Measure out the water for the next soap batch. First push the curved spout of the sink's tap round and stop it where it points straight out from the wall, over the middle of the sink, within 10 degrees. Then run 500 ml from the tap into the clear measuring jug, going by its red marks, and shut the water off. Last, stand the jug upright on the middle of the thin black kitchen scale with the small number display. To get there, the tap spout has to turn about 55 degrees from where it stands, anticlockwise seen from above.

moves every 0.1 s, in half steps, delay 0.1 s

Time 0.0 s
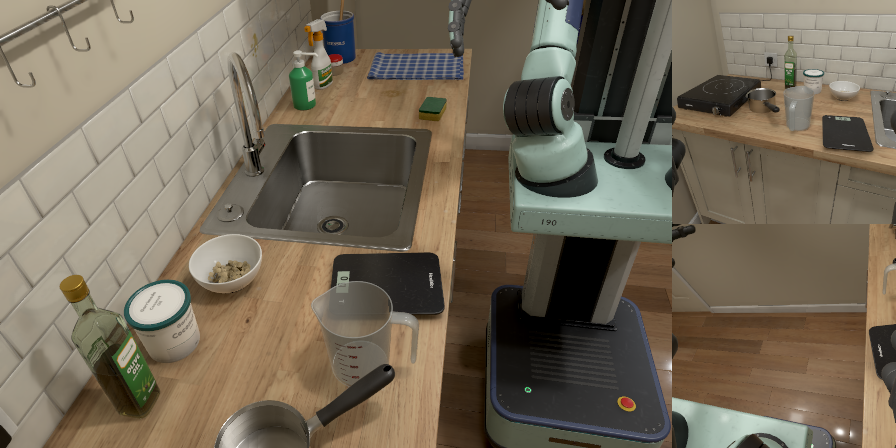C538 R563582487518555419406534503152t500408677i515590678m485590678e622576584 L636598390402515491490495599152t500592677i515409678m485409678e733543467

hold
R494502497500502500500
R486506497500504500500
R471512492499510501500
R455520487497514503500e503492492
R440526482498520504500e497488491
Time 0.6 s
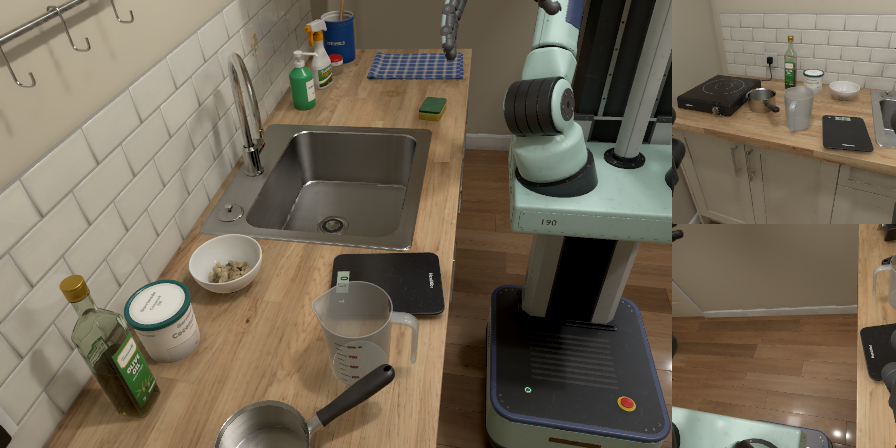C538 R558584485513555417406534507152t500408677i515590678m485590678e623575583 L636598390402515491490495599152t500592677i515409678m485409678e733543467

R423532479498526504500
R412536476497530506500
R409540473496530507500
R406540473498532507500
R403540475498534507500
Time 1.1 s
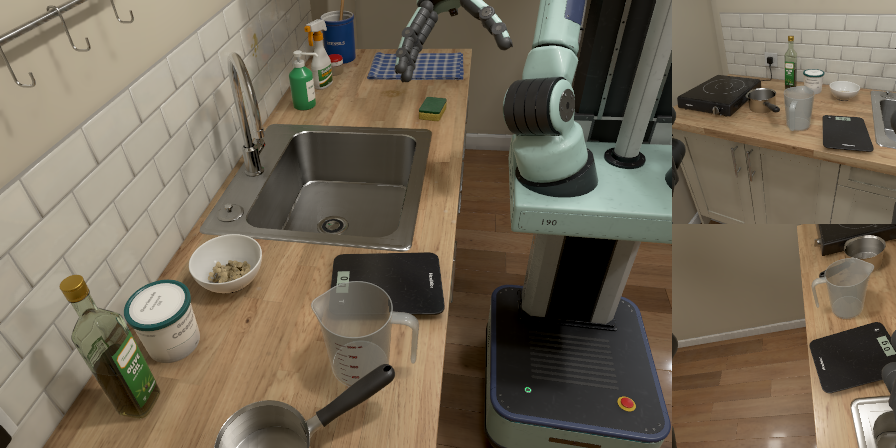C538 R536593479491553416409530528152t500408677i515590678m485590678e621568578 L636598390402515491490495599152t500592677i515409678m485409678e733543467

R405540477498534507500
R406540478498534507500
R404538480501534507500
R402538480501536507500
R402540480501536507500
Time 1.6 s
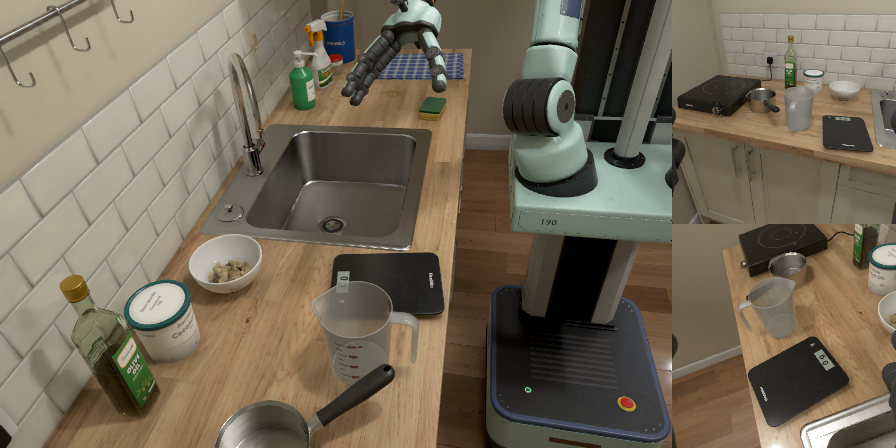C538 R509604473465552422420526554152t500408677i515590678m485590678e614557568 L636598390402515491490495599152t500592677i515409678m485409678e733543467

R403540481503536506500
R403538481503534506500
R403538481504534507500
R403540481504536507500
R402540480503536506500
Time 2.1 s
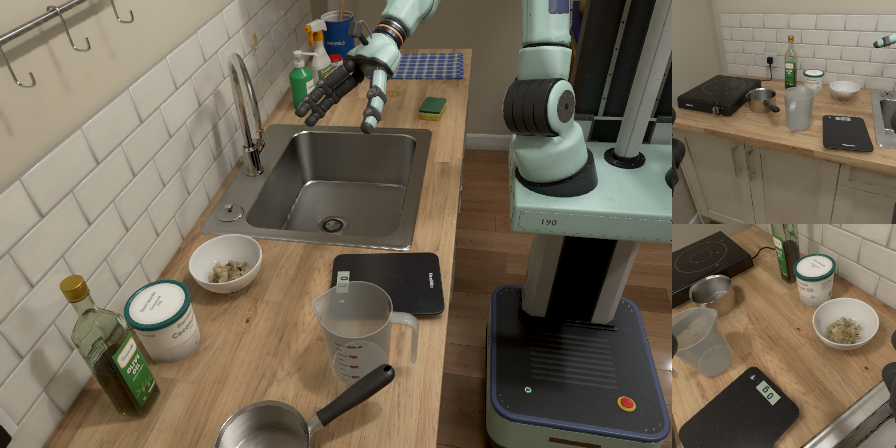C538 R482614469441552438439521576152t500408677i515590678m485590678e597548556 L636598390402515491490495599152t500592677i515409678m485409678e733543467

R403538478504534504500
R403538481505534506500
R406536487507534504500
R408534495508534503500
R412532508510534502500
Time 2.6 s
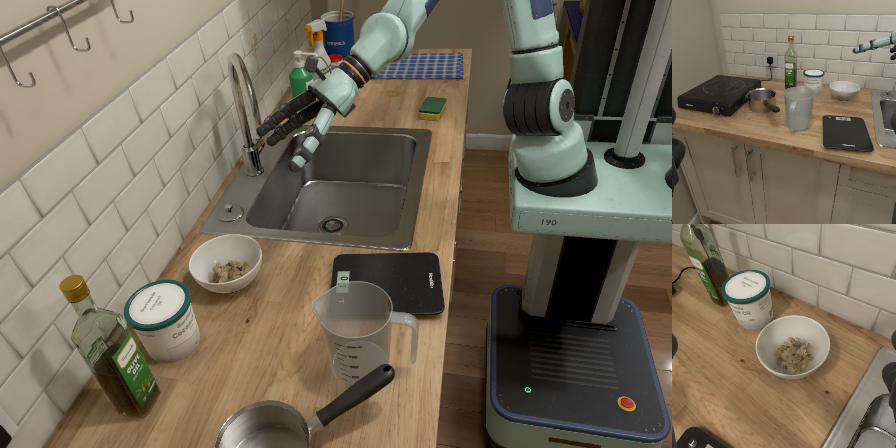C538 R456625465424552462464515592152t500408677i515590678m485590678e573543539 L636598390402515491490495599152t500592677i515409678m485409678e733543467

R414532520511534500500
R424530533513534496500
R434526540513532493500
R455522542513528493500
R476518542510522493500
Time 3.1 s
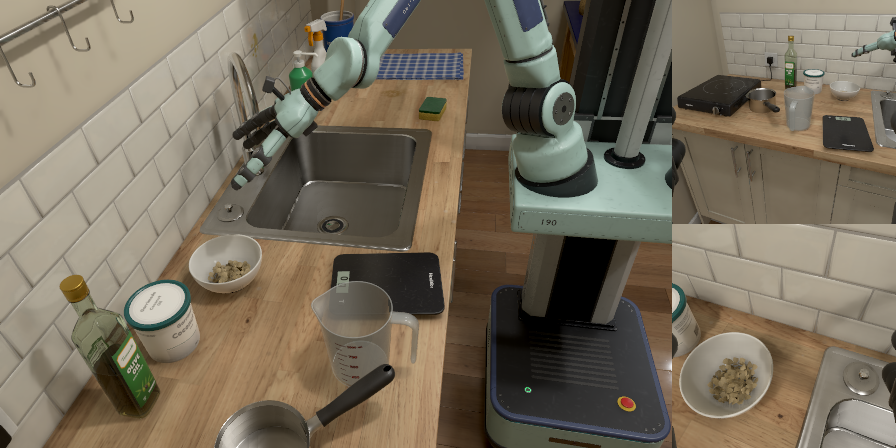C538 R436633474419558492493505600152t500408677i515590678m485590678e557543519 L636598390402515491490495599152t500592677i515409678m485409678e733543467

R501512540507516496500
R523508536506512497500
R538504535501508499500
R548500537
R552500541500504500500m500503499
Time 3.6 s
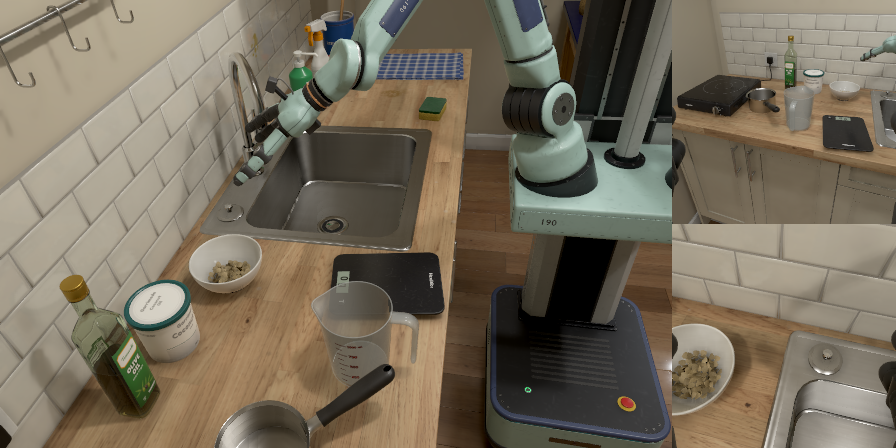C538 R440636484420560504505500600152t500408677i515590678m485588679e557543519 L636598390402515491490495599152t500592677i515409678m485409678e733543467

R551500546501504499500
R545500548501504499500m500504498e546490523
R542500551500504500500m500504498
R539500554500504500500
R535500555500504500500
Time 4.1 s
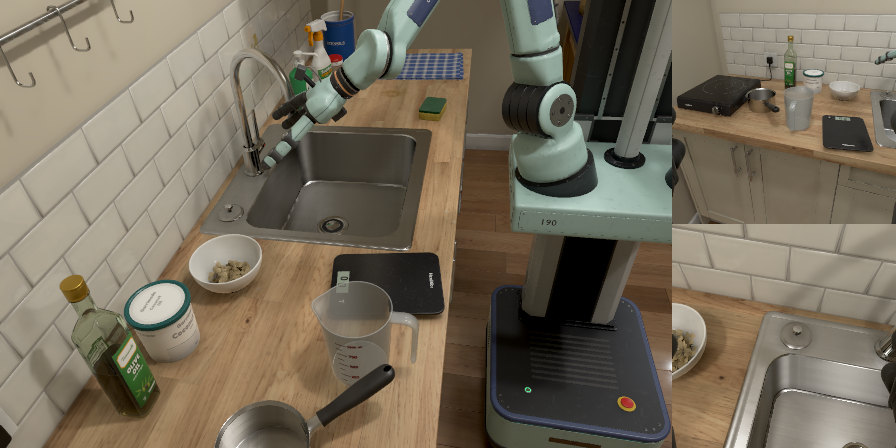C538 R453636497420560507509500600152t500408677i515590678m485590678e569541526 L636598390402515491490495599152t500592677i515409678m485409678e733543467

R529500558501504499500m500503499
R524500557501504499500
R518500552500504500500
R516502543
R510502531500502500500m500501500
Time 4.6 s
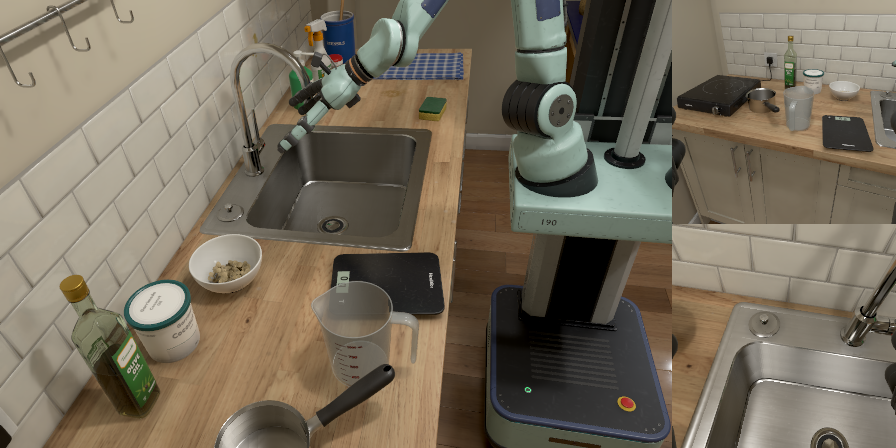C538 R460636511421560509512500599152t500408677i515590678m485592677e579540532 L636598390401515491490495599152t500592677i515409678m485409678e733543467

R506500524m500499500
R504500513501502499500
hold
hold
Rm500501500
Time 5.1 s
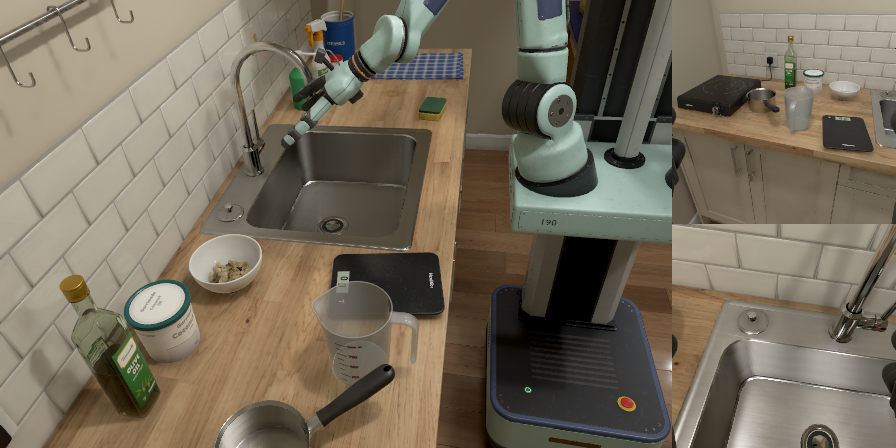C538 R461636515421560511513500599152t500408677i515590678m485590678e582540534 L636598390402515491490495599152t500592677i515409678m485409678e733543467

hold
R500500494
R502504485
R505508465
R509510448m500499500
R511514430499500499500
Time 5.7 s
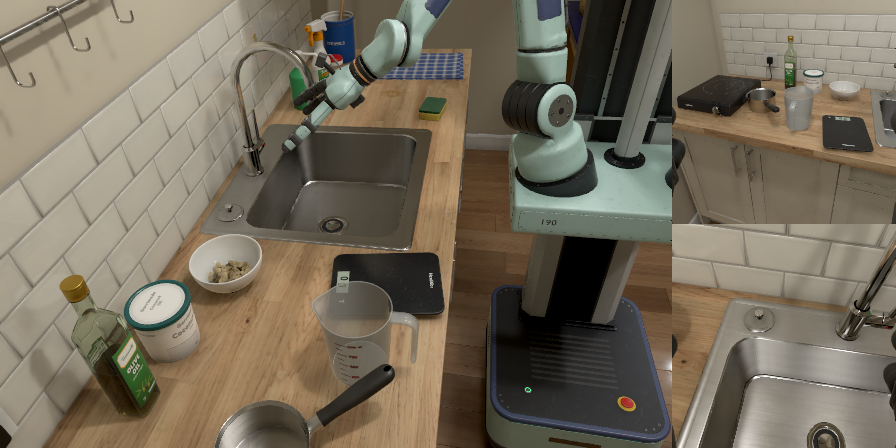C538 R462637510421560511513499599152t500408677i515590678m485591678e580540533 L636598390402515491490495599152t500592677i515409678m485409678e733543467

R511516413
R515520399500502500500
R516520394500502500500m500499500
R519518392t500504500i500496500m500496500
R523514393500500497500t500507500i500493500m500493500
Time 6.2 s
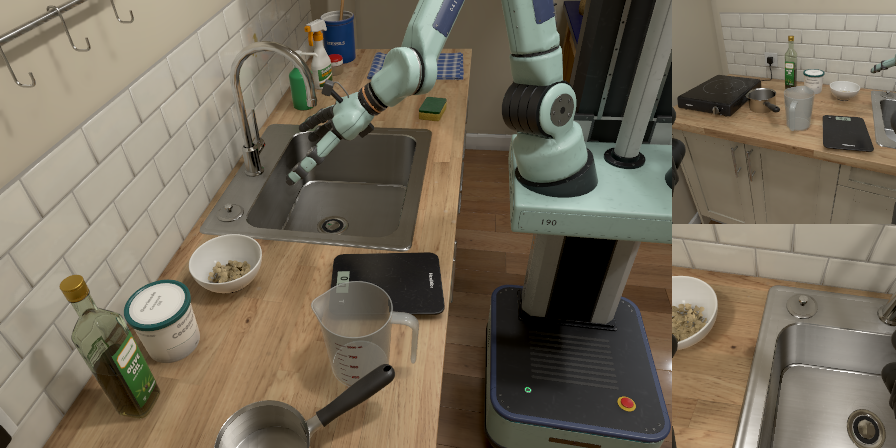C538 R465641485422561512514500599152t500408677i515590678m485589678e569540525 L636598390402515491490495599152t500592677i515409678m485409678e733543467

R526510393499502496500t500510500i500490500m500495500
R529506393t500504500i500496500m500496500
R533504395499500496500t500502500i500497500m500496500
R535500396499500496500t500499500i500501500m500501500
R536498395499502496500t500507502i500493501m500494501
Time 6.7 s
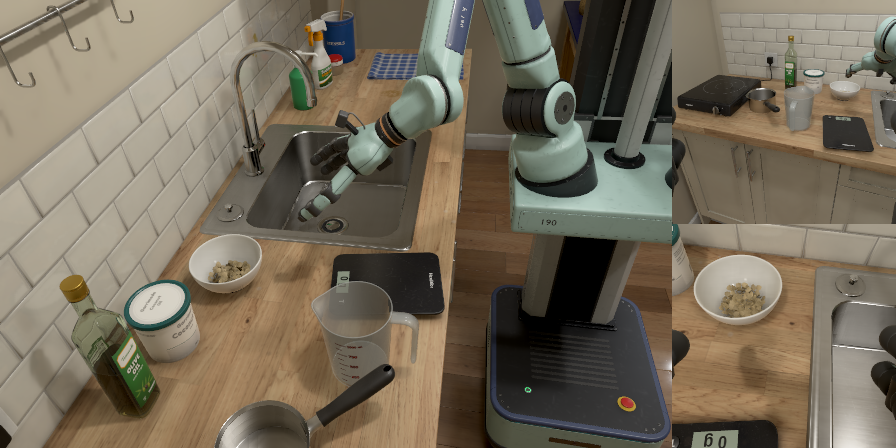C538 R473644457424564512516500599141t500417677i515581679m485581678e556543513 L636598390402515491490495599152t500592677i515409678m485409678e733543467

R536500395499502496500t500500499i500499500m500499500
R538500397499502496500t500502500i500499500
R540500397500502497500t500512502i500492502m500492502
R543500397500502497500t500500499i500501499m500501499
R543500400500502497500t500497499
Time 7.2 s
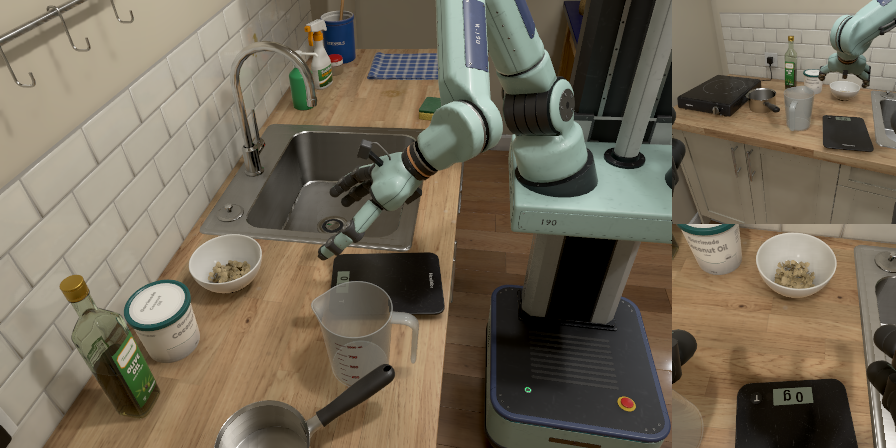C538 R484643428426566514518500598127t500425679i515575680m485576680e545549496 L636598390402515491490495599152t500592677i515409678m485409678e733543467

R546500400499504499500
R549500400499504499500i500503499
R549500403499504499500
R547500407
R541500418500502500500e507536428
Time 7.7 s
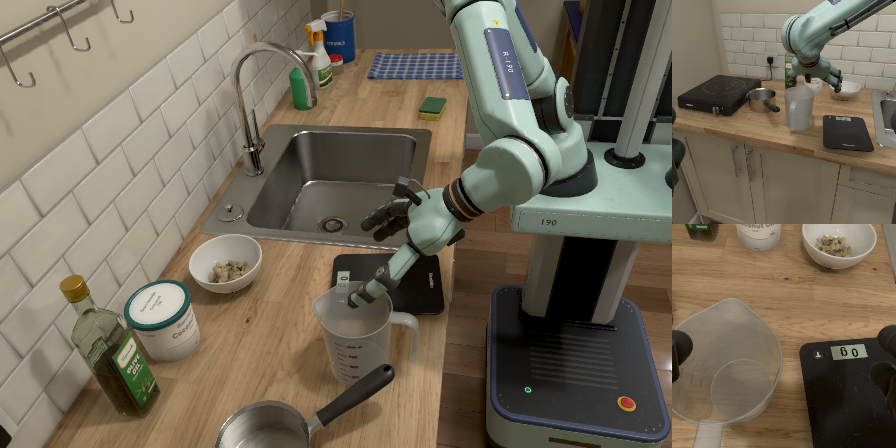C538 R496643402429568516522500598138t500419677i515579678m485580678e542558473 L636598390402515491490495599152t500592677i515409678m485409678e733543467

R535500432500502500500
R526502449499502501500
R518500467
R511500482500500500500
hold
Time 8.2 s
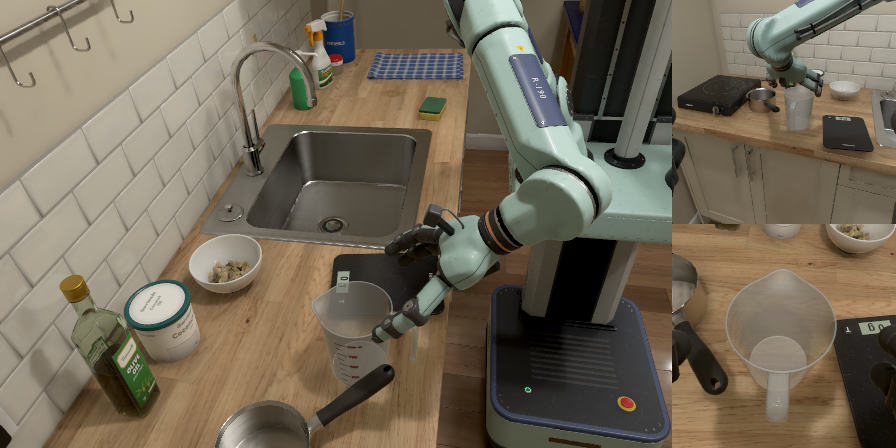C538 R504644387429568518524500597138t500419677i515579678m485580678e545565458 L636598390402515491490495599152t500592677i515409678m485409678e733543467

hold
hold
hold
R496506501t500503499i500497500m500497500
R490516501t500504501i500497501m500497501
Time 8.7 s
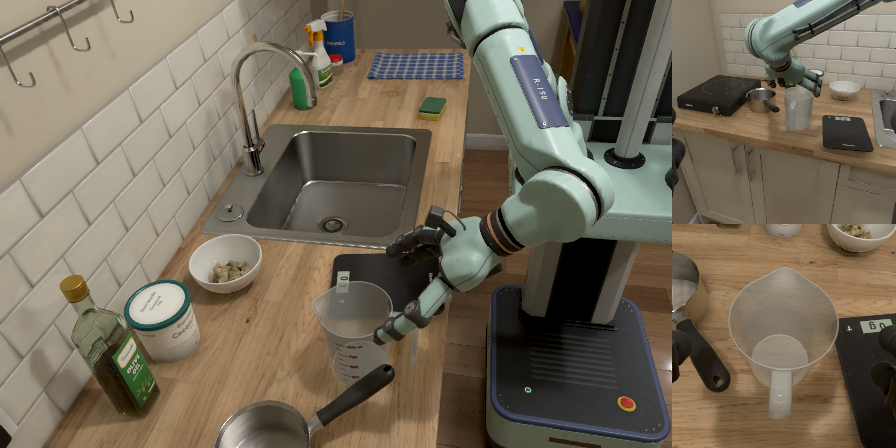C538 R504644387429568518524500597138t500419677i515579678m485580678e545565457 L636598390402515491490495599152t500592677i515409678m485409678e733543467

R484532504499502499500t500513502i500491502m500491502
R477544505t500501500i500499500m500499500
R470554506500502500500t500506501i500493501m500493501
R467558509500502500500t500494499i500502499m500502499
R467556509t500499499i500498499m500498499e472526493
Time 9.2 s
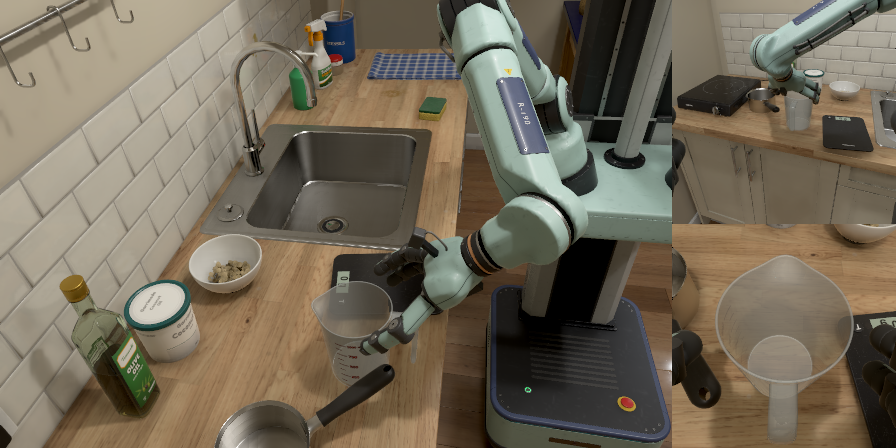C538 R498655388430568519526500597123t500427678i515572679m485573679e542569456 L636598390402515491490495599152t500592677i515409678m485409678e733543467

R467550509t500500499i500499500m500499500
R469538507t500514501i500490501m500489501
R476528506t500501500i500500499m500499500
R483518505t500508500i500494500m500494500
R490510504t500494499i500504499m500504499
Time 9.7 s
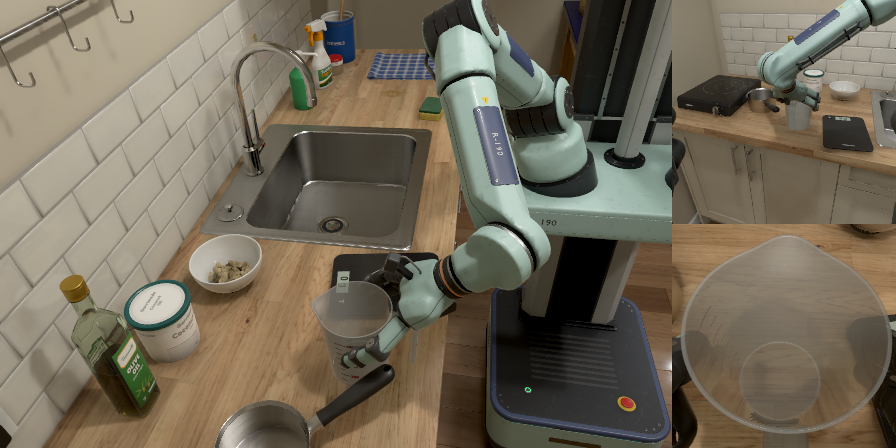C538 R490666390430569519526500597115t500431678i515568679m485568679e537574454 L636598390402515491490495599152t500592677i515409678m485409678e733543467

R494504503t500496499
R499502501500502500500t500494499
R500500500t500498500
Rt500506500i500496500m500496500
Rt500510500i500492500m500493500
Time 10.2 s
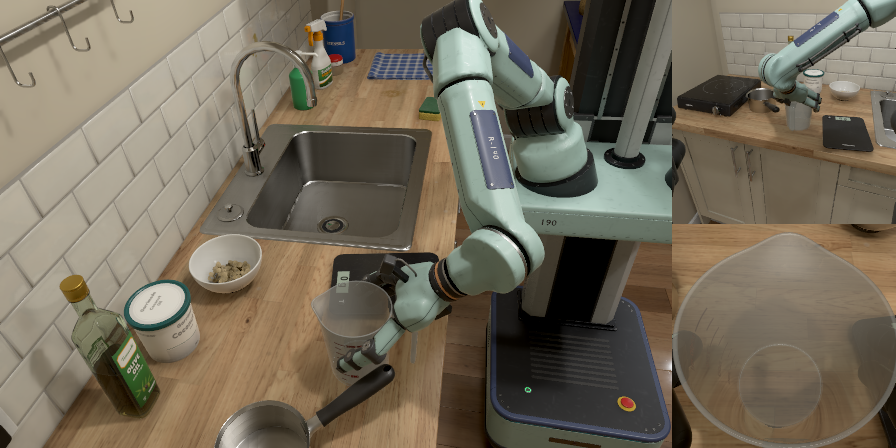C538 R489667390430568520527500596121t500427677i515571678m485571678e536575454 L636598390402515491490495599152t500592677i515409678m485409678e733543467

Rt500512500i500489500m500490500
Rt500508500i500489500m500489500
Rt500500501i500496500m500497500
Rt500511501i500488501m500489501
Rt500524500i500481501m500482501
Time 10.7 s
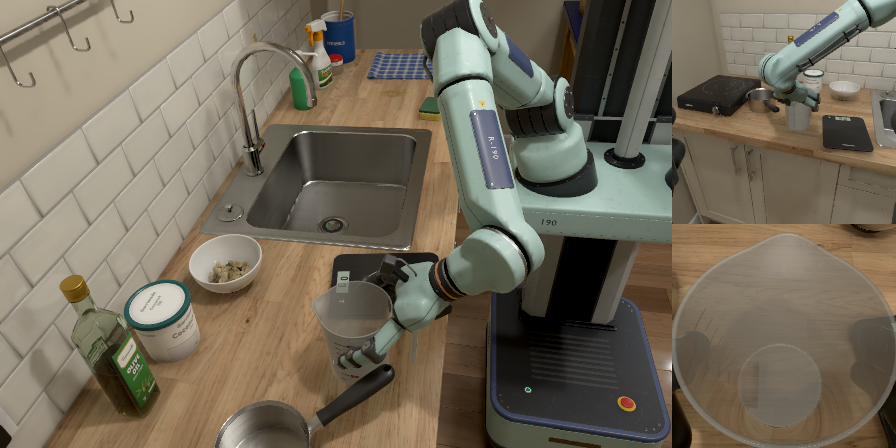C538 R489666390430568519527500596108t500433677i515564678m485563678e536575454 L636598390402515491490495599152t500592677i515409678m485409678e733543467

Rt500529499i500478500m500479500
Rt500532498i500475499m500476499
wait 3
R500492500
R500484500
R496470504500496500500
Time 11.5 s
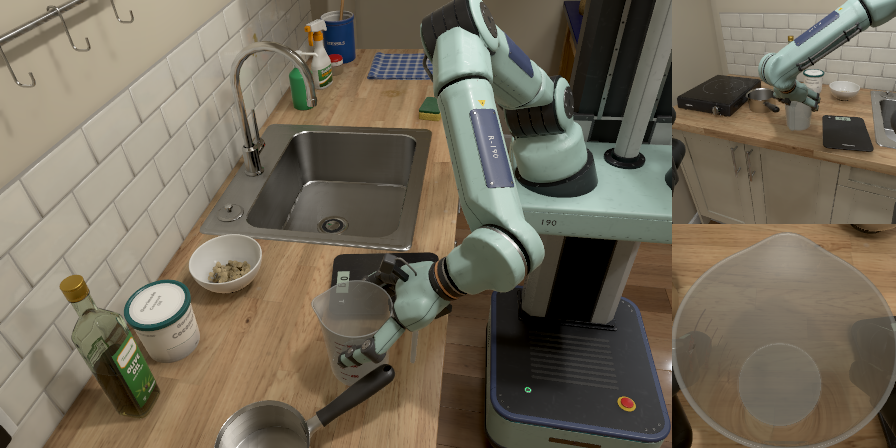C538 R489666390430569520527500596105t500435677i515563678m485562678e536575454 L636598390402515491490495599152t500592677i515409678m485409678e733543467

R490460512500494500500
R485450528500490500500
R482448542500486500500
R478454562500482500500
R476462577500482500500e498448600
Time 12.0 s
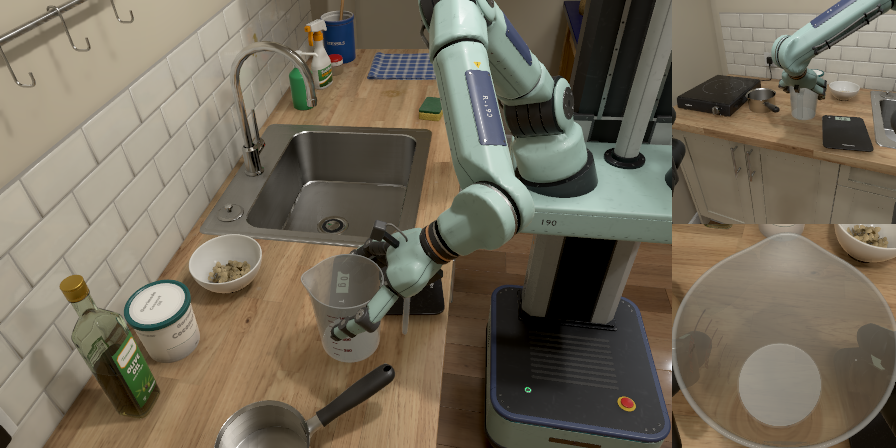C538 R486654397428568513517500598105t500435677i515563678m485562678e536567465 L636598390401515491491495599152t500592677i515409678m485409678e733543467

R480474593499482499500
R485484601499482499500
R491490607501482499500
R493492610501484499500
R492494612500486500500
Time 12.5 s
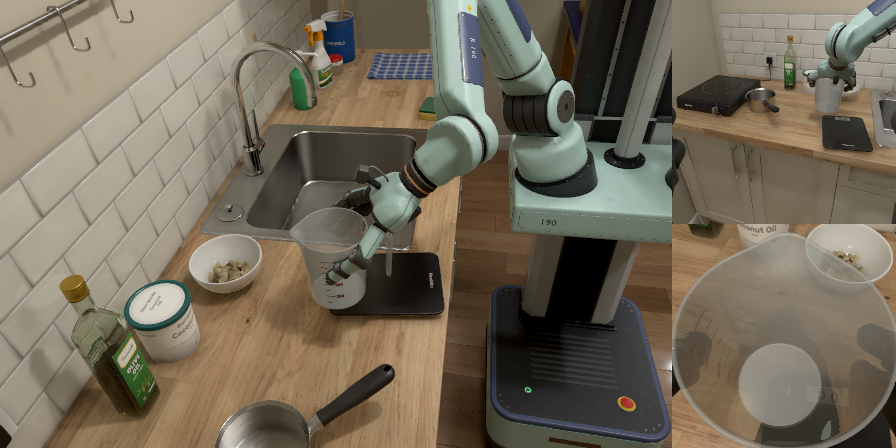C538 R481649423427569500500500600105t500435677i515563678m485562678e541552493 L636598390401515491491495599152t500592677i515409678m485409678e733543467

R489494611500486500500
R491494610501486499500
R492494612501484499500
R492496612500484500500
R492496612500486500500
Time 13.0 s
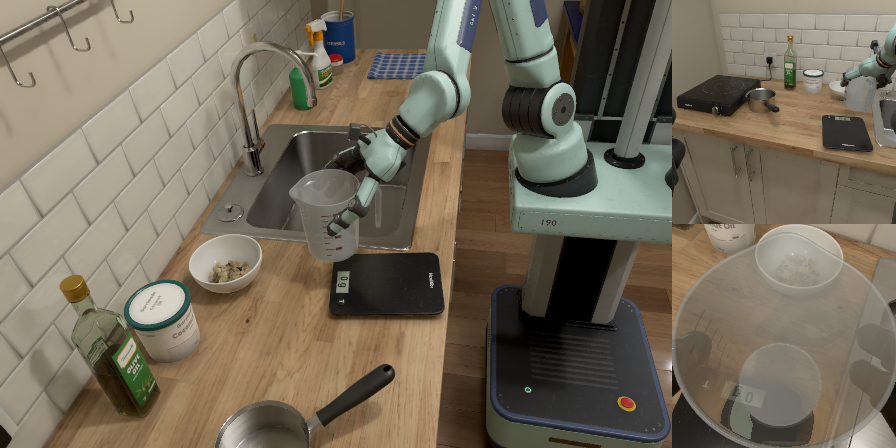C538 R479648453428569489485500599105t500435677i515563678m485562678e560542516 L636598390401515491491495599152t500592677i515409678m485409678e733543467

R492494609501486499500
R491494607501486499500
R491496602500486500500
R494498596500488500500
R494504585501490499500
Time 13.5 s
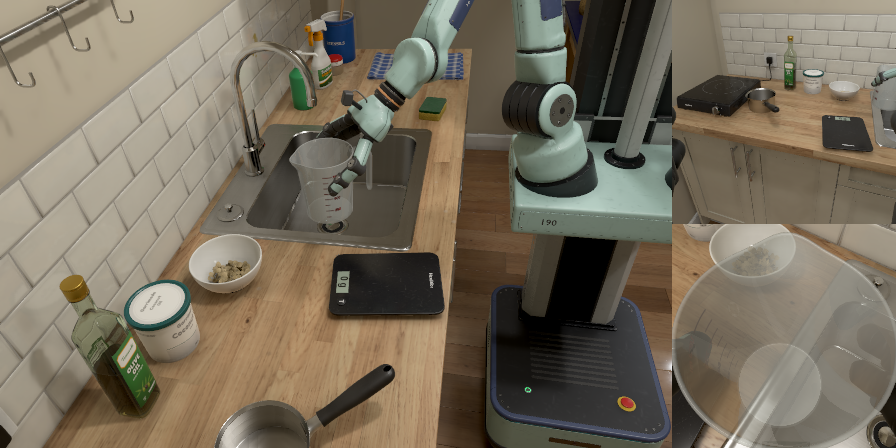C538 R477647481430569479471500596105t500435677i515563678m485562678e579540532 L636598390401515491491495599152t500592677i515409678m485409678e733543467

R493512575501492499500
R492516568501492501500
R491522563
R492530559501498499500
R493536554501498499500
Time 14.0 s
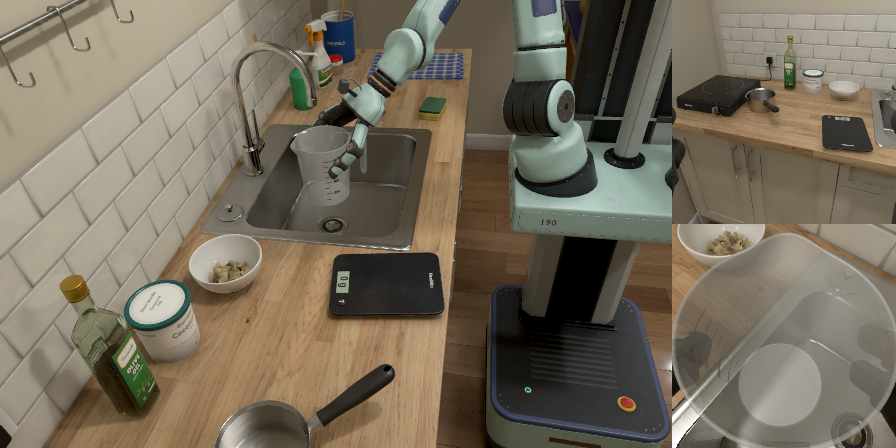C538 R475651500432568474464500593105t500435677i515563678m485562678e582544548 L636598390401515491491495599152t500592677i515409678m485409678e733543467

R493542551
R493550551500500500500
R491554552
R490560553
R490564556
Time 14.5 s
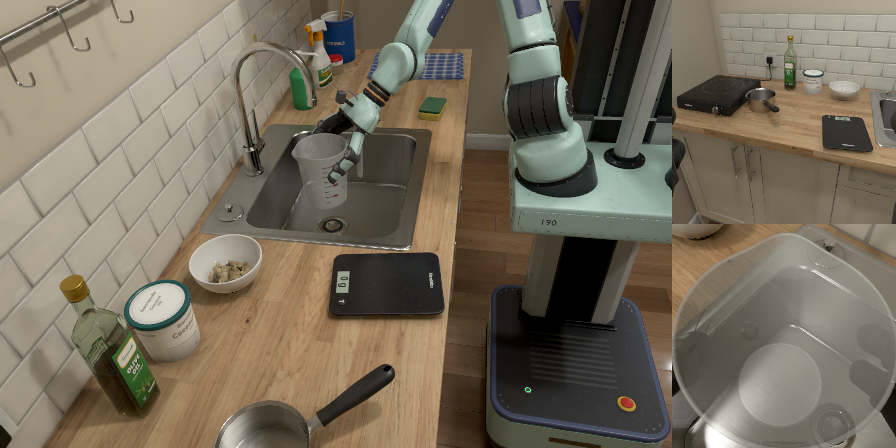C538 R473664514432568473463500593105t500435677i515563678m485562678e576555565 L636598390402515491491495599152t500592677i515409678m485409678e733543467

R491568561
R489570565
R489572565
R488572563
R489572559
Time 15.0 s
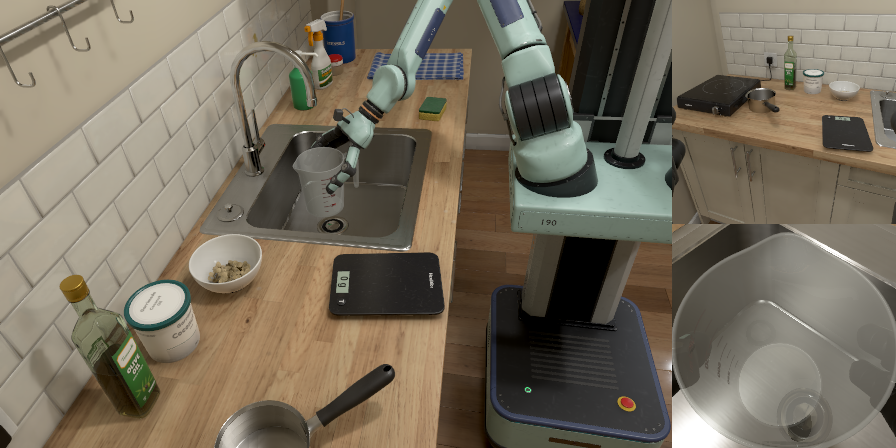C538 R470684530432568473463500593105t500435677i515563678m485562678e570573584 L636598390402515491490495599152t500592677i515409678m485409678e733543467

R493570554
R493564545
R495558535
R496546523
R498536513
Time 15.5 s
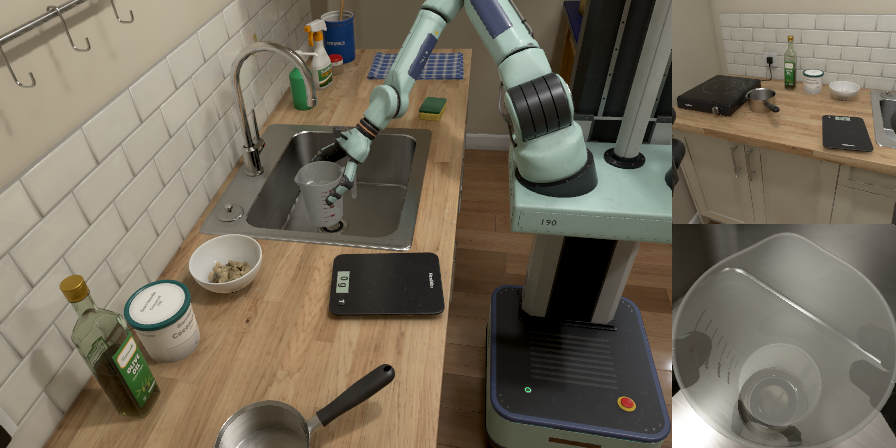C538 R468701542432569473463500593105t500435677i515563678m485562678e569591597 L636598390402515491490495599152t500592677i515409678m485409678e733543467

R500524506
R501514501
hold
R501500499
hold
R500500500500498500500
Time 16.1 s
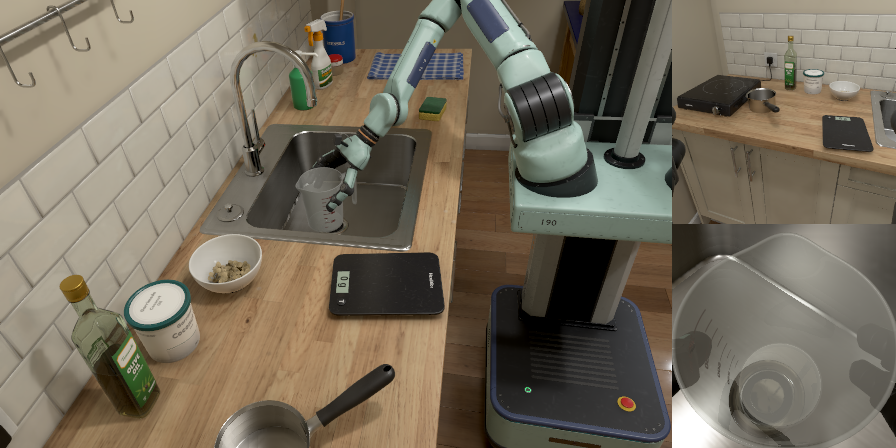C538 R468706543432569473463500593105t500435677i515563678m485562678e568597599 L636598390402515491490495599152t500592677i515409678m485409678e733543467

hold
R500498500
hold
hold
R500502500
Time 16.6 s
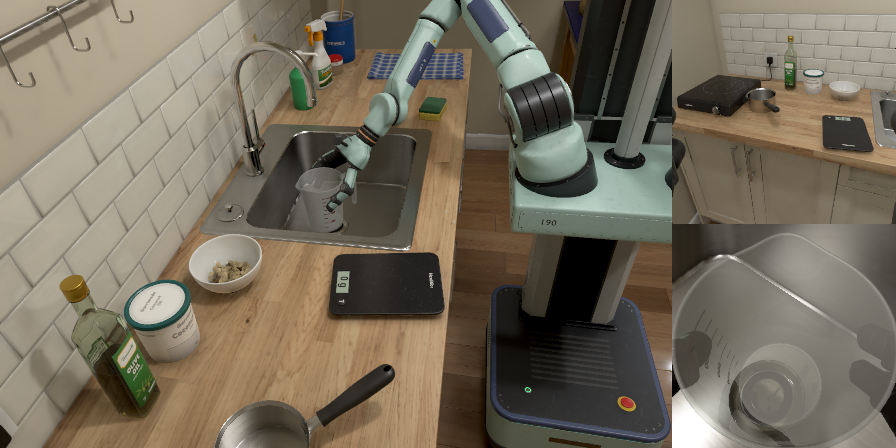C538 R468706543433569473462500593105t500435677i515563678m485562678e568597599 L636598390402515491490495599152t500592677i515409678m485409678e733543467

R500506500
R500510500
R501510501
R501510501
R500510500
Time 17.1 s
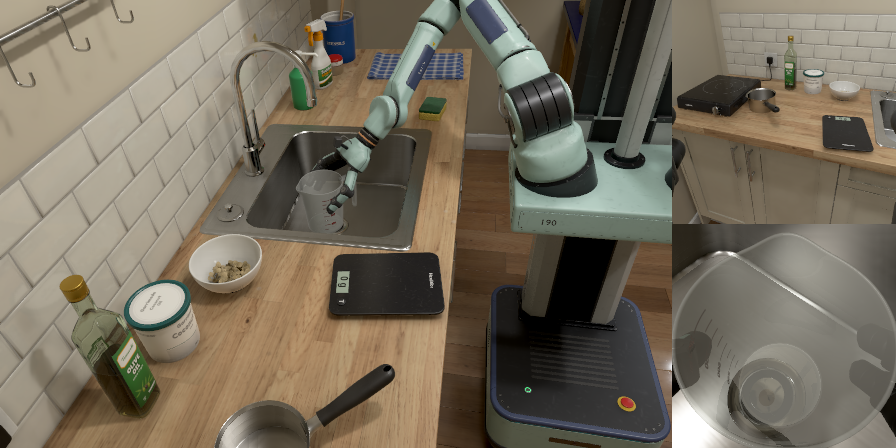C538 R468708543433569473462500593105t500435677i515563678m485562678e567599600 L636598390402515491490495599152t500592677i515409678m485409678e733543467

R500512500
R500498500
R500498500
hold
hold
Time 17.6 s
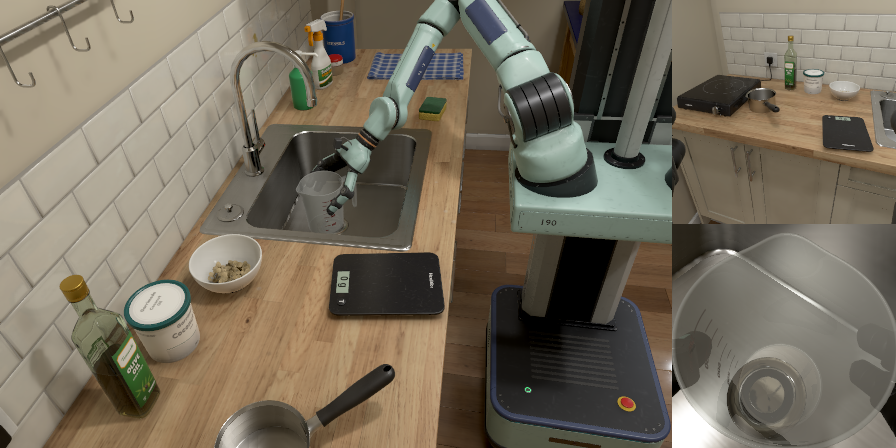C538 R468709543433569473462500593105t500435677i515563678m485562678e567600600 L636598390402515491490495599152t500592677i515409678m485409678e733543467

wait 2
R500500500t500525499i500480500m500480500
Rt500509500i500492500m500493500
Rt500499500i500501500m500501500
hold
Ri500501500m500501500
Rt500500501m500501500
Rt500498500i500502500m500502500
Rt500494500i500506500m500507500
Ri500507500m500506500
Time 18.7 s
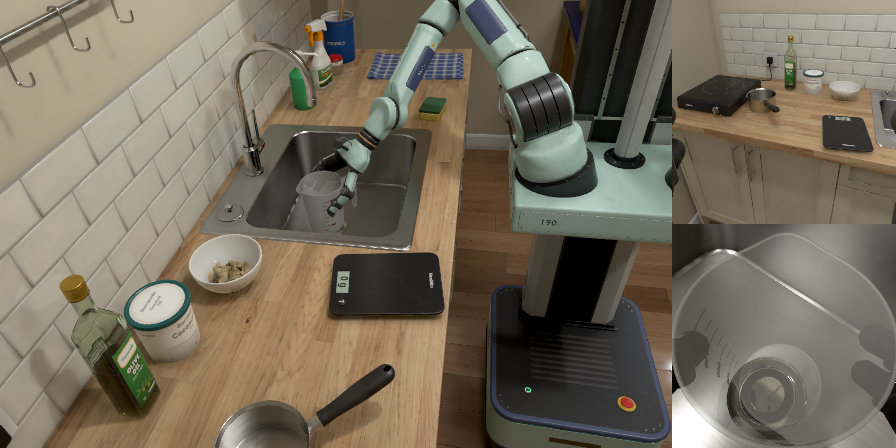C538 R468709543433569473462500593111t500432677i515565678m485565678e567600600 L636598390402515491490495599152t500592677i515409678m485409678e733543467

Rt500498500i500504500m500504500
hold
Ri500499500
hold
R504494502t500496500i500503500m500504500
R508484503t500493500i500507500m500507500
R517470506
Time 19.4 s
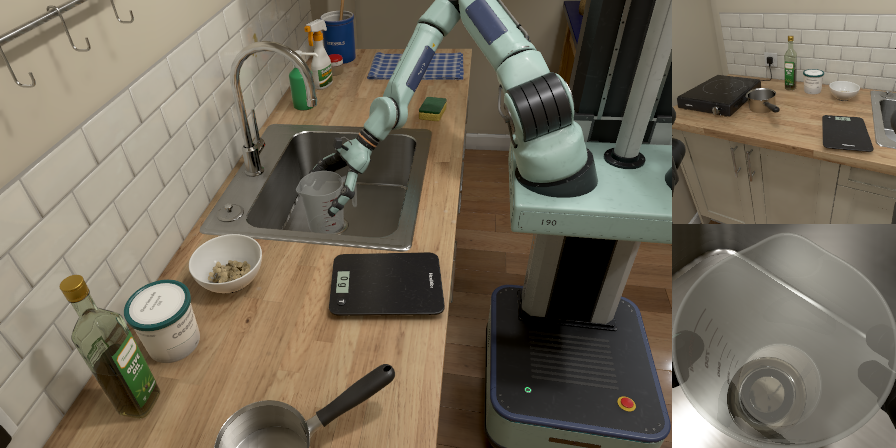C538 R468709543433569473462500593121t500427677i515571678m485571678e567600600 L636598390402515491490495599152t500592677i515409678m485409678e733543467

R522460509
R528446512
R529436514500498500500t500506500i500498500m500499500
R528430515501496501500t500509500i500495500m500495500
R521430513506494503500t500511500i500492500m500492500
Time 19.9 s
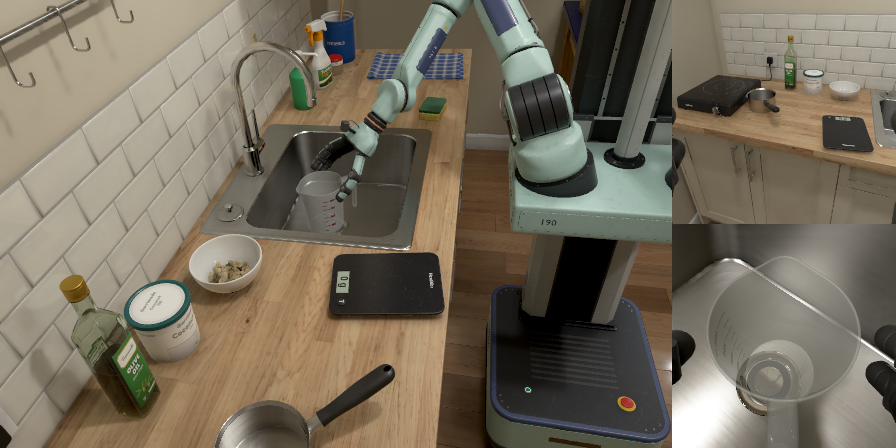C538 R474696546433569473462499593132t500422677i515577678m485577678e577587596 L636598390402515491490495599152t500592677i515409678m485409678e733543467

R512432513510490505500t500509500i500490500m500490500
R501436513511486506500i500489500m500489500
R491440514512484508500t500504500i500489500m500489500
R484444515514484509500t500504500i500489500m500489500
R477452516514484509500t500506500i500488500m500489500
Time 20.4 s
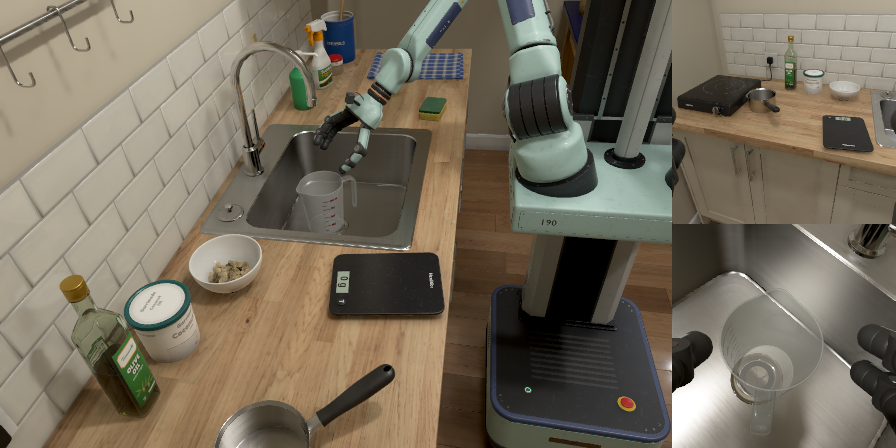C538 R477679550433569473453490588105t500435677i515562678m485562678e588572587 L636598390402515491490495599152t500592677i515409678m485409678e733543467

R468458519512486508500t500507500i500488500m500488500
R461464523510488505500t500508500i500488500m500488500
R455470525507492504500t500508500i500489500m500488500
R452474528507494504500t500508500i500488500m500489500
R451476529507494504500t500508500i500488500m500489500
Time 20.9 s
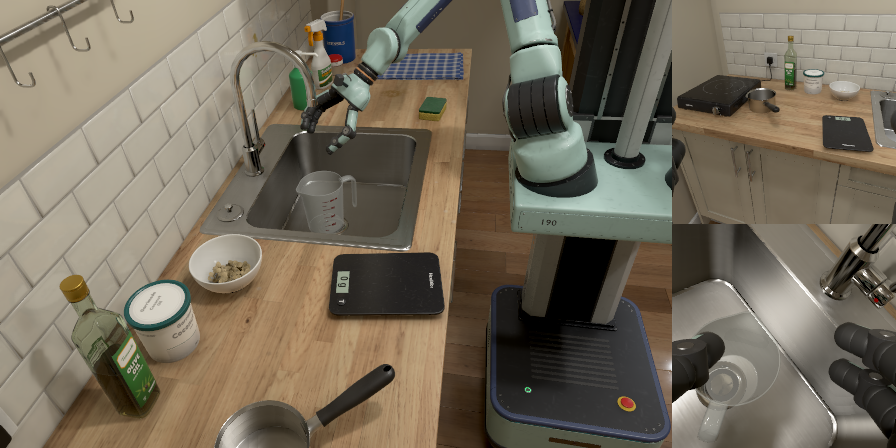C538 R468668555432568472444478580078t500445677i515545678m485545678e587569583 L636598390402515491490495599152t500592677i515409678m485409678e733543467

R451478529506494503500t500510500i500488500m500488500
R451478529504496504500t500511500i500490500m500489500
R450478528504496504500t500511500i500495500m500495500
R451478529506494503500t500511500i500496500m500496500
R451478529507494504500t500511500i500498500
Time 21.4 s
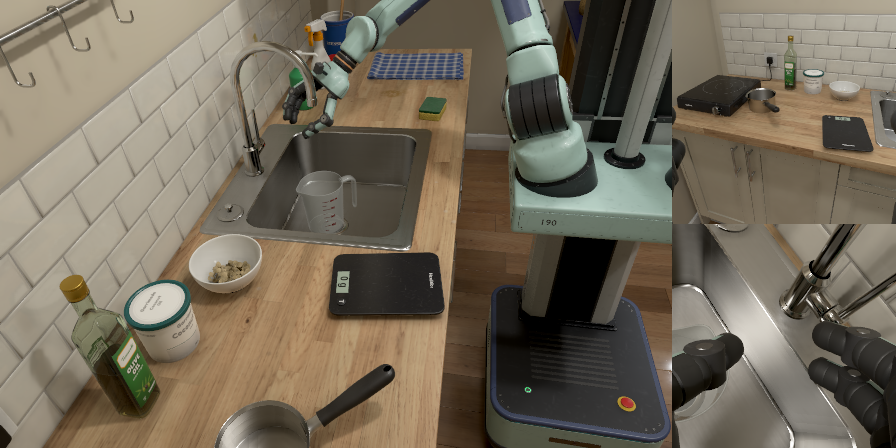C538 R455661563432567471441472576047t500460677i515529678m485530678e579570584 L636598390401515491490495599152t500592677i515409678m485409678e733543467

R450478528507496504500t500505499i500495499m500494499
R451476529506496503500t500501500i500499500m500499500
R450476528506494503500t500502500
R451478529507494504500t500508498i500496499m500496499
R452478528507494504500t500501500i500501500m500501500
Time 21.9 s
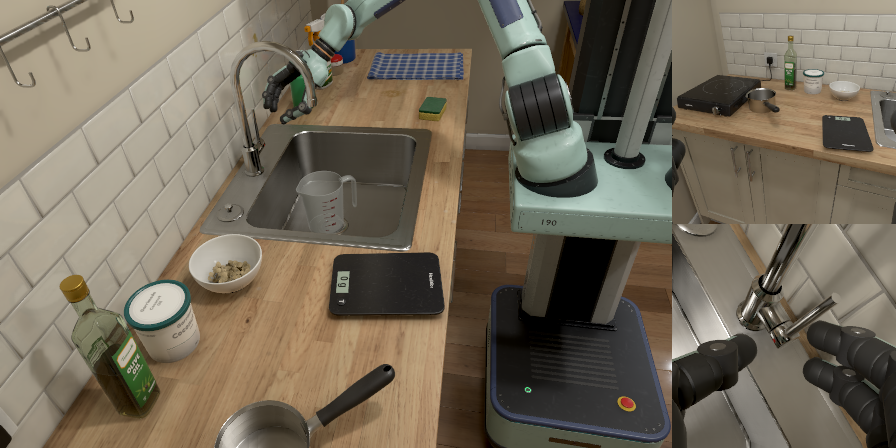C538 R441655571431567471438467571036t500468677i515526678m485526678e570573584 L636598390402515491490495599152t500592677i515409678m485409678e733543467

R458482525507492504500t500500501
R464484520510486505500t500498501
R473488515512482508500
R480492511514478509500
R487494507515474508500
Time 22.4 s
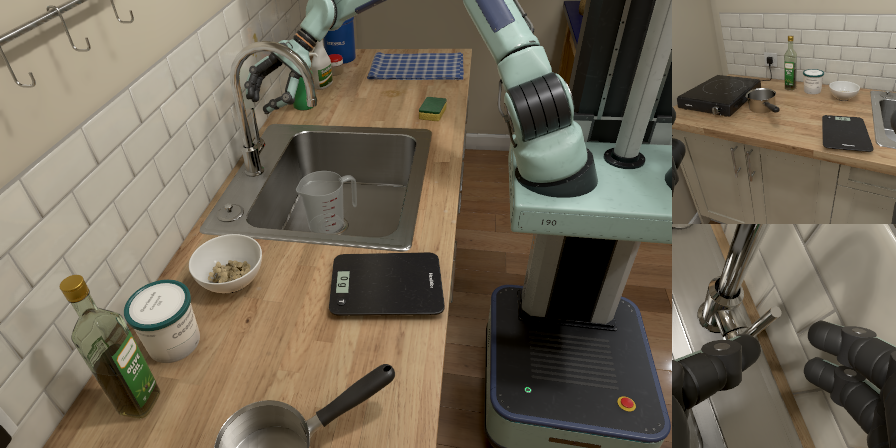C538 R430651577432566469432458560034t500471677i515527678m485527678e562579586 L636598390402515491490495599152t500592677i515409678m485409678e733543467

R491498503515472508500
R494500500512476508500
R497500500511480506500
R497498500507486504500
R497498500504490504500
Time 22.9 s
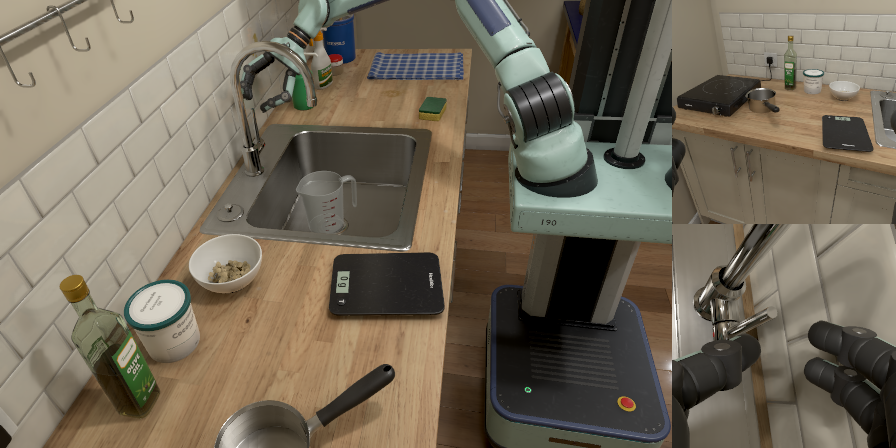C538 R428650578436566462424447537034t500471677i515527678m485527678e559586590 L636598390402515491490495599152t500592677i515409678m485409678e733543467

hold
hold
hold
R499506496t500503500i500498500m500497500
R497514491t500504499m500498500
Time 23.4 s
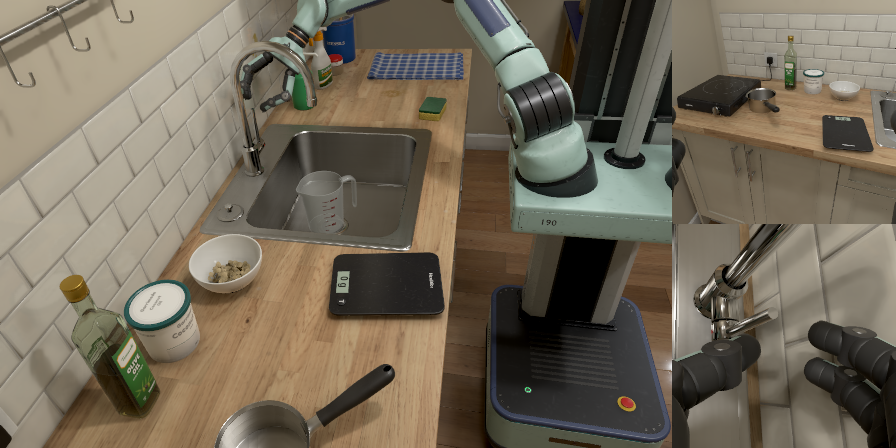C538 R428650578436566460423445533034t500471677i515527678m485527678e559588591 L636598390402515491490495599152t500592677i515409678m485409678e733543467

R496524484t500512497i500492498m500492498
R496532479t500501500i500499500m500499500
R495536474t500505499i500496499m500496499
R495534474t500495501i500502501m500502501
R496526481t500496501i500502501m500502501
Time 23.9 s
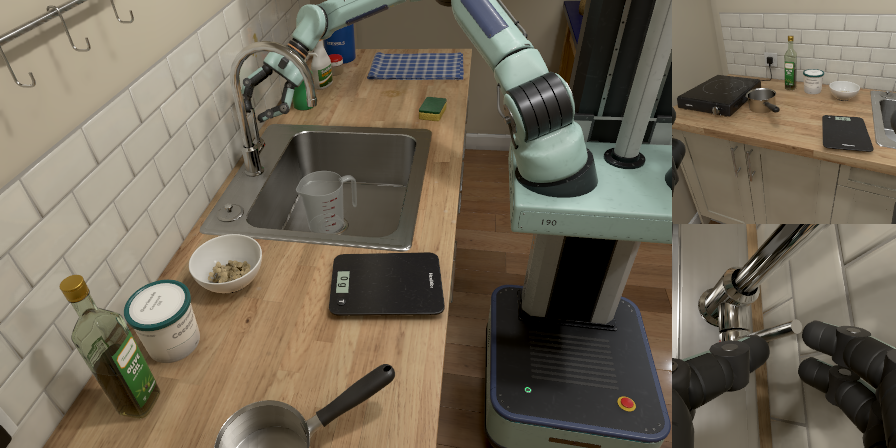C538 R427658573436566460423445533021t500478675i515522677m485522677e557590592 L636598390402515491490495599152t500592677i515409678m485409678e733543467

R502518487t500496501
R516508491
R530500491
R539498491
R541500492i500496499
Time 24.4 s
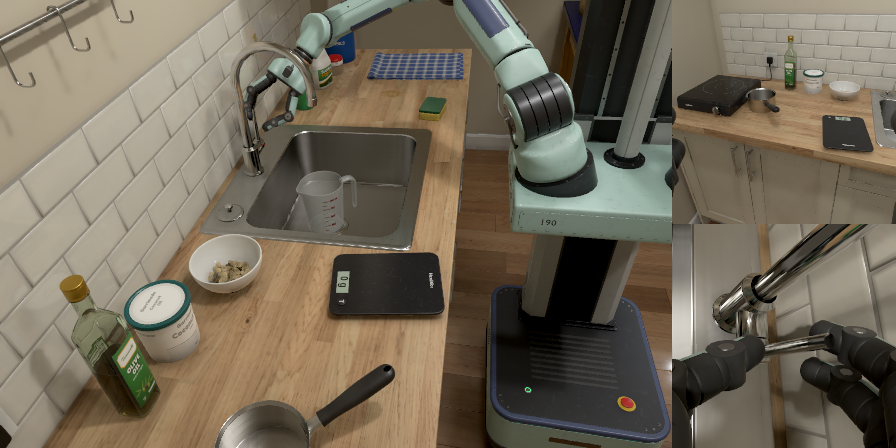C538 R430661569436566460423445533030t500474676i515529679m485524678e559590592 L635598390402515491490495599152t500592677i515409678m485409678e733543467

R541504492i500493498
R540506493i500491498
R534508496i500490497
R527508497i500489497
R517504498i500488496
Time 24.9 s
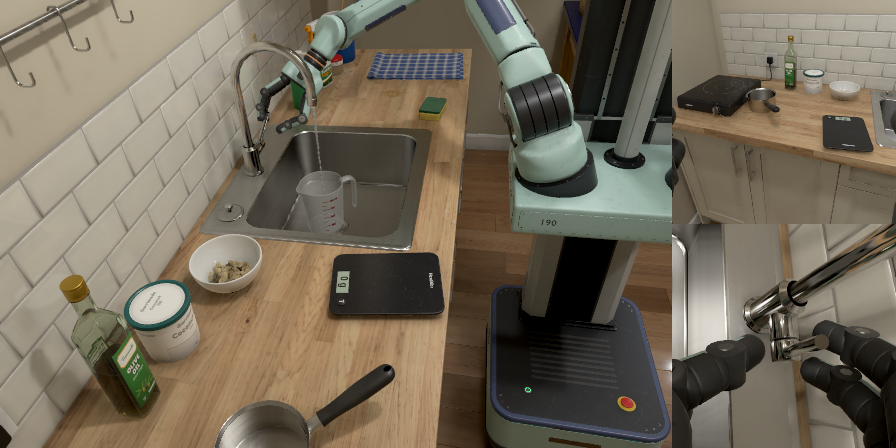C538 R439663567436566461423445533030t500474676i515531680m485524678e567587593 L636598390402515491490495599152t500592677i515409678m485409678e733543467

R508502500i500487496
Ri500487496
Ri500487496
hold
hold
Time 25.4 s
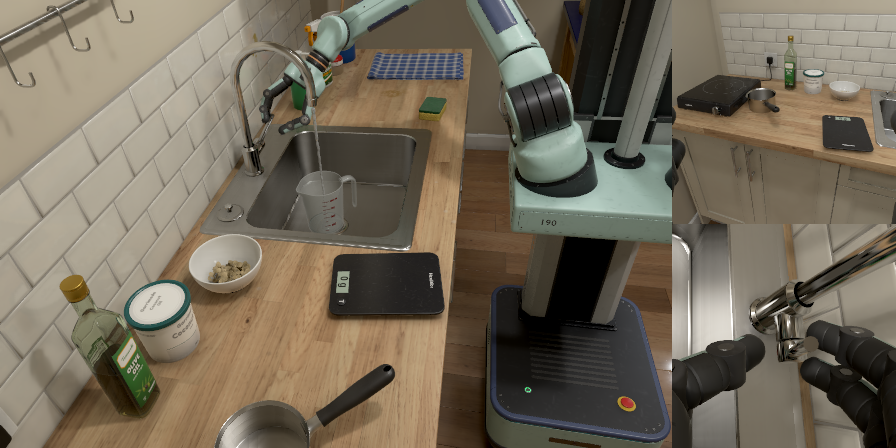C538 R440663567436566460423445533028t500474676i515525678m485524678e568586594 L636598390402515491490495599152t500592677i515409678m485409678e733543467

hold
hold
hold
hold
hold
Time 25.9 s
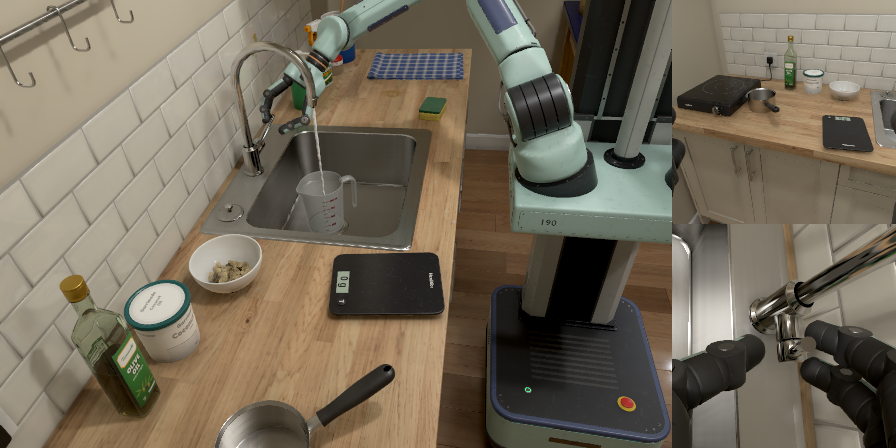C538 R440663567436566460423445533027t500474676i515524678m485524678e568587594 L636598390402515491490495599152t500592677i515409678m485409678e733543467

hold
hold
hold
hold
hold
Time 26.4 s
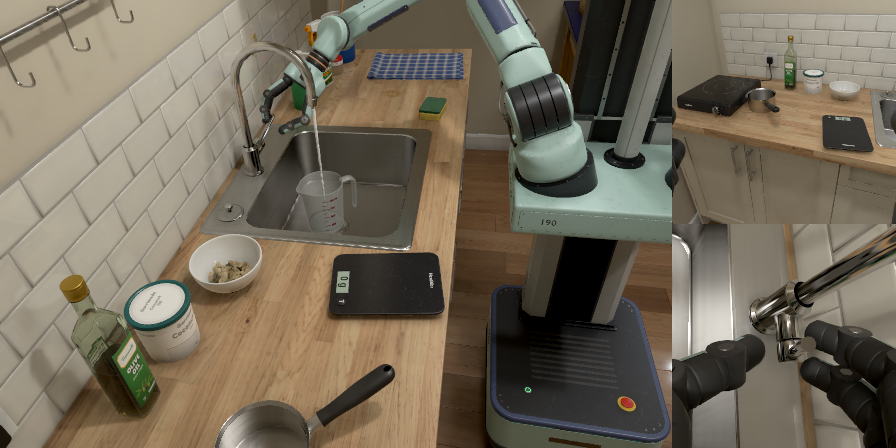C538 R440663567436566460423445533027t500474676i515524678m485524678e568587594 L636598390402515491490495599152t500592677i515409678m485409678e733543467

hold
hold
hold
hold
hold
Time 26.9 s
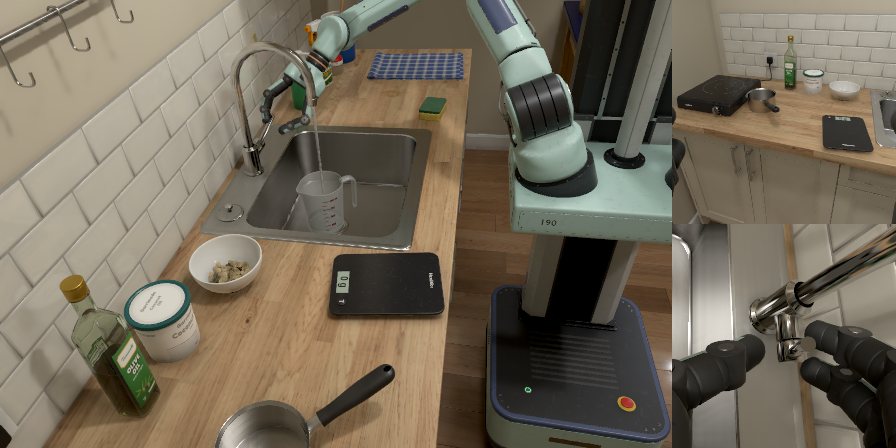C538 R440663567436566460423445533027t500474676i515524678m485524678e568587594 L636598390402515491490495599152t500592677i515409678m485409678e733543467

hold
hold
hold
hold
hold
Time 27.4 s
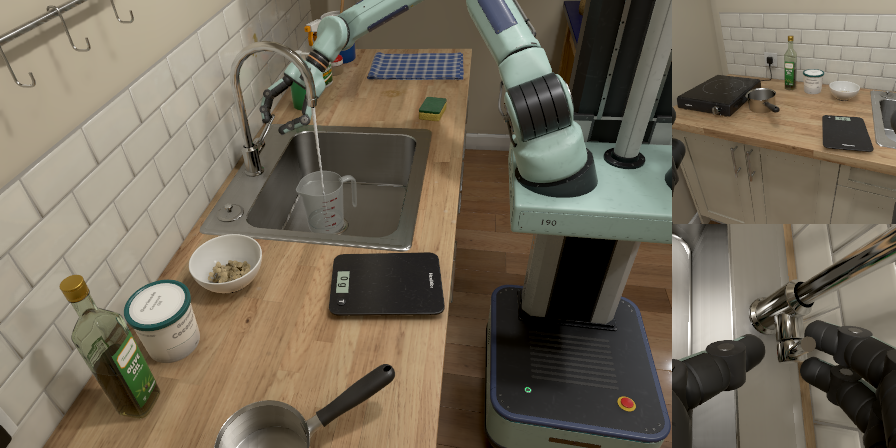C538 R440663567436566460423445533027t500474676i515524678m485524678e568587594 L636598390402515491490495599152t500592677i515409678m485409678e733543467

hold
hold
hold
hold
hold
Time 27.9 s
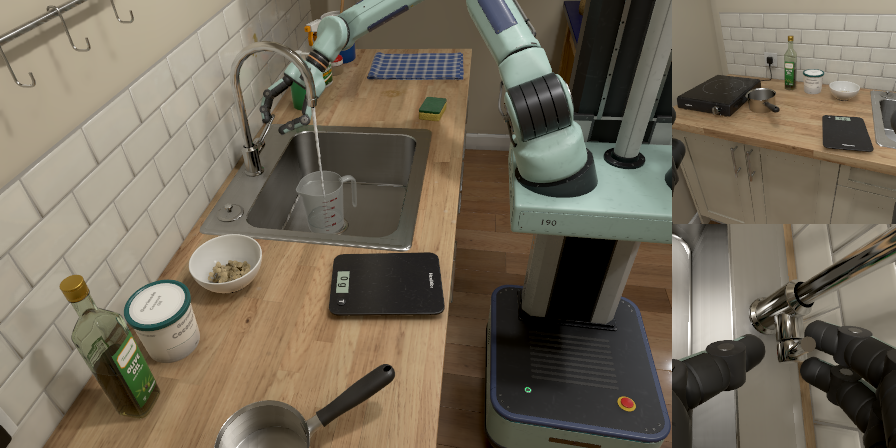C538 R440663567436566460423445533027t500474676i515524678m485524678e568587594 L636598390402515491490495599152t500592677i515409678m485409678e733543467

hold
hold
hold
hold
hold
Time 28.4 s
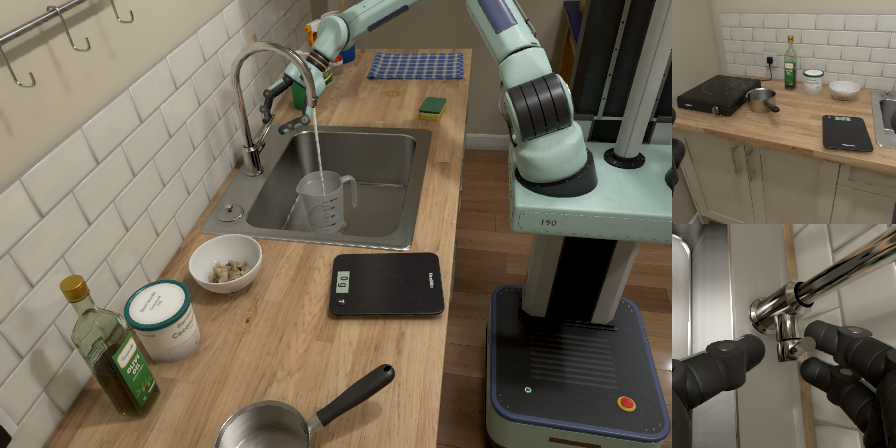C538 R440663567436566460423445533027t500474676i515524678m485524678e568587594 L636598390402515491490495599152t500592677i515409678m485409678e733543467

hold
hold
hold
hold
Ri500491497
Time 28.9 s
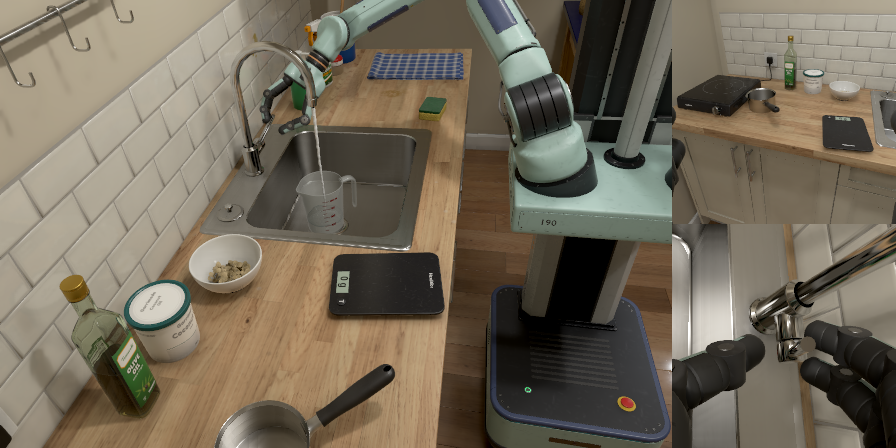C538 R440663567436566460423445533027t500474676i515524678m485524678e568587594 L636598390402515491490495599152t500592677i515409678m485409678e733543467

hold
hold
hold
hold
hold
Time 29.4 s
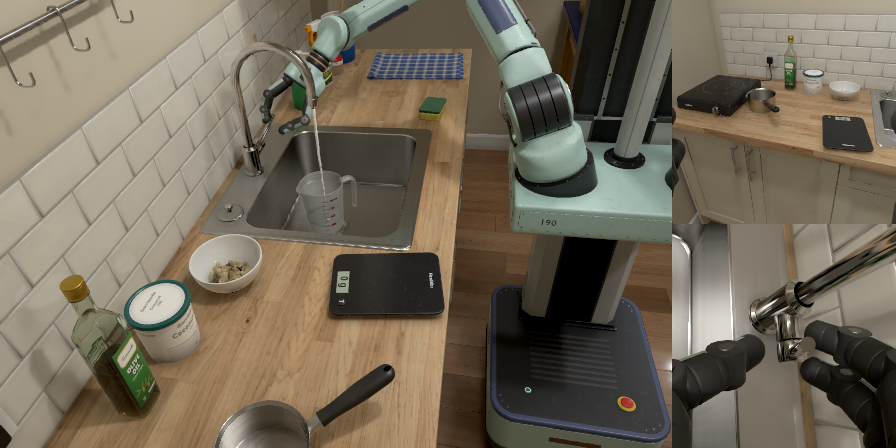C538 R440663567436566460423445533027t500474676i515524678m485524678e568587594 L636598390402515491490495599152t500592677i515409678m485409678e733543467

Ri500492497
hold
hold
hold
hold
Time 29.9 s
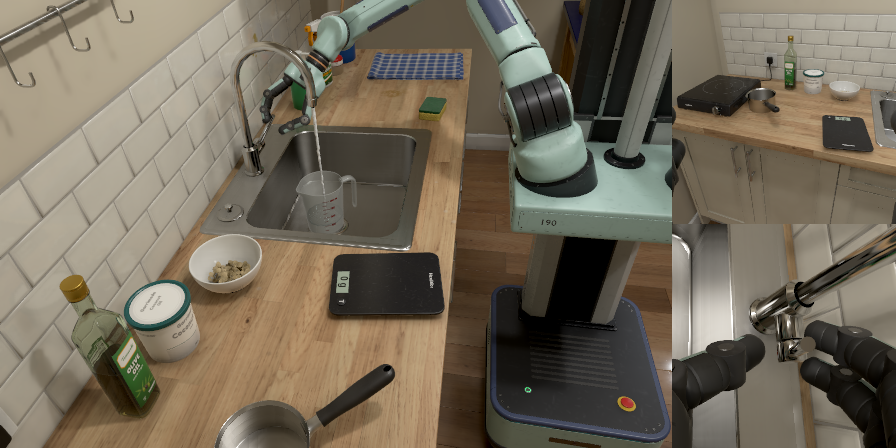C538 R440663567436566460423445533027t500474676i515524678m485524678e568587594 L636598390402515491490495599152t500592677i515409678m485409678e733543467

hold
hold
hold
hold
hold
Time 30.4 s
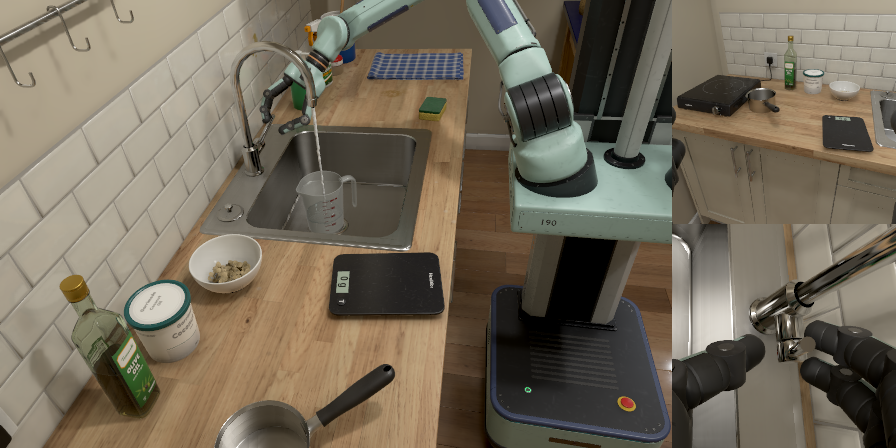C538 R440663567436566460423445533027t500474676i515524678m485524678e568587594 L636598390402515491490495599152t500592677i515409678m485409678e733543467

hold
hold
hold
hold
hold
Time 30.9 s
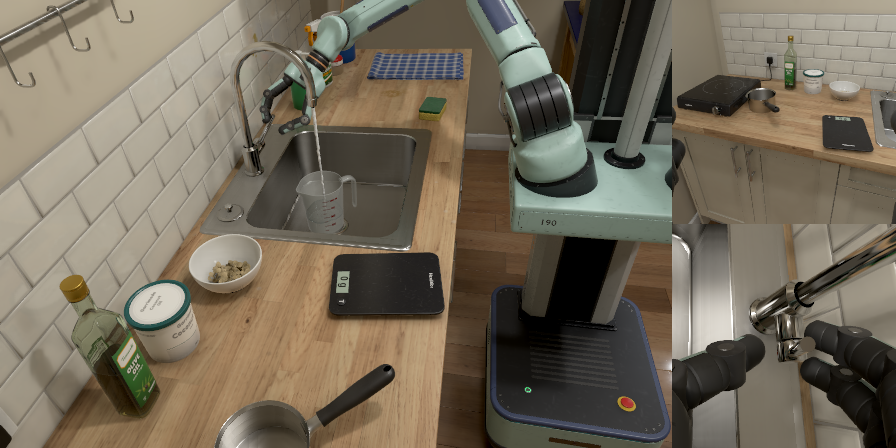C538 R440663567436566460423445533027t500474676i515524678m485524678e568587594 L636598390402515491490495599152t500592677i515409678m485409678e733543467

Ri500493497
hold
hold
hold
Ri500493498
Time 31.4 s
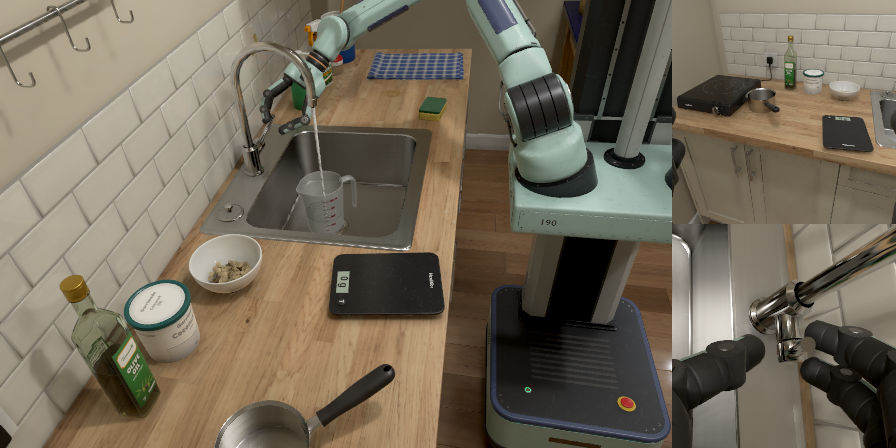C538 R440663567436566460423445533027t500474676i515524678m485524678e568587594 L636598390402515491490495599152t500592677i515409678m485409678e733543467

hold
hold
hold
hold
hold
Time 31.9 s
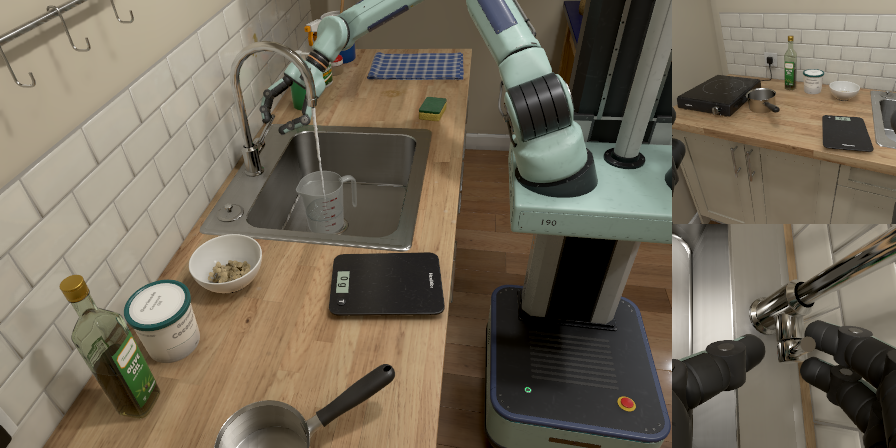C538 R440663567436566460423445533027t500474676i515524678m485524678e568587594 L636598390402515491490495599152t500592677i515409678m485409678e733543467

hold
hold
hold
hold
hold
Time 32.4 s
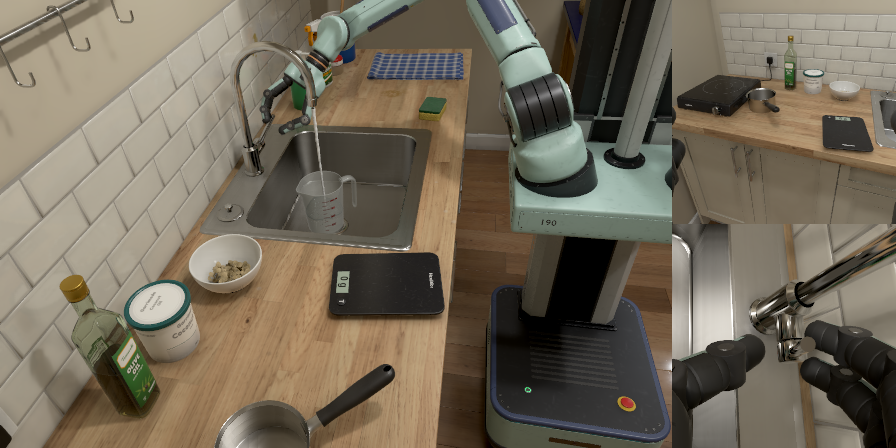C538 R440663567436566460423445533027t500474676i515524678m485524678e568587594 L636598390402515491490495599152t500592677i515409678m485409678e733543467

Ri500493498
hold
hold
hold
hold
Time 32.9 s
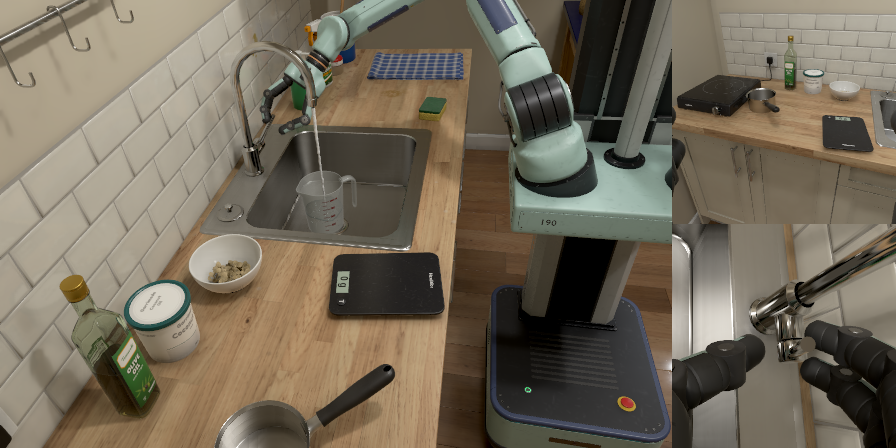C538 R440663567436566460423445533027t500474676i515524678m485524678e568587594 L636598390402515491490495599152t500592677i515409678m485409678e733543467

hold
R483484508
R461470511
R451466512i500499500
R454472510i500504501
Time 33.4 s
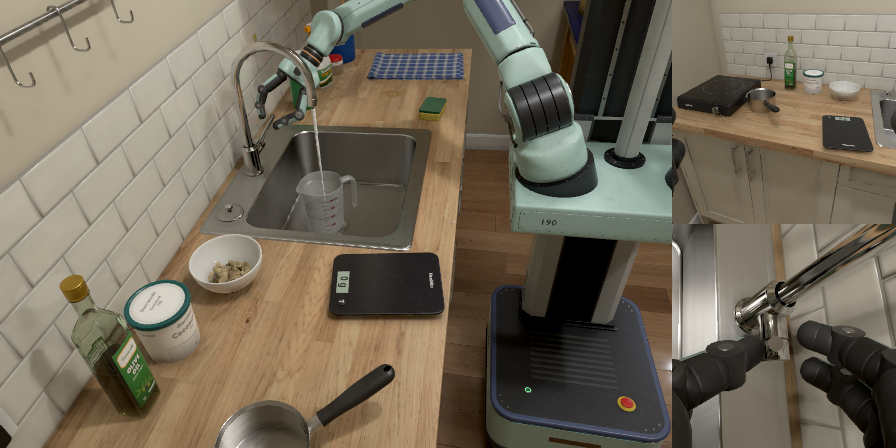C538 R435659568436566460423445533026t500473677i515518676m485524678e565586593 L636598390401515491490495599152t500592677i515409678m485409678e733543467

R456476508i500506502
R456482508t500505499
R456486508t500506499
R462490506t500507499
R476494503t500508499
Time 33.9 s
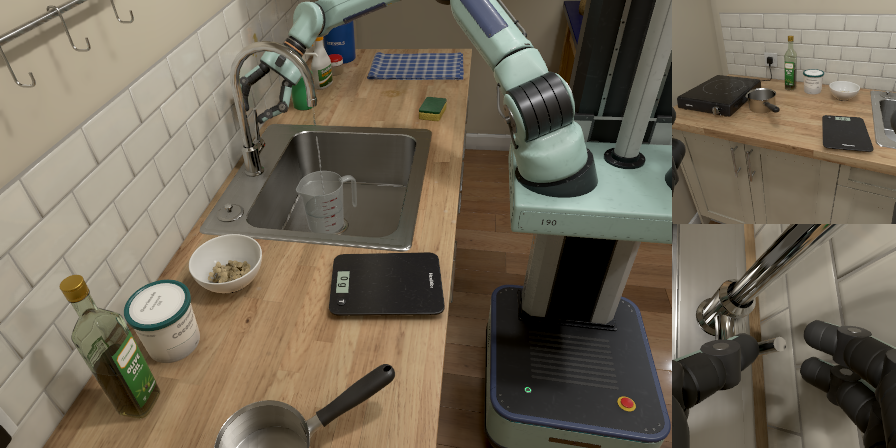C538 R425654571437566460423446533032t500470677i515524678m485524678e556588590 L636598390402515491490495599152t500592677i515409678m485409678e733543467

Rt500509498
R489500500t500512497
Rt500514497
Rt500515497
Rt500513497i500503500m500503500
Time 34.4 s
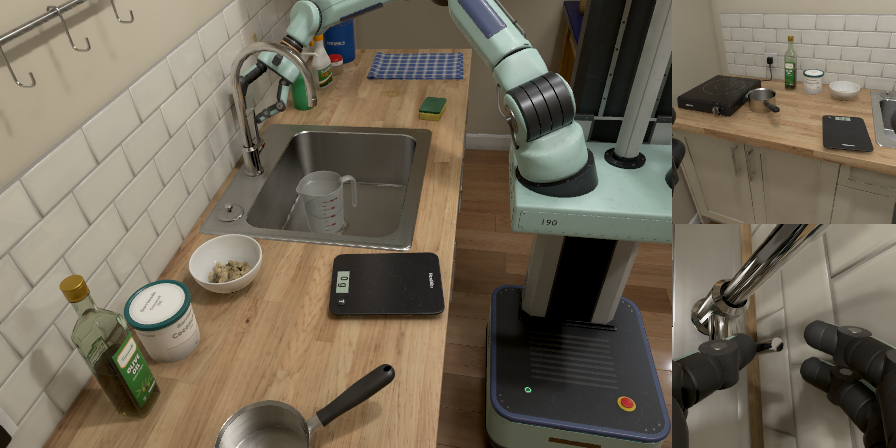C538 R424654571437567460422446533034t500468678i515524678m485524678e554589590 L636598390401515491490495599152t500592677i515409678m485409678e733543467

R491498503t500509496i500507500m500507500
R493494507t500505497i500510500m500510500
R498490513t500500497i500511500m500511500
R509488519t500497498i500512500m500512500
R521490519499504499500t500492498i500512500m500512500
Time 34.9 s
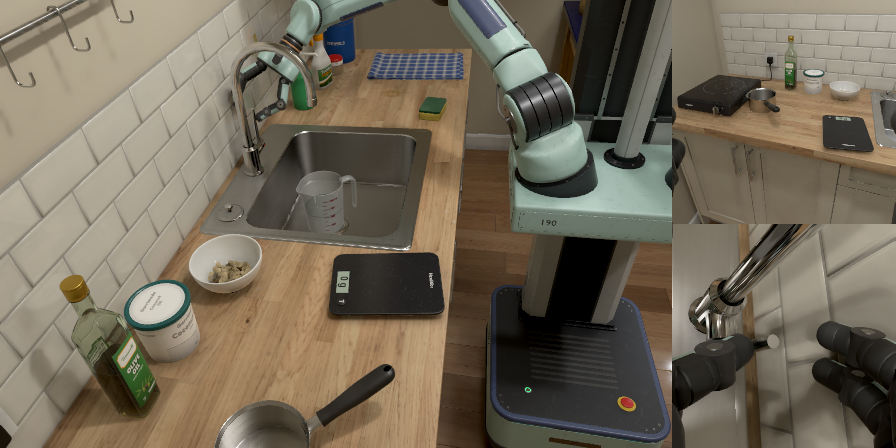C538 R424653573436566460423445533046t500467676i515535678m485535678e554589590 L636598390402515491490495599152t500592677i515409678m485409678e733543467

R529496517496506496500t500485500i500512500m500512500
R535502511493508496500t500483501i500512500m500512500
R541510506490512495500t500484502i500511500m500511500
R545520496488516492500t500486501i500511500m500511500
R547526489486518491500t500488501i500511500m500511500
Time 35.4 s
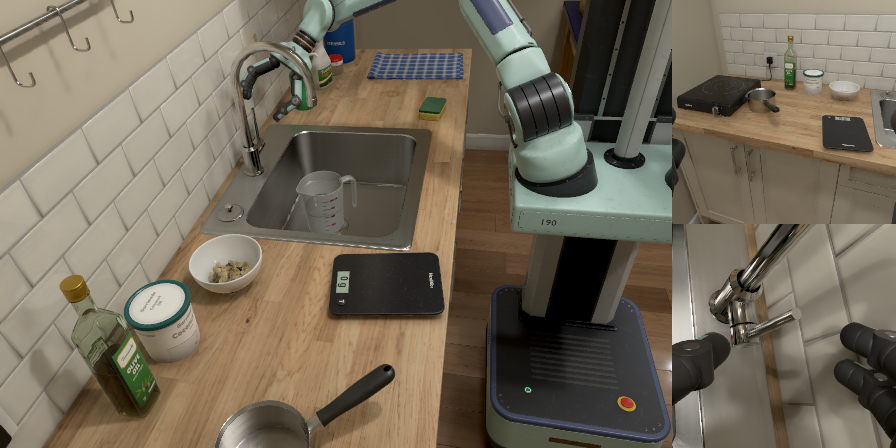C538 R433654576436566462424451542084t500446677i515553678m485553678e562586591 L636598390402515491490495599152t500592677i515409678m485409678e733543467

R546530485486520491500t500489500i500512500m500512500
R546532482485520490500t500489500i500512500m500512500
R545534480485518490500t500488500i500512500m500512500
R543534476486516491500t500487500i500511500m500511500
R541536473488516492500t500490499i500509499m500509499
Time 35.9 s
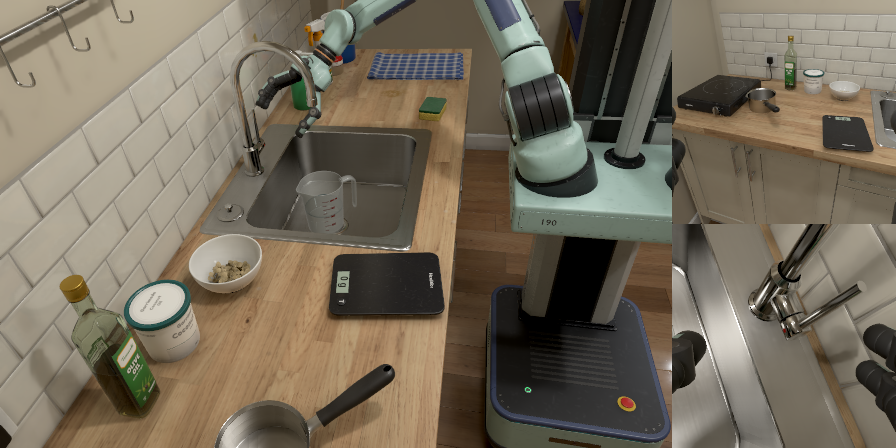C538 R445662571435567464430464561120t500428677i515571679m485571679e571581591 L636598390402515491490495599152t500592677i515409678m485409678e733543467

R539534472488516492500
R538534470488514492500t500499500
R538534470488514492500i500501500m500501500
R539536469488516492500
R539534469488516492500
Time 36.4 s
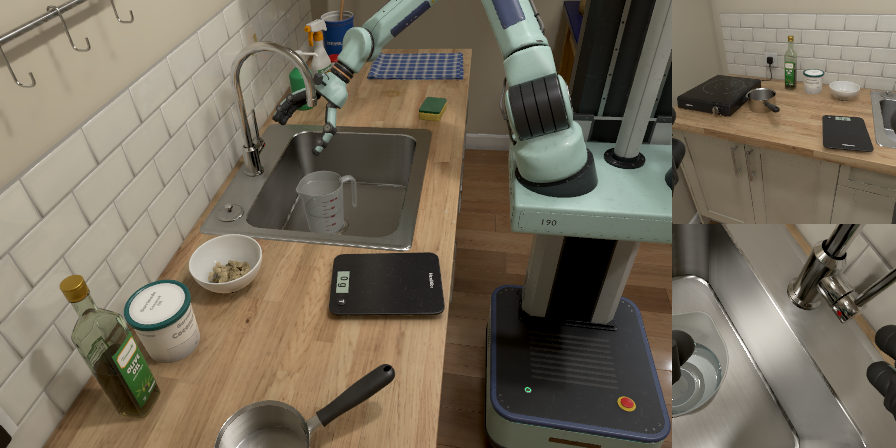C538 R456671563434567466438476575134t500421677i515578678m485578678e577579590 L636598390402515491490495599152t500592677i515409678m485409678e733543467

R538532467488516492500
R538532467488516492500
R539532466488516492500
R539530466489518491500
R538528467490518493500
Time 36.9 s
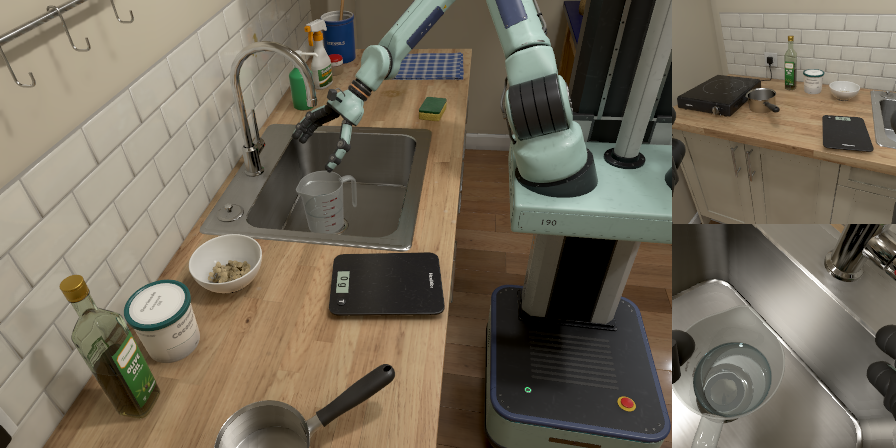C538 R466680554433567469450490586134t500421677i515578678m485578678e581578591 L636598390402515491490495599152t500592677i515409678m485409678e733543467

R535528467490516493500
R529524473490512495500
R523518478493510496500
R518514484494508497500
R512510489
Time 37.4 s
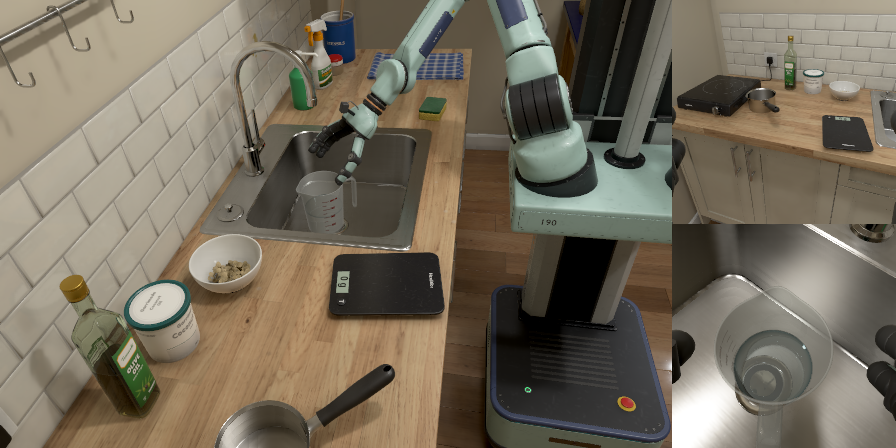C538 R474687547433569472461499592134t500421677i515578678m485578678e582579591 L636598390402515491490495599152t500592677i515409678m485409678e733543467

R506504495499502499500
hold
hold
hold
R497506500t500502500i500498500m500498500
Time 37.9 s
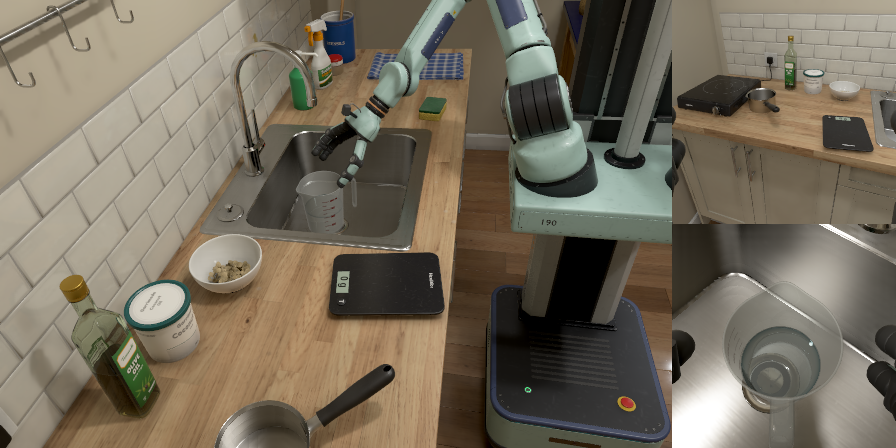C538 R475688546433569473463500593134t500421677i515578678m485578678e582579592 L636598390402515491490495599152t500592677i515409678m485409678e733543467

R496514498t500503501m500497501
R492524497t500510502i500492502m500492502
R489532494t500501500i500499500m500499500
R486540494t500505501i500494501m500495501
R485546492t500496498i500502499m500502499
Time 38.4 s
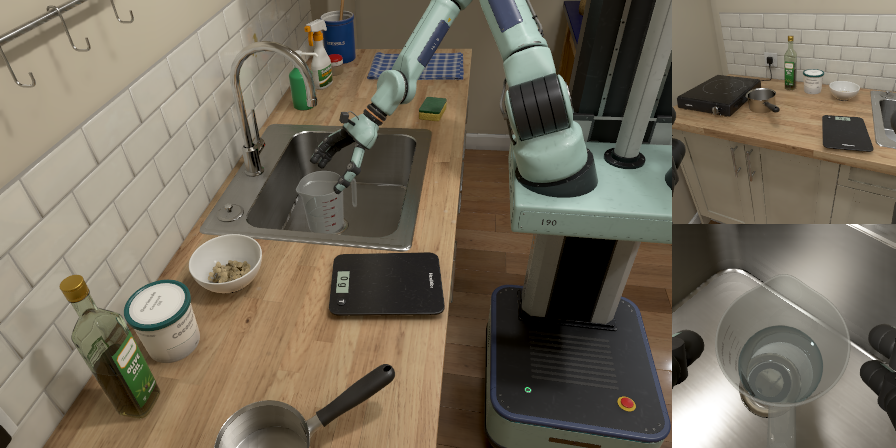C538 R473693545433569473462500593124t500427678i515573679m485573679e578584594 L636598390402515491490495599152t500592677i515409678m485409678e733543467

R483550491t500497499m500502499
R483548491
R485542492
R487536495
R492526497
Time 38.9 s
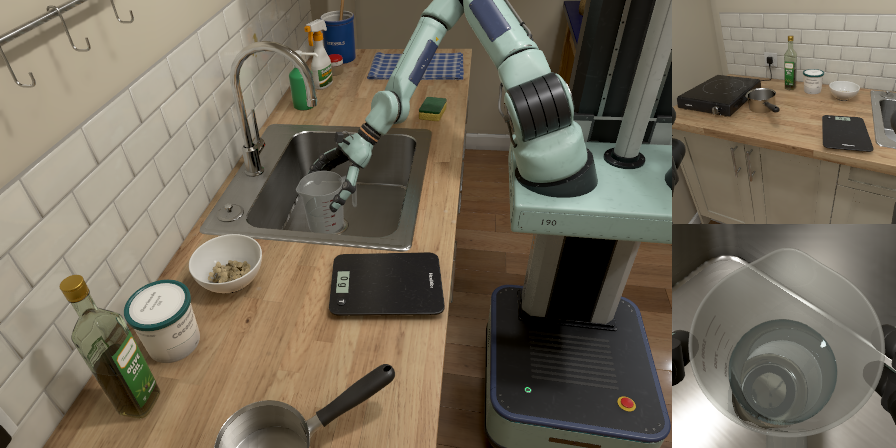C538 R469706543433569472462500593128t500424677i515574678m485575678e569596599 L636598390402515491490495599152t500592677i515409678m485409678e733543467

R494516497
R499508499
hold
hold
Rt500503500i500498500m500498500
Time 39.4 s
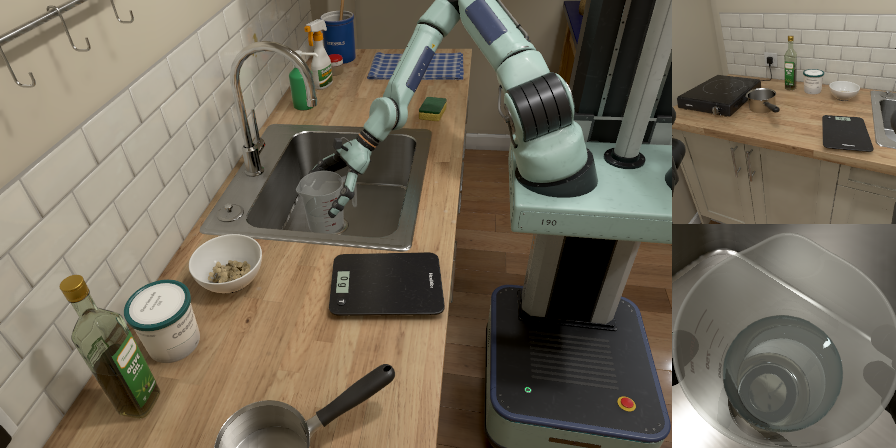C538 R468709543433569473463500593128t500424677i515574678m485575678e567600600 L636598390402515491490495599152t500592677i515409678m485409678e733543467

Rt500507500i500495500m500495500
Rt500510500i500491500m500492500
Rt500510500i500490500m500490500
Rt500507500i500489500m500489500
Rt500505500i500489500m500488500
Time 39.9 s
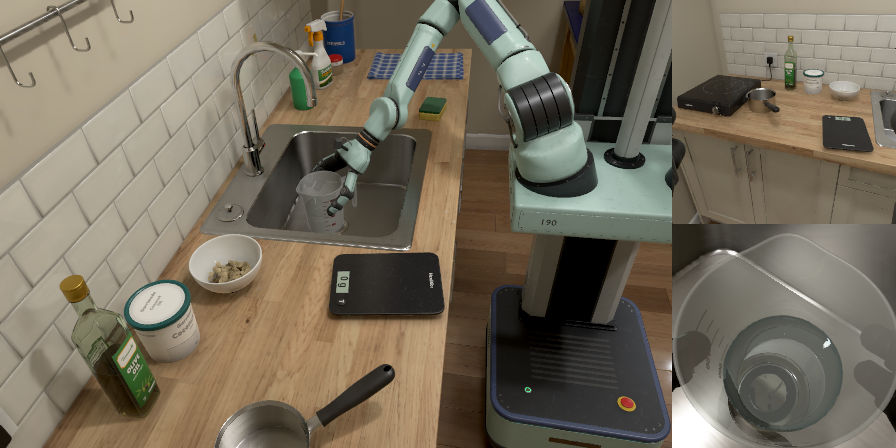C538 R468709543433569473463500593109t500434677i515566678m485566678e567600600 L636598390402515491490495599152t500592677i515409678m485409678e733543467

Rt500498501i500496501m500497501
Rt500511501i500489501m500490501
Rt500524500i500482500m500482500
Rt500528499i500478500m500479500
Rt500530498i500474499m500475499
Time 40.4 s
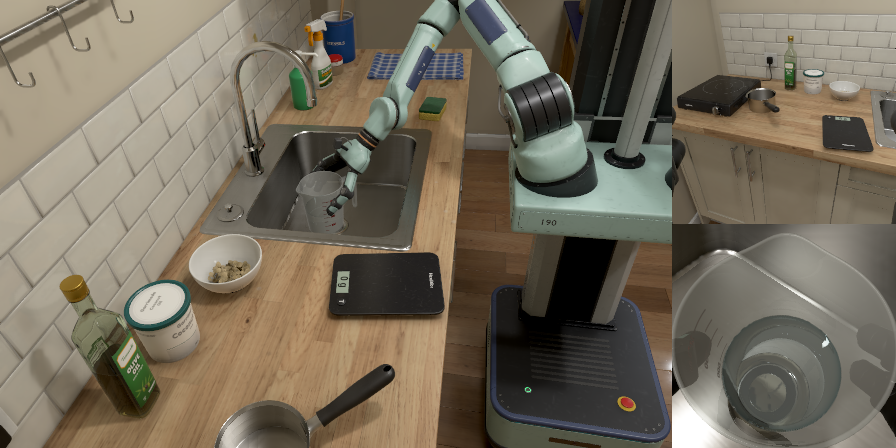C538 R468709543433569473463500593106t500435677i515563678m485563678e567600600 L636598390402515491490495599152t500592677i515409678m485409678e733543467

Rt500530498m500474499
hold
hold
R500494500
R500486500
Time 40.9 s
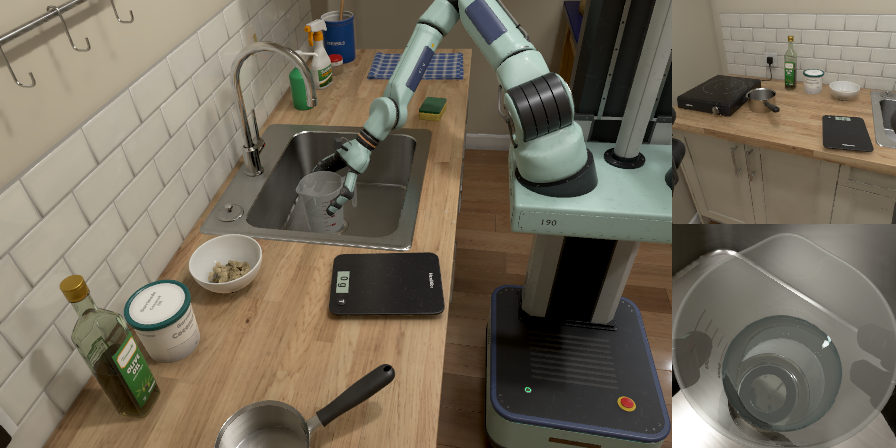C538 R468709543433569473463500593105t500435677i515563678m485562678e566600600 L636598390402515491490495599152t500592677i515409678m485409678e733543467

R500472497
R502462490
R504448480
R502438470500502500500
R501432458
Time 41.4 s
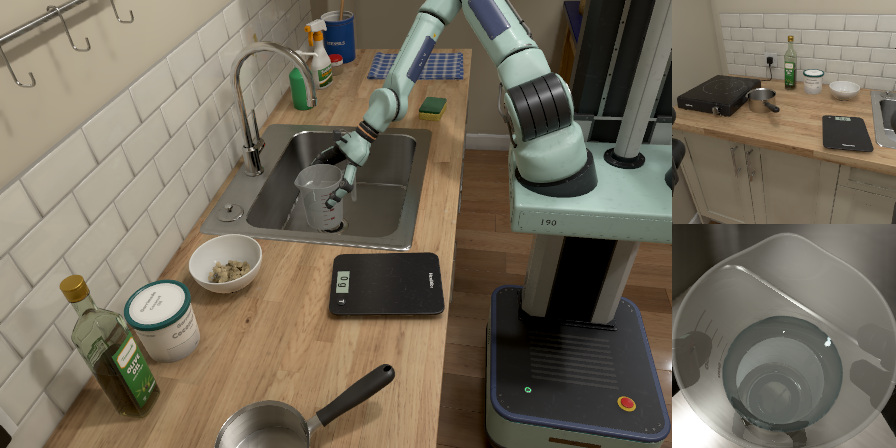C538 R468700540433569473463500593105t500435677i515563678m485562678e567593597 L635598390402515491490495599152t500592677i515409678m485409678e733543467

R502428446500504500500
R502426435499504501500
R504426428499504501500
R503426424500504500500
R503426421500504500500
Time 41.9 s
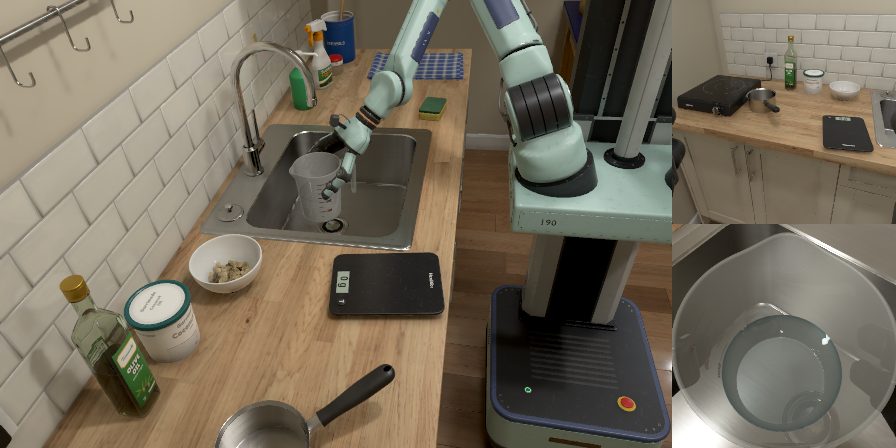C538 R468681524432569475466500594105t500435677i515563678m485562678e565573583 L636598390402515491490495599152t500592677i515409678m485409678e733543467

R504428419499504501500
R506432421499504501500
R508438421500504500500
R511444418501504501500e505458432
R517452413e503474445
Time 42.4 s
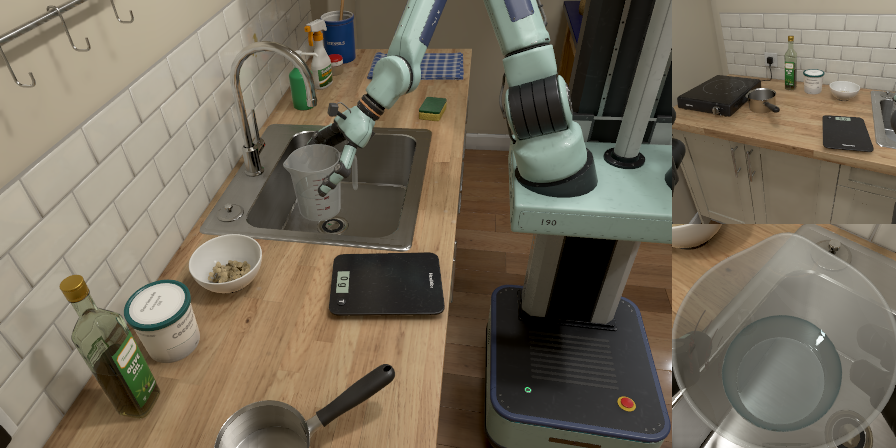C538 R469664502431569479471500596105t500435677i515563678m485562678e565553559 L636598390402515491490495599152t500592677i515409678m485409678e733543467

R520458410499502501500
R526464405
R529468402499500501500
R534476405499500501500
R540480408
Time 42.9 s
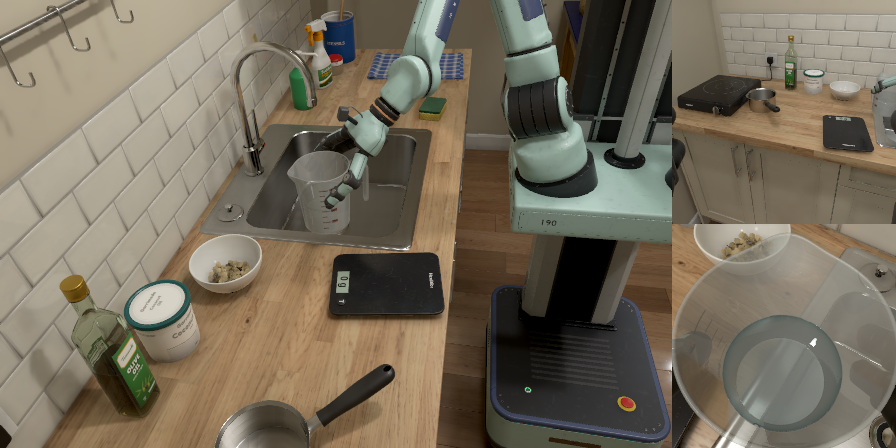C538 R476655478430569481473500596105t500435677i515563678m485562678e565546543 L636598390402515491490495599152t500592677i515409678m485409678e733543467

R546482411500500500500
R550484415
R555488421499500501500
R561492427499502501500
R566496430
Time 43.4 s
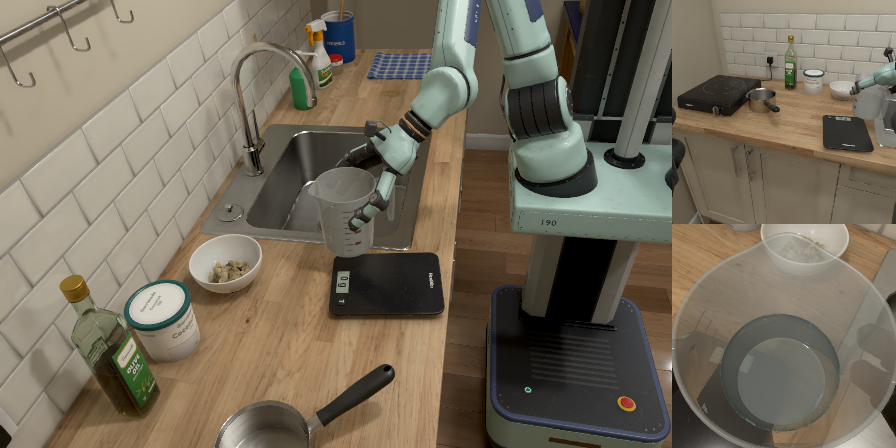C538 R489652455430569482475500597105t500435677i515563678m485562678e560544530 L636598390402515491490495599152t500592677i515409678m485409678e733543467

R566498433
R560502441
R551508449500500500500
R540514460
R531516469
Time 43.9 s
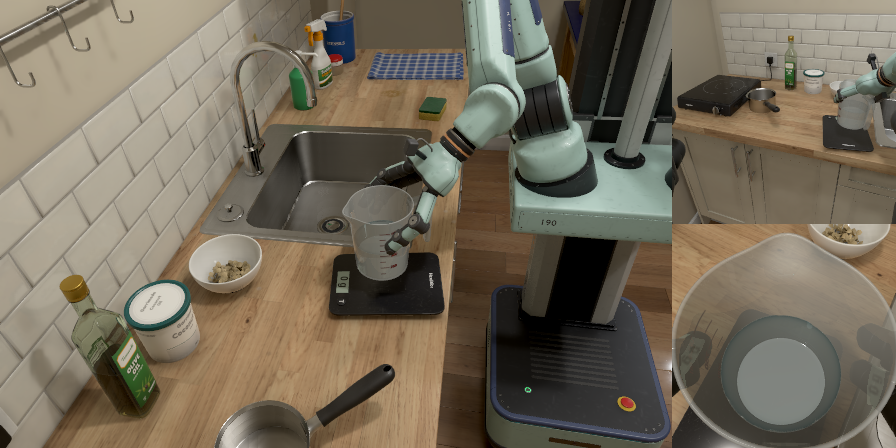C538 R504654439429568482476500597105t500435677i515563678m485562678e556543516 L636598390402515491490495599152t500592677i515409678m485409678e733543467

R520516481
R513516491499500499500
R506514497
R503510500
hold
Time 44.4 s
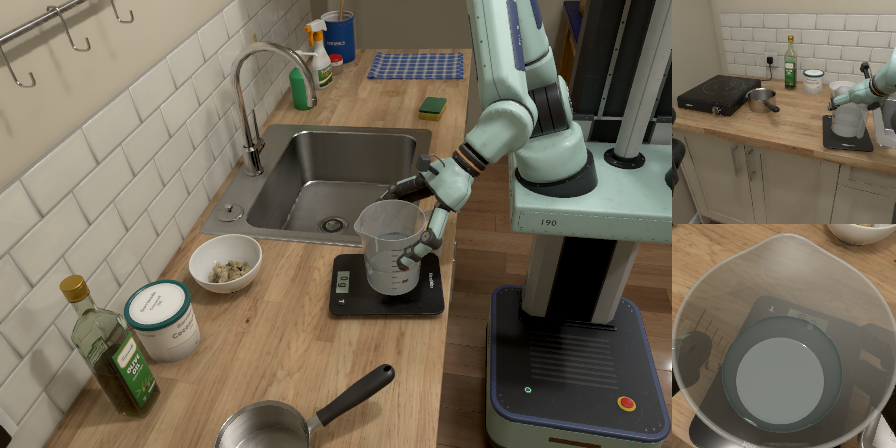C538 R508659435430569482476500597105t500435677i515563678m485562678e555544506 L636598390402515491490495599152t500592677i515409678m485409678e733543467

hold
hold
hold
hold
R500502500
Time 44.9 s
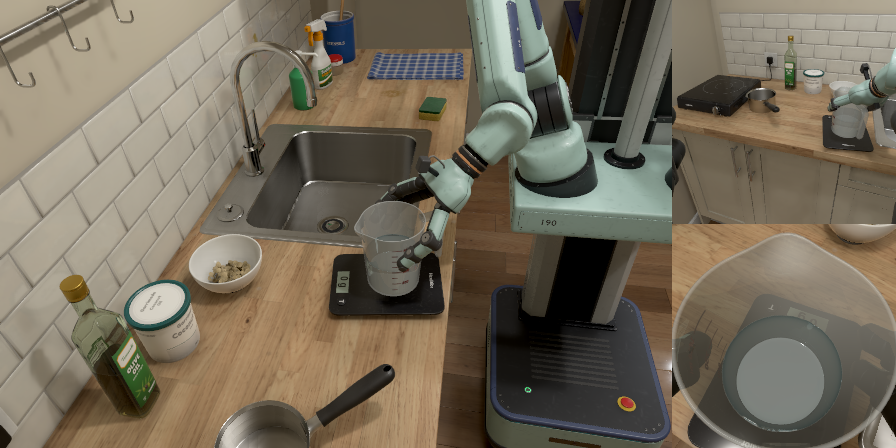C538 R508659435430569482476500597105t500435677i515563678m485562678e554544506 L636598390402515491490495599152t500592677i515409678m485409678e733543467

R501506501
R503508500
R503508500
R501508501
R500508500
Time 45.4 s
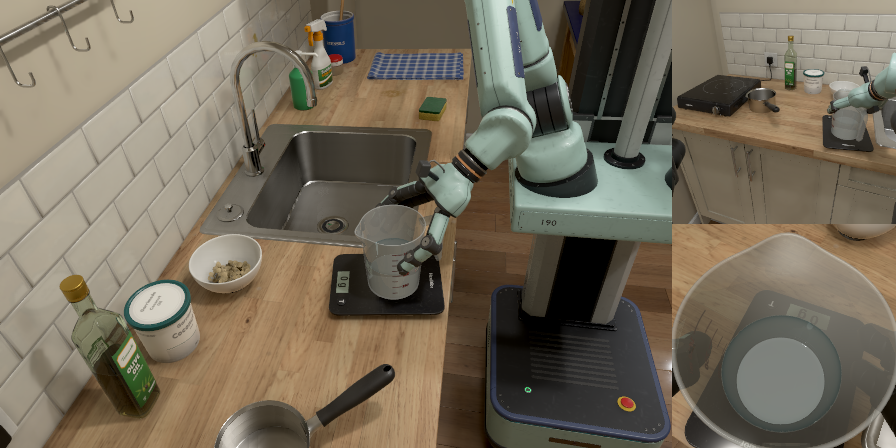C538 R508662435430569482476500597105t500435677i515563678m485562678e554544503 L636598390402515491490495599152t500592677i515409678m485409678e733543467

R500508500
R501496501
hold
hold
hold
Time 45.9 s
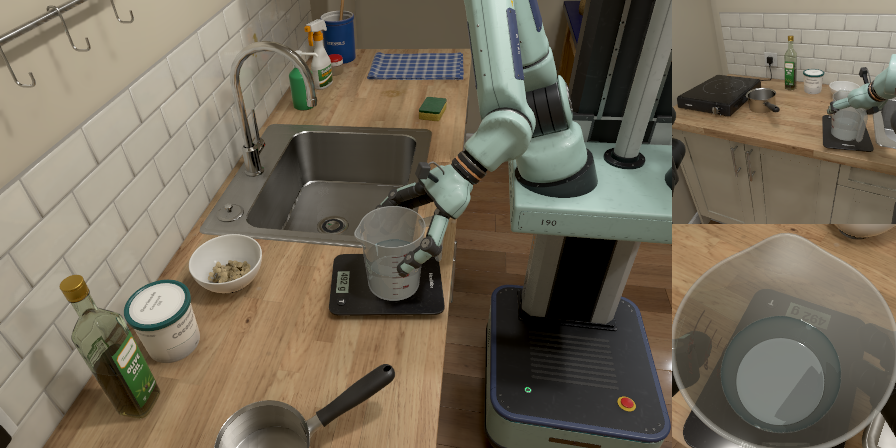C538 R508662435430569482476500597105t500435677i515562678m485562678e554545503 L636598390402515491490495599152t500592677i515409678m485409678e733543467

hold
hold
R500500500t500525499i500478499m500479499
Rt500510500i500491500m500491500
R501500501t500499500i500501500m500501500
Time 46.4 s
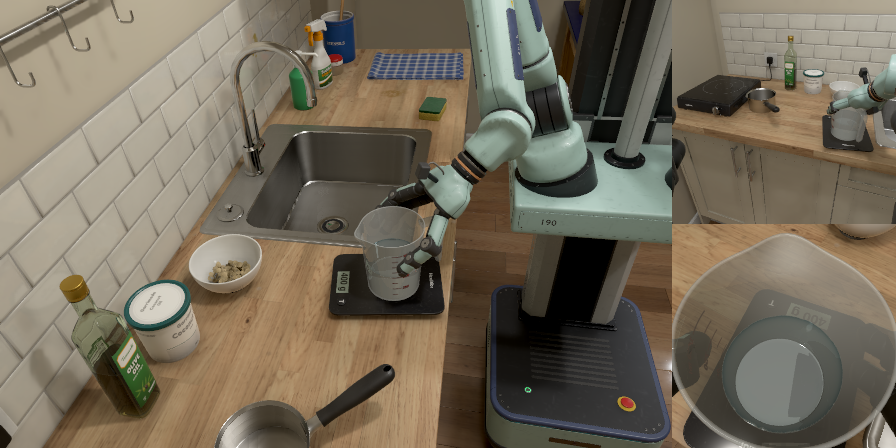C538 R508662435430569482476500597105t500434677i515562678m485562678e553545502 L636598390402515491490495599152t500592677i515409678m485409678e733543467

hold
Ri500501500m500501500
Rt500501500i500501500m500501500
Rt500499500i500503500m500503500
Rt500496500i500506500m500506500
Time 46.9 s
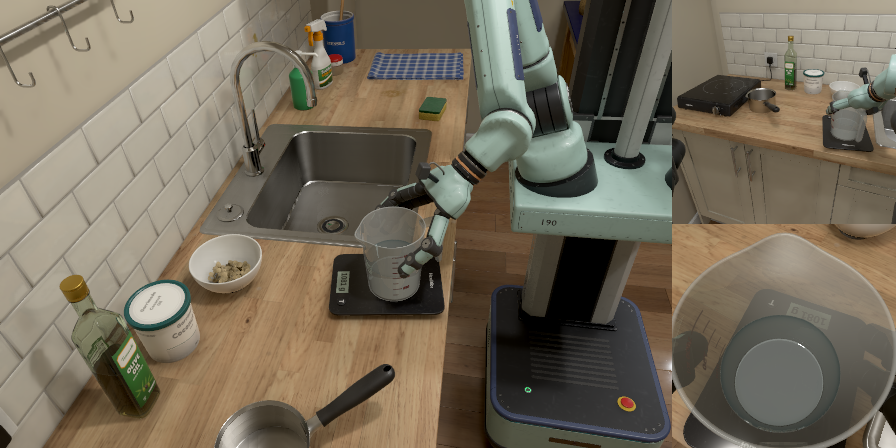C538 R508662435430569482476500597110t500431677i515564678m485564678e553545502 L636598390402515491490495599152t500592677i515409678m485409678e733543467

Rt500496500m500506500
Rt500497500
Rt500499500
Rt500501500
hold
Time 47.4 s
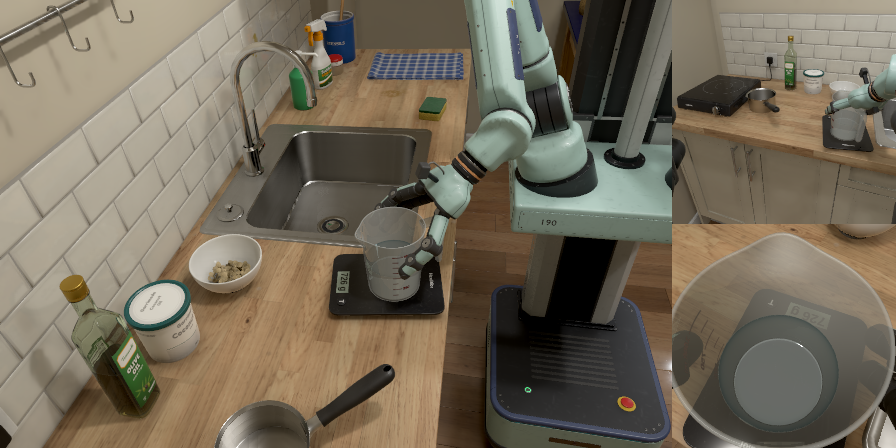C538 R508662435430569482476500597120t500427677i515569678m485570678e553545502 L636598390402515491490495599152t500592677i515409678m485409678e733543467

R503492500t500498500i500504500m500504500
R504484502t500494500i500507500m500507500
R507472502t500491500i500509500m500509500
R510462502
R513446502
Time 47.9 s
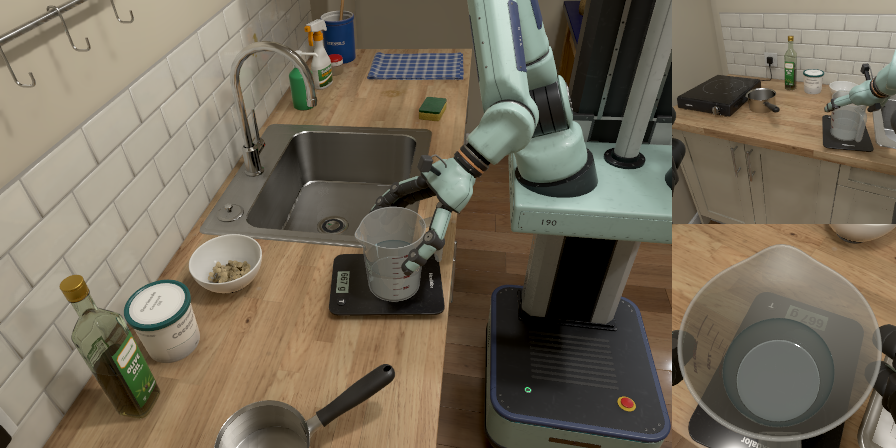C538 R509658435430569482476501597134t500421677i515577678m485577678e555544506 L636598390402515491490495599152t500592677i515409678m485409678e733543467

R514434503
R517426503
R515420505
R515418505
R514420503
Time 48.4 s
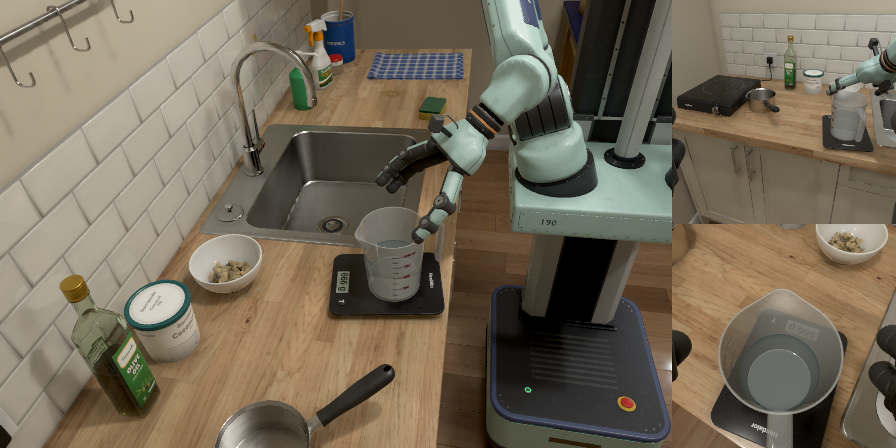C538 R513639436430569482476501597138t500419677i515579678m485579678e559543522 L636598390401515491490495599152t500592677i515409678m485409678e733543467

R513430502
R510442502
R504458502
R503470500
R503484500501500501500
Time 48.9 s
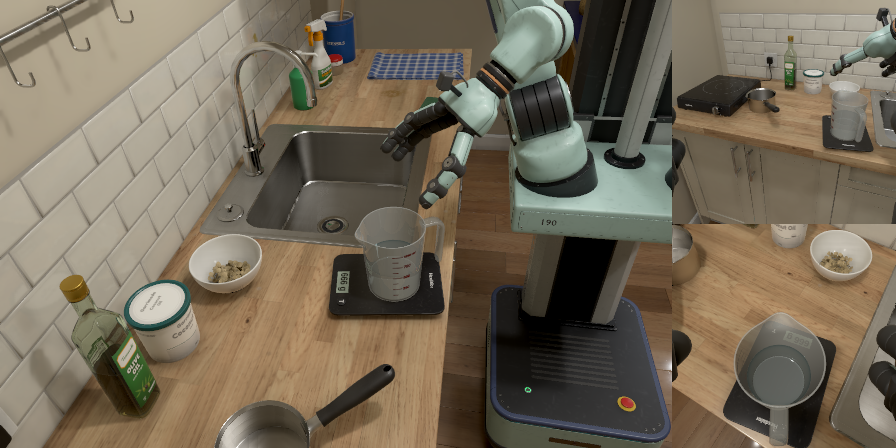C538 R516623437430569482476501597138t500419677i515579678m485579678e562544532 L636598390401515491490495599152t500592677i515409678m485409678e733543467

hold
hold
hold
hold
hold
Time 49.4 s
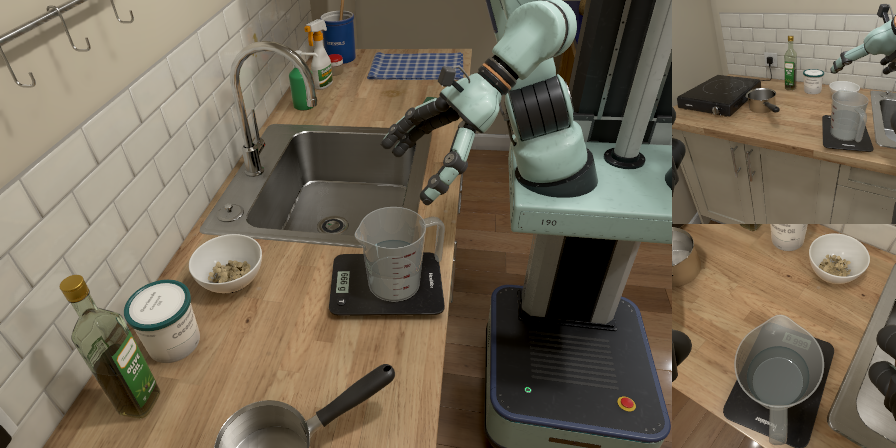C538 R516622437429569482476500597138t500419677i515579678m485579678e562544533 L636598390402515491490495599152t500592677i515409678m485409678e733543467

hold
hold
hold
hold
hold
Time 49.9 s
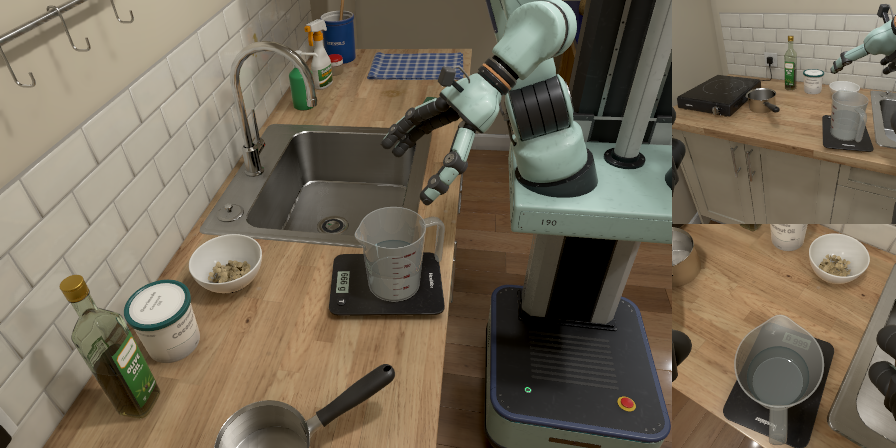C538 R516622437429569482476500597138t500419677i515579678m485579678e562544533 L636598390402515491490495599152t500592677i515409678m485409678e733543467

done
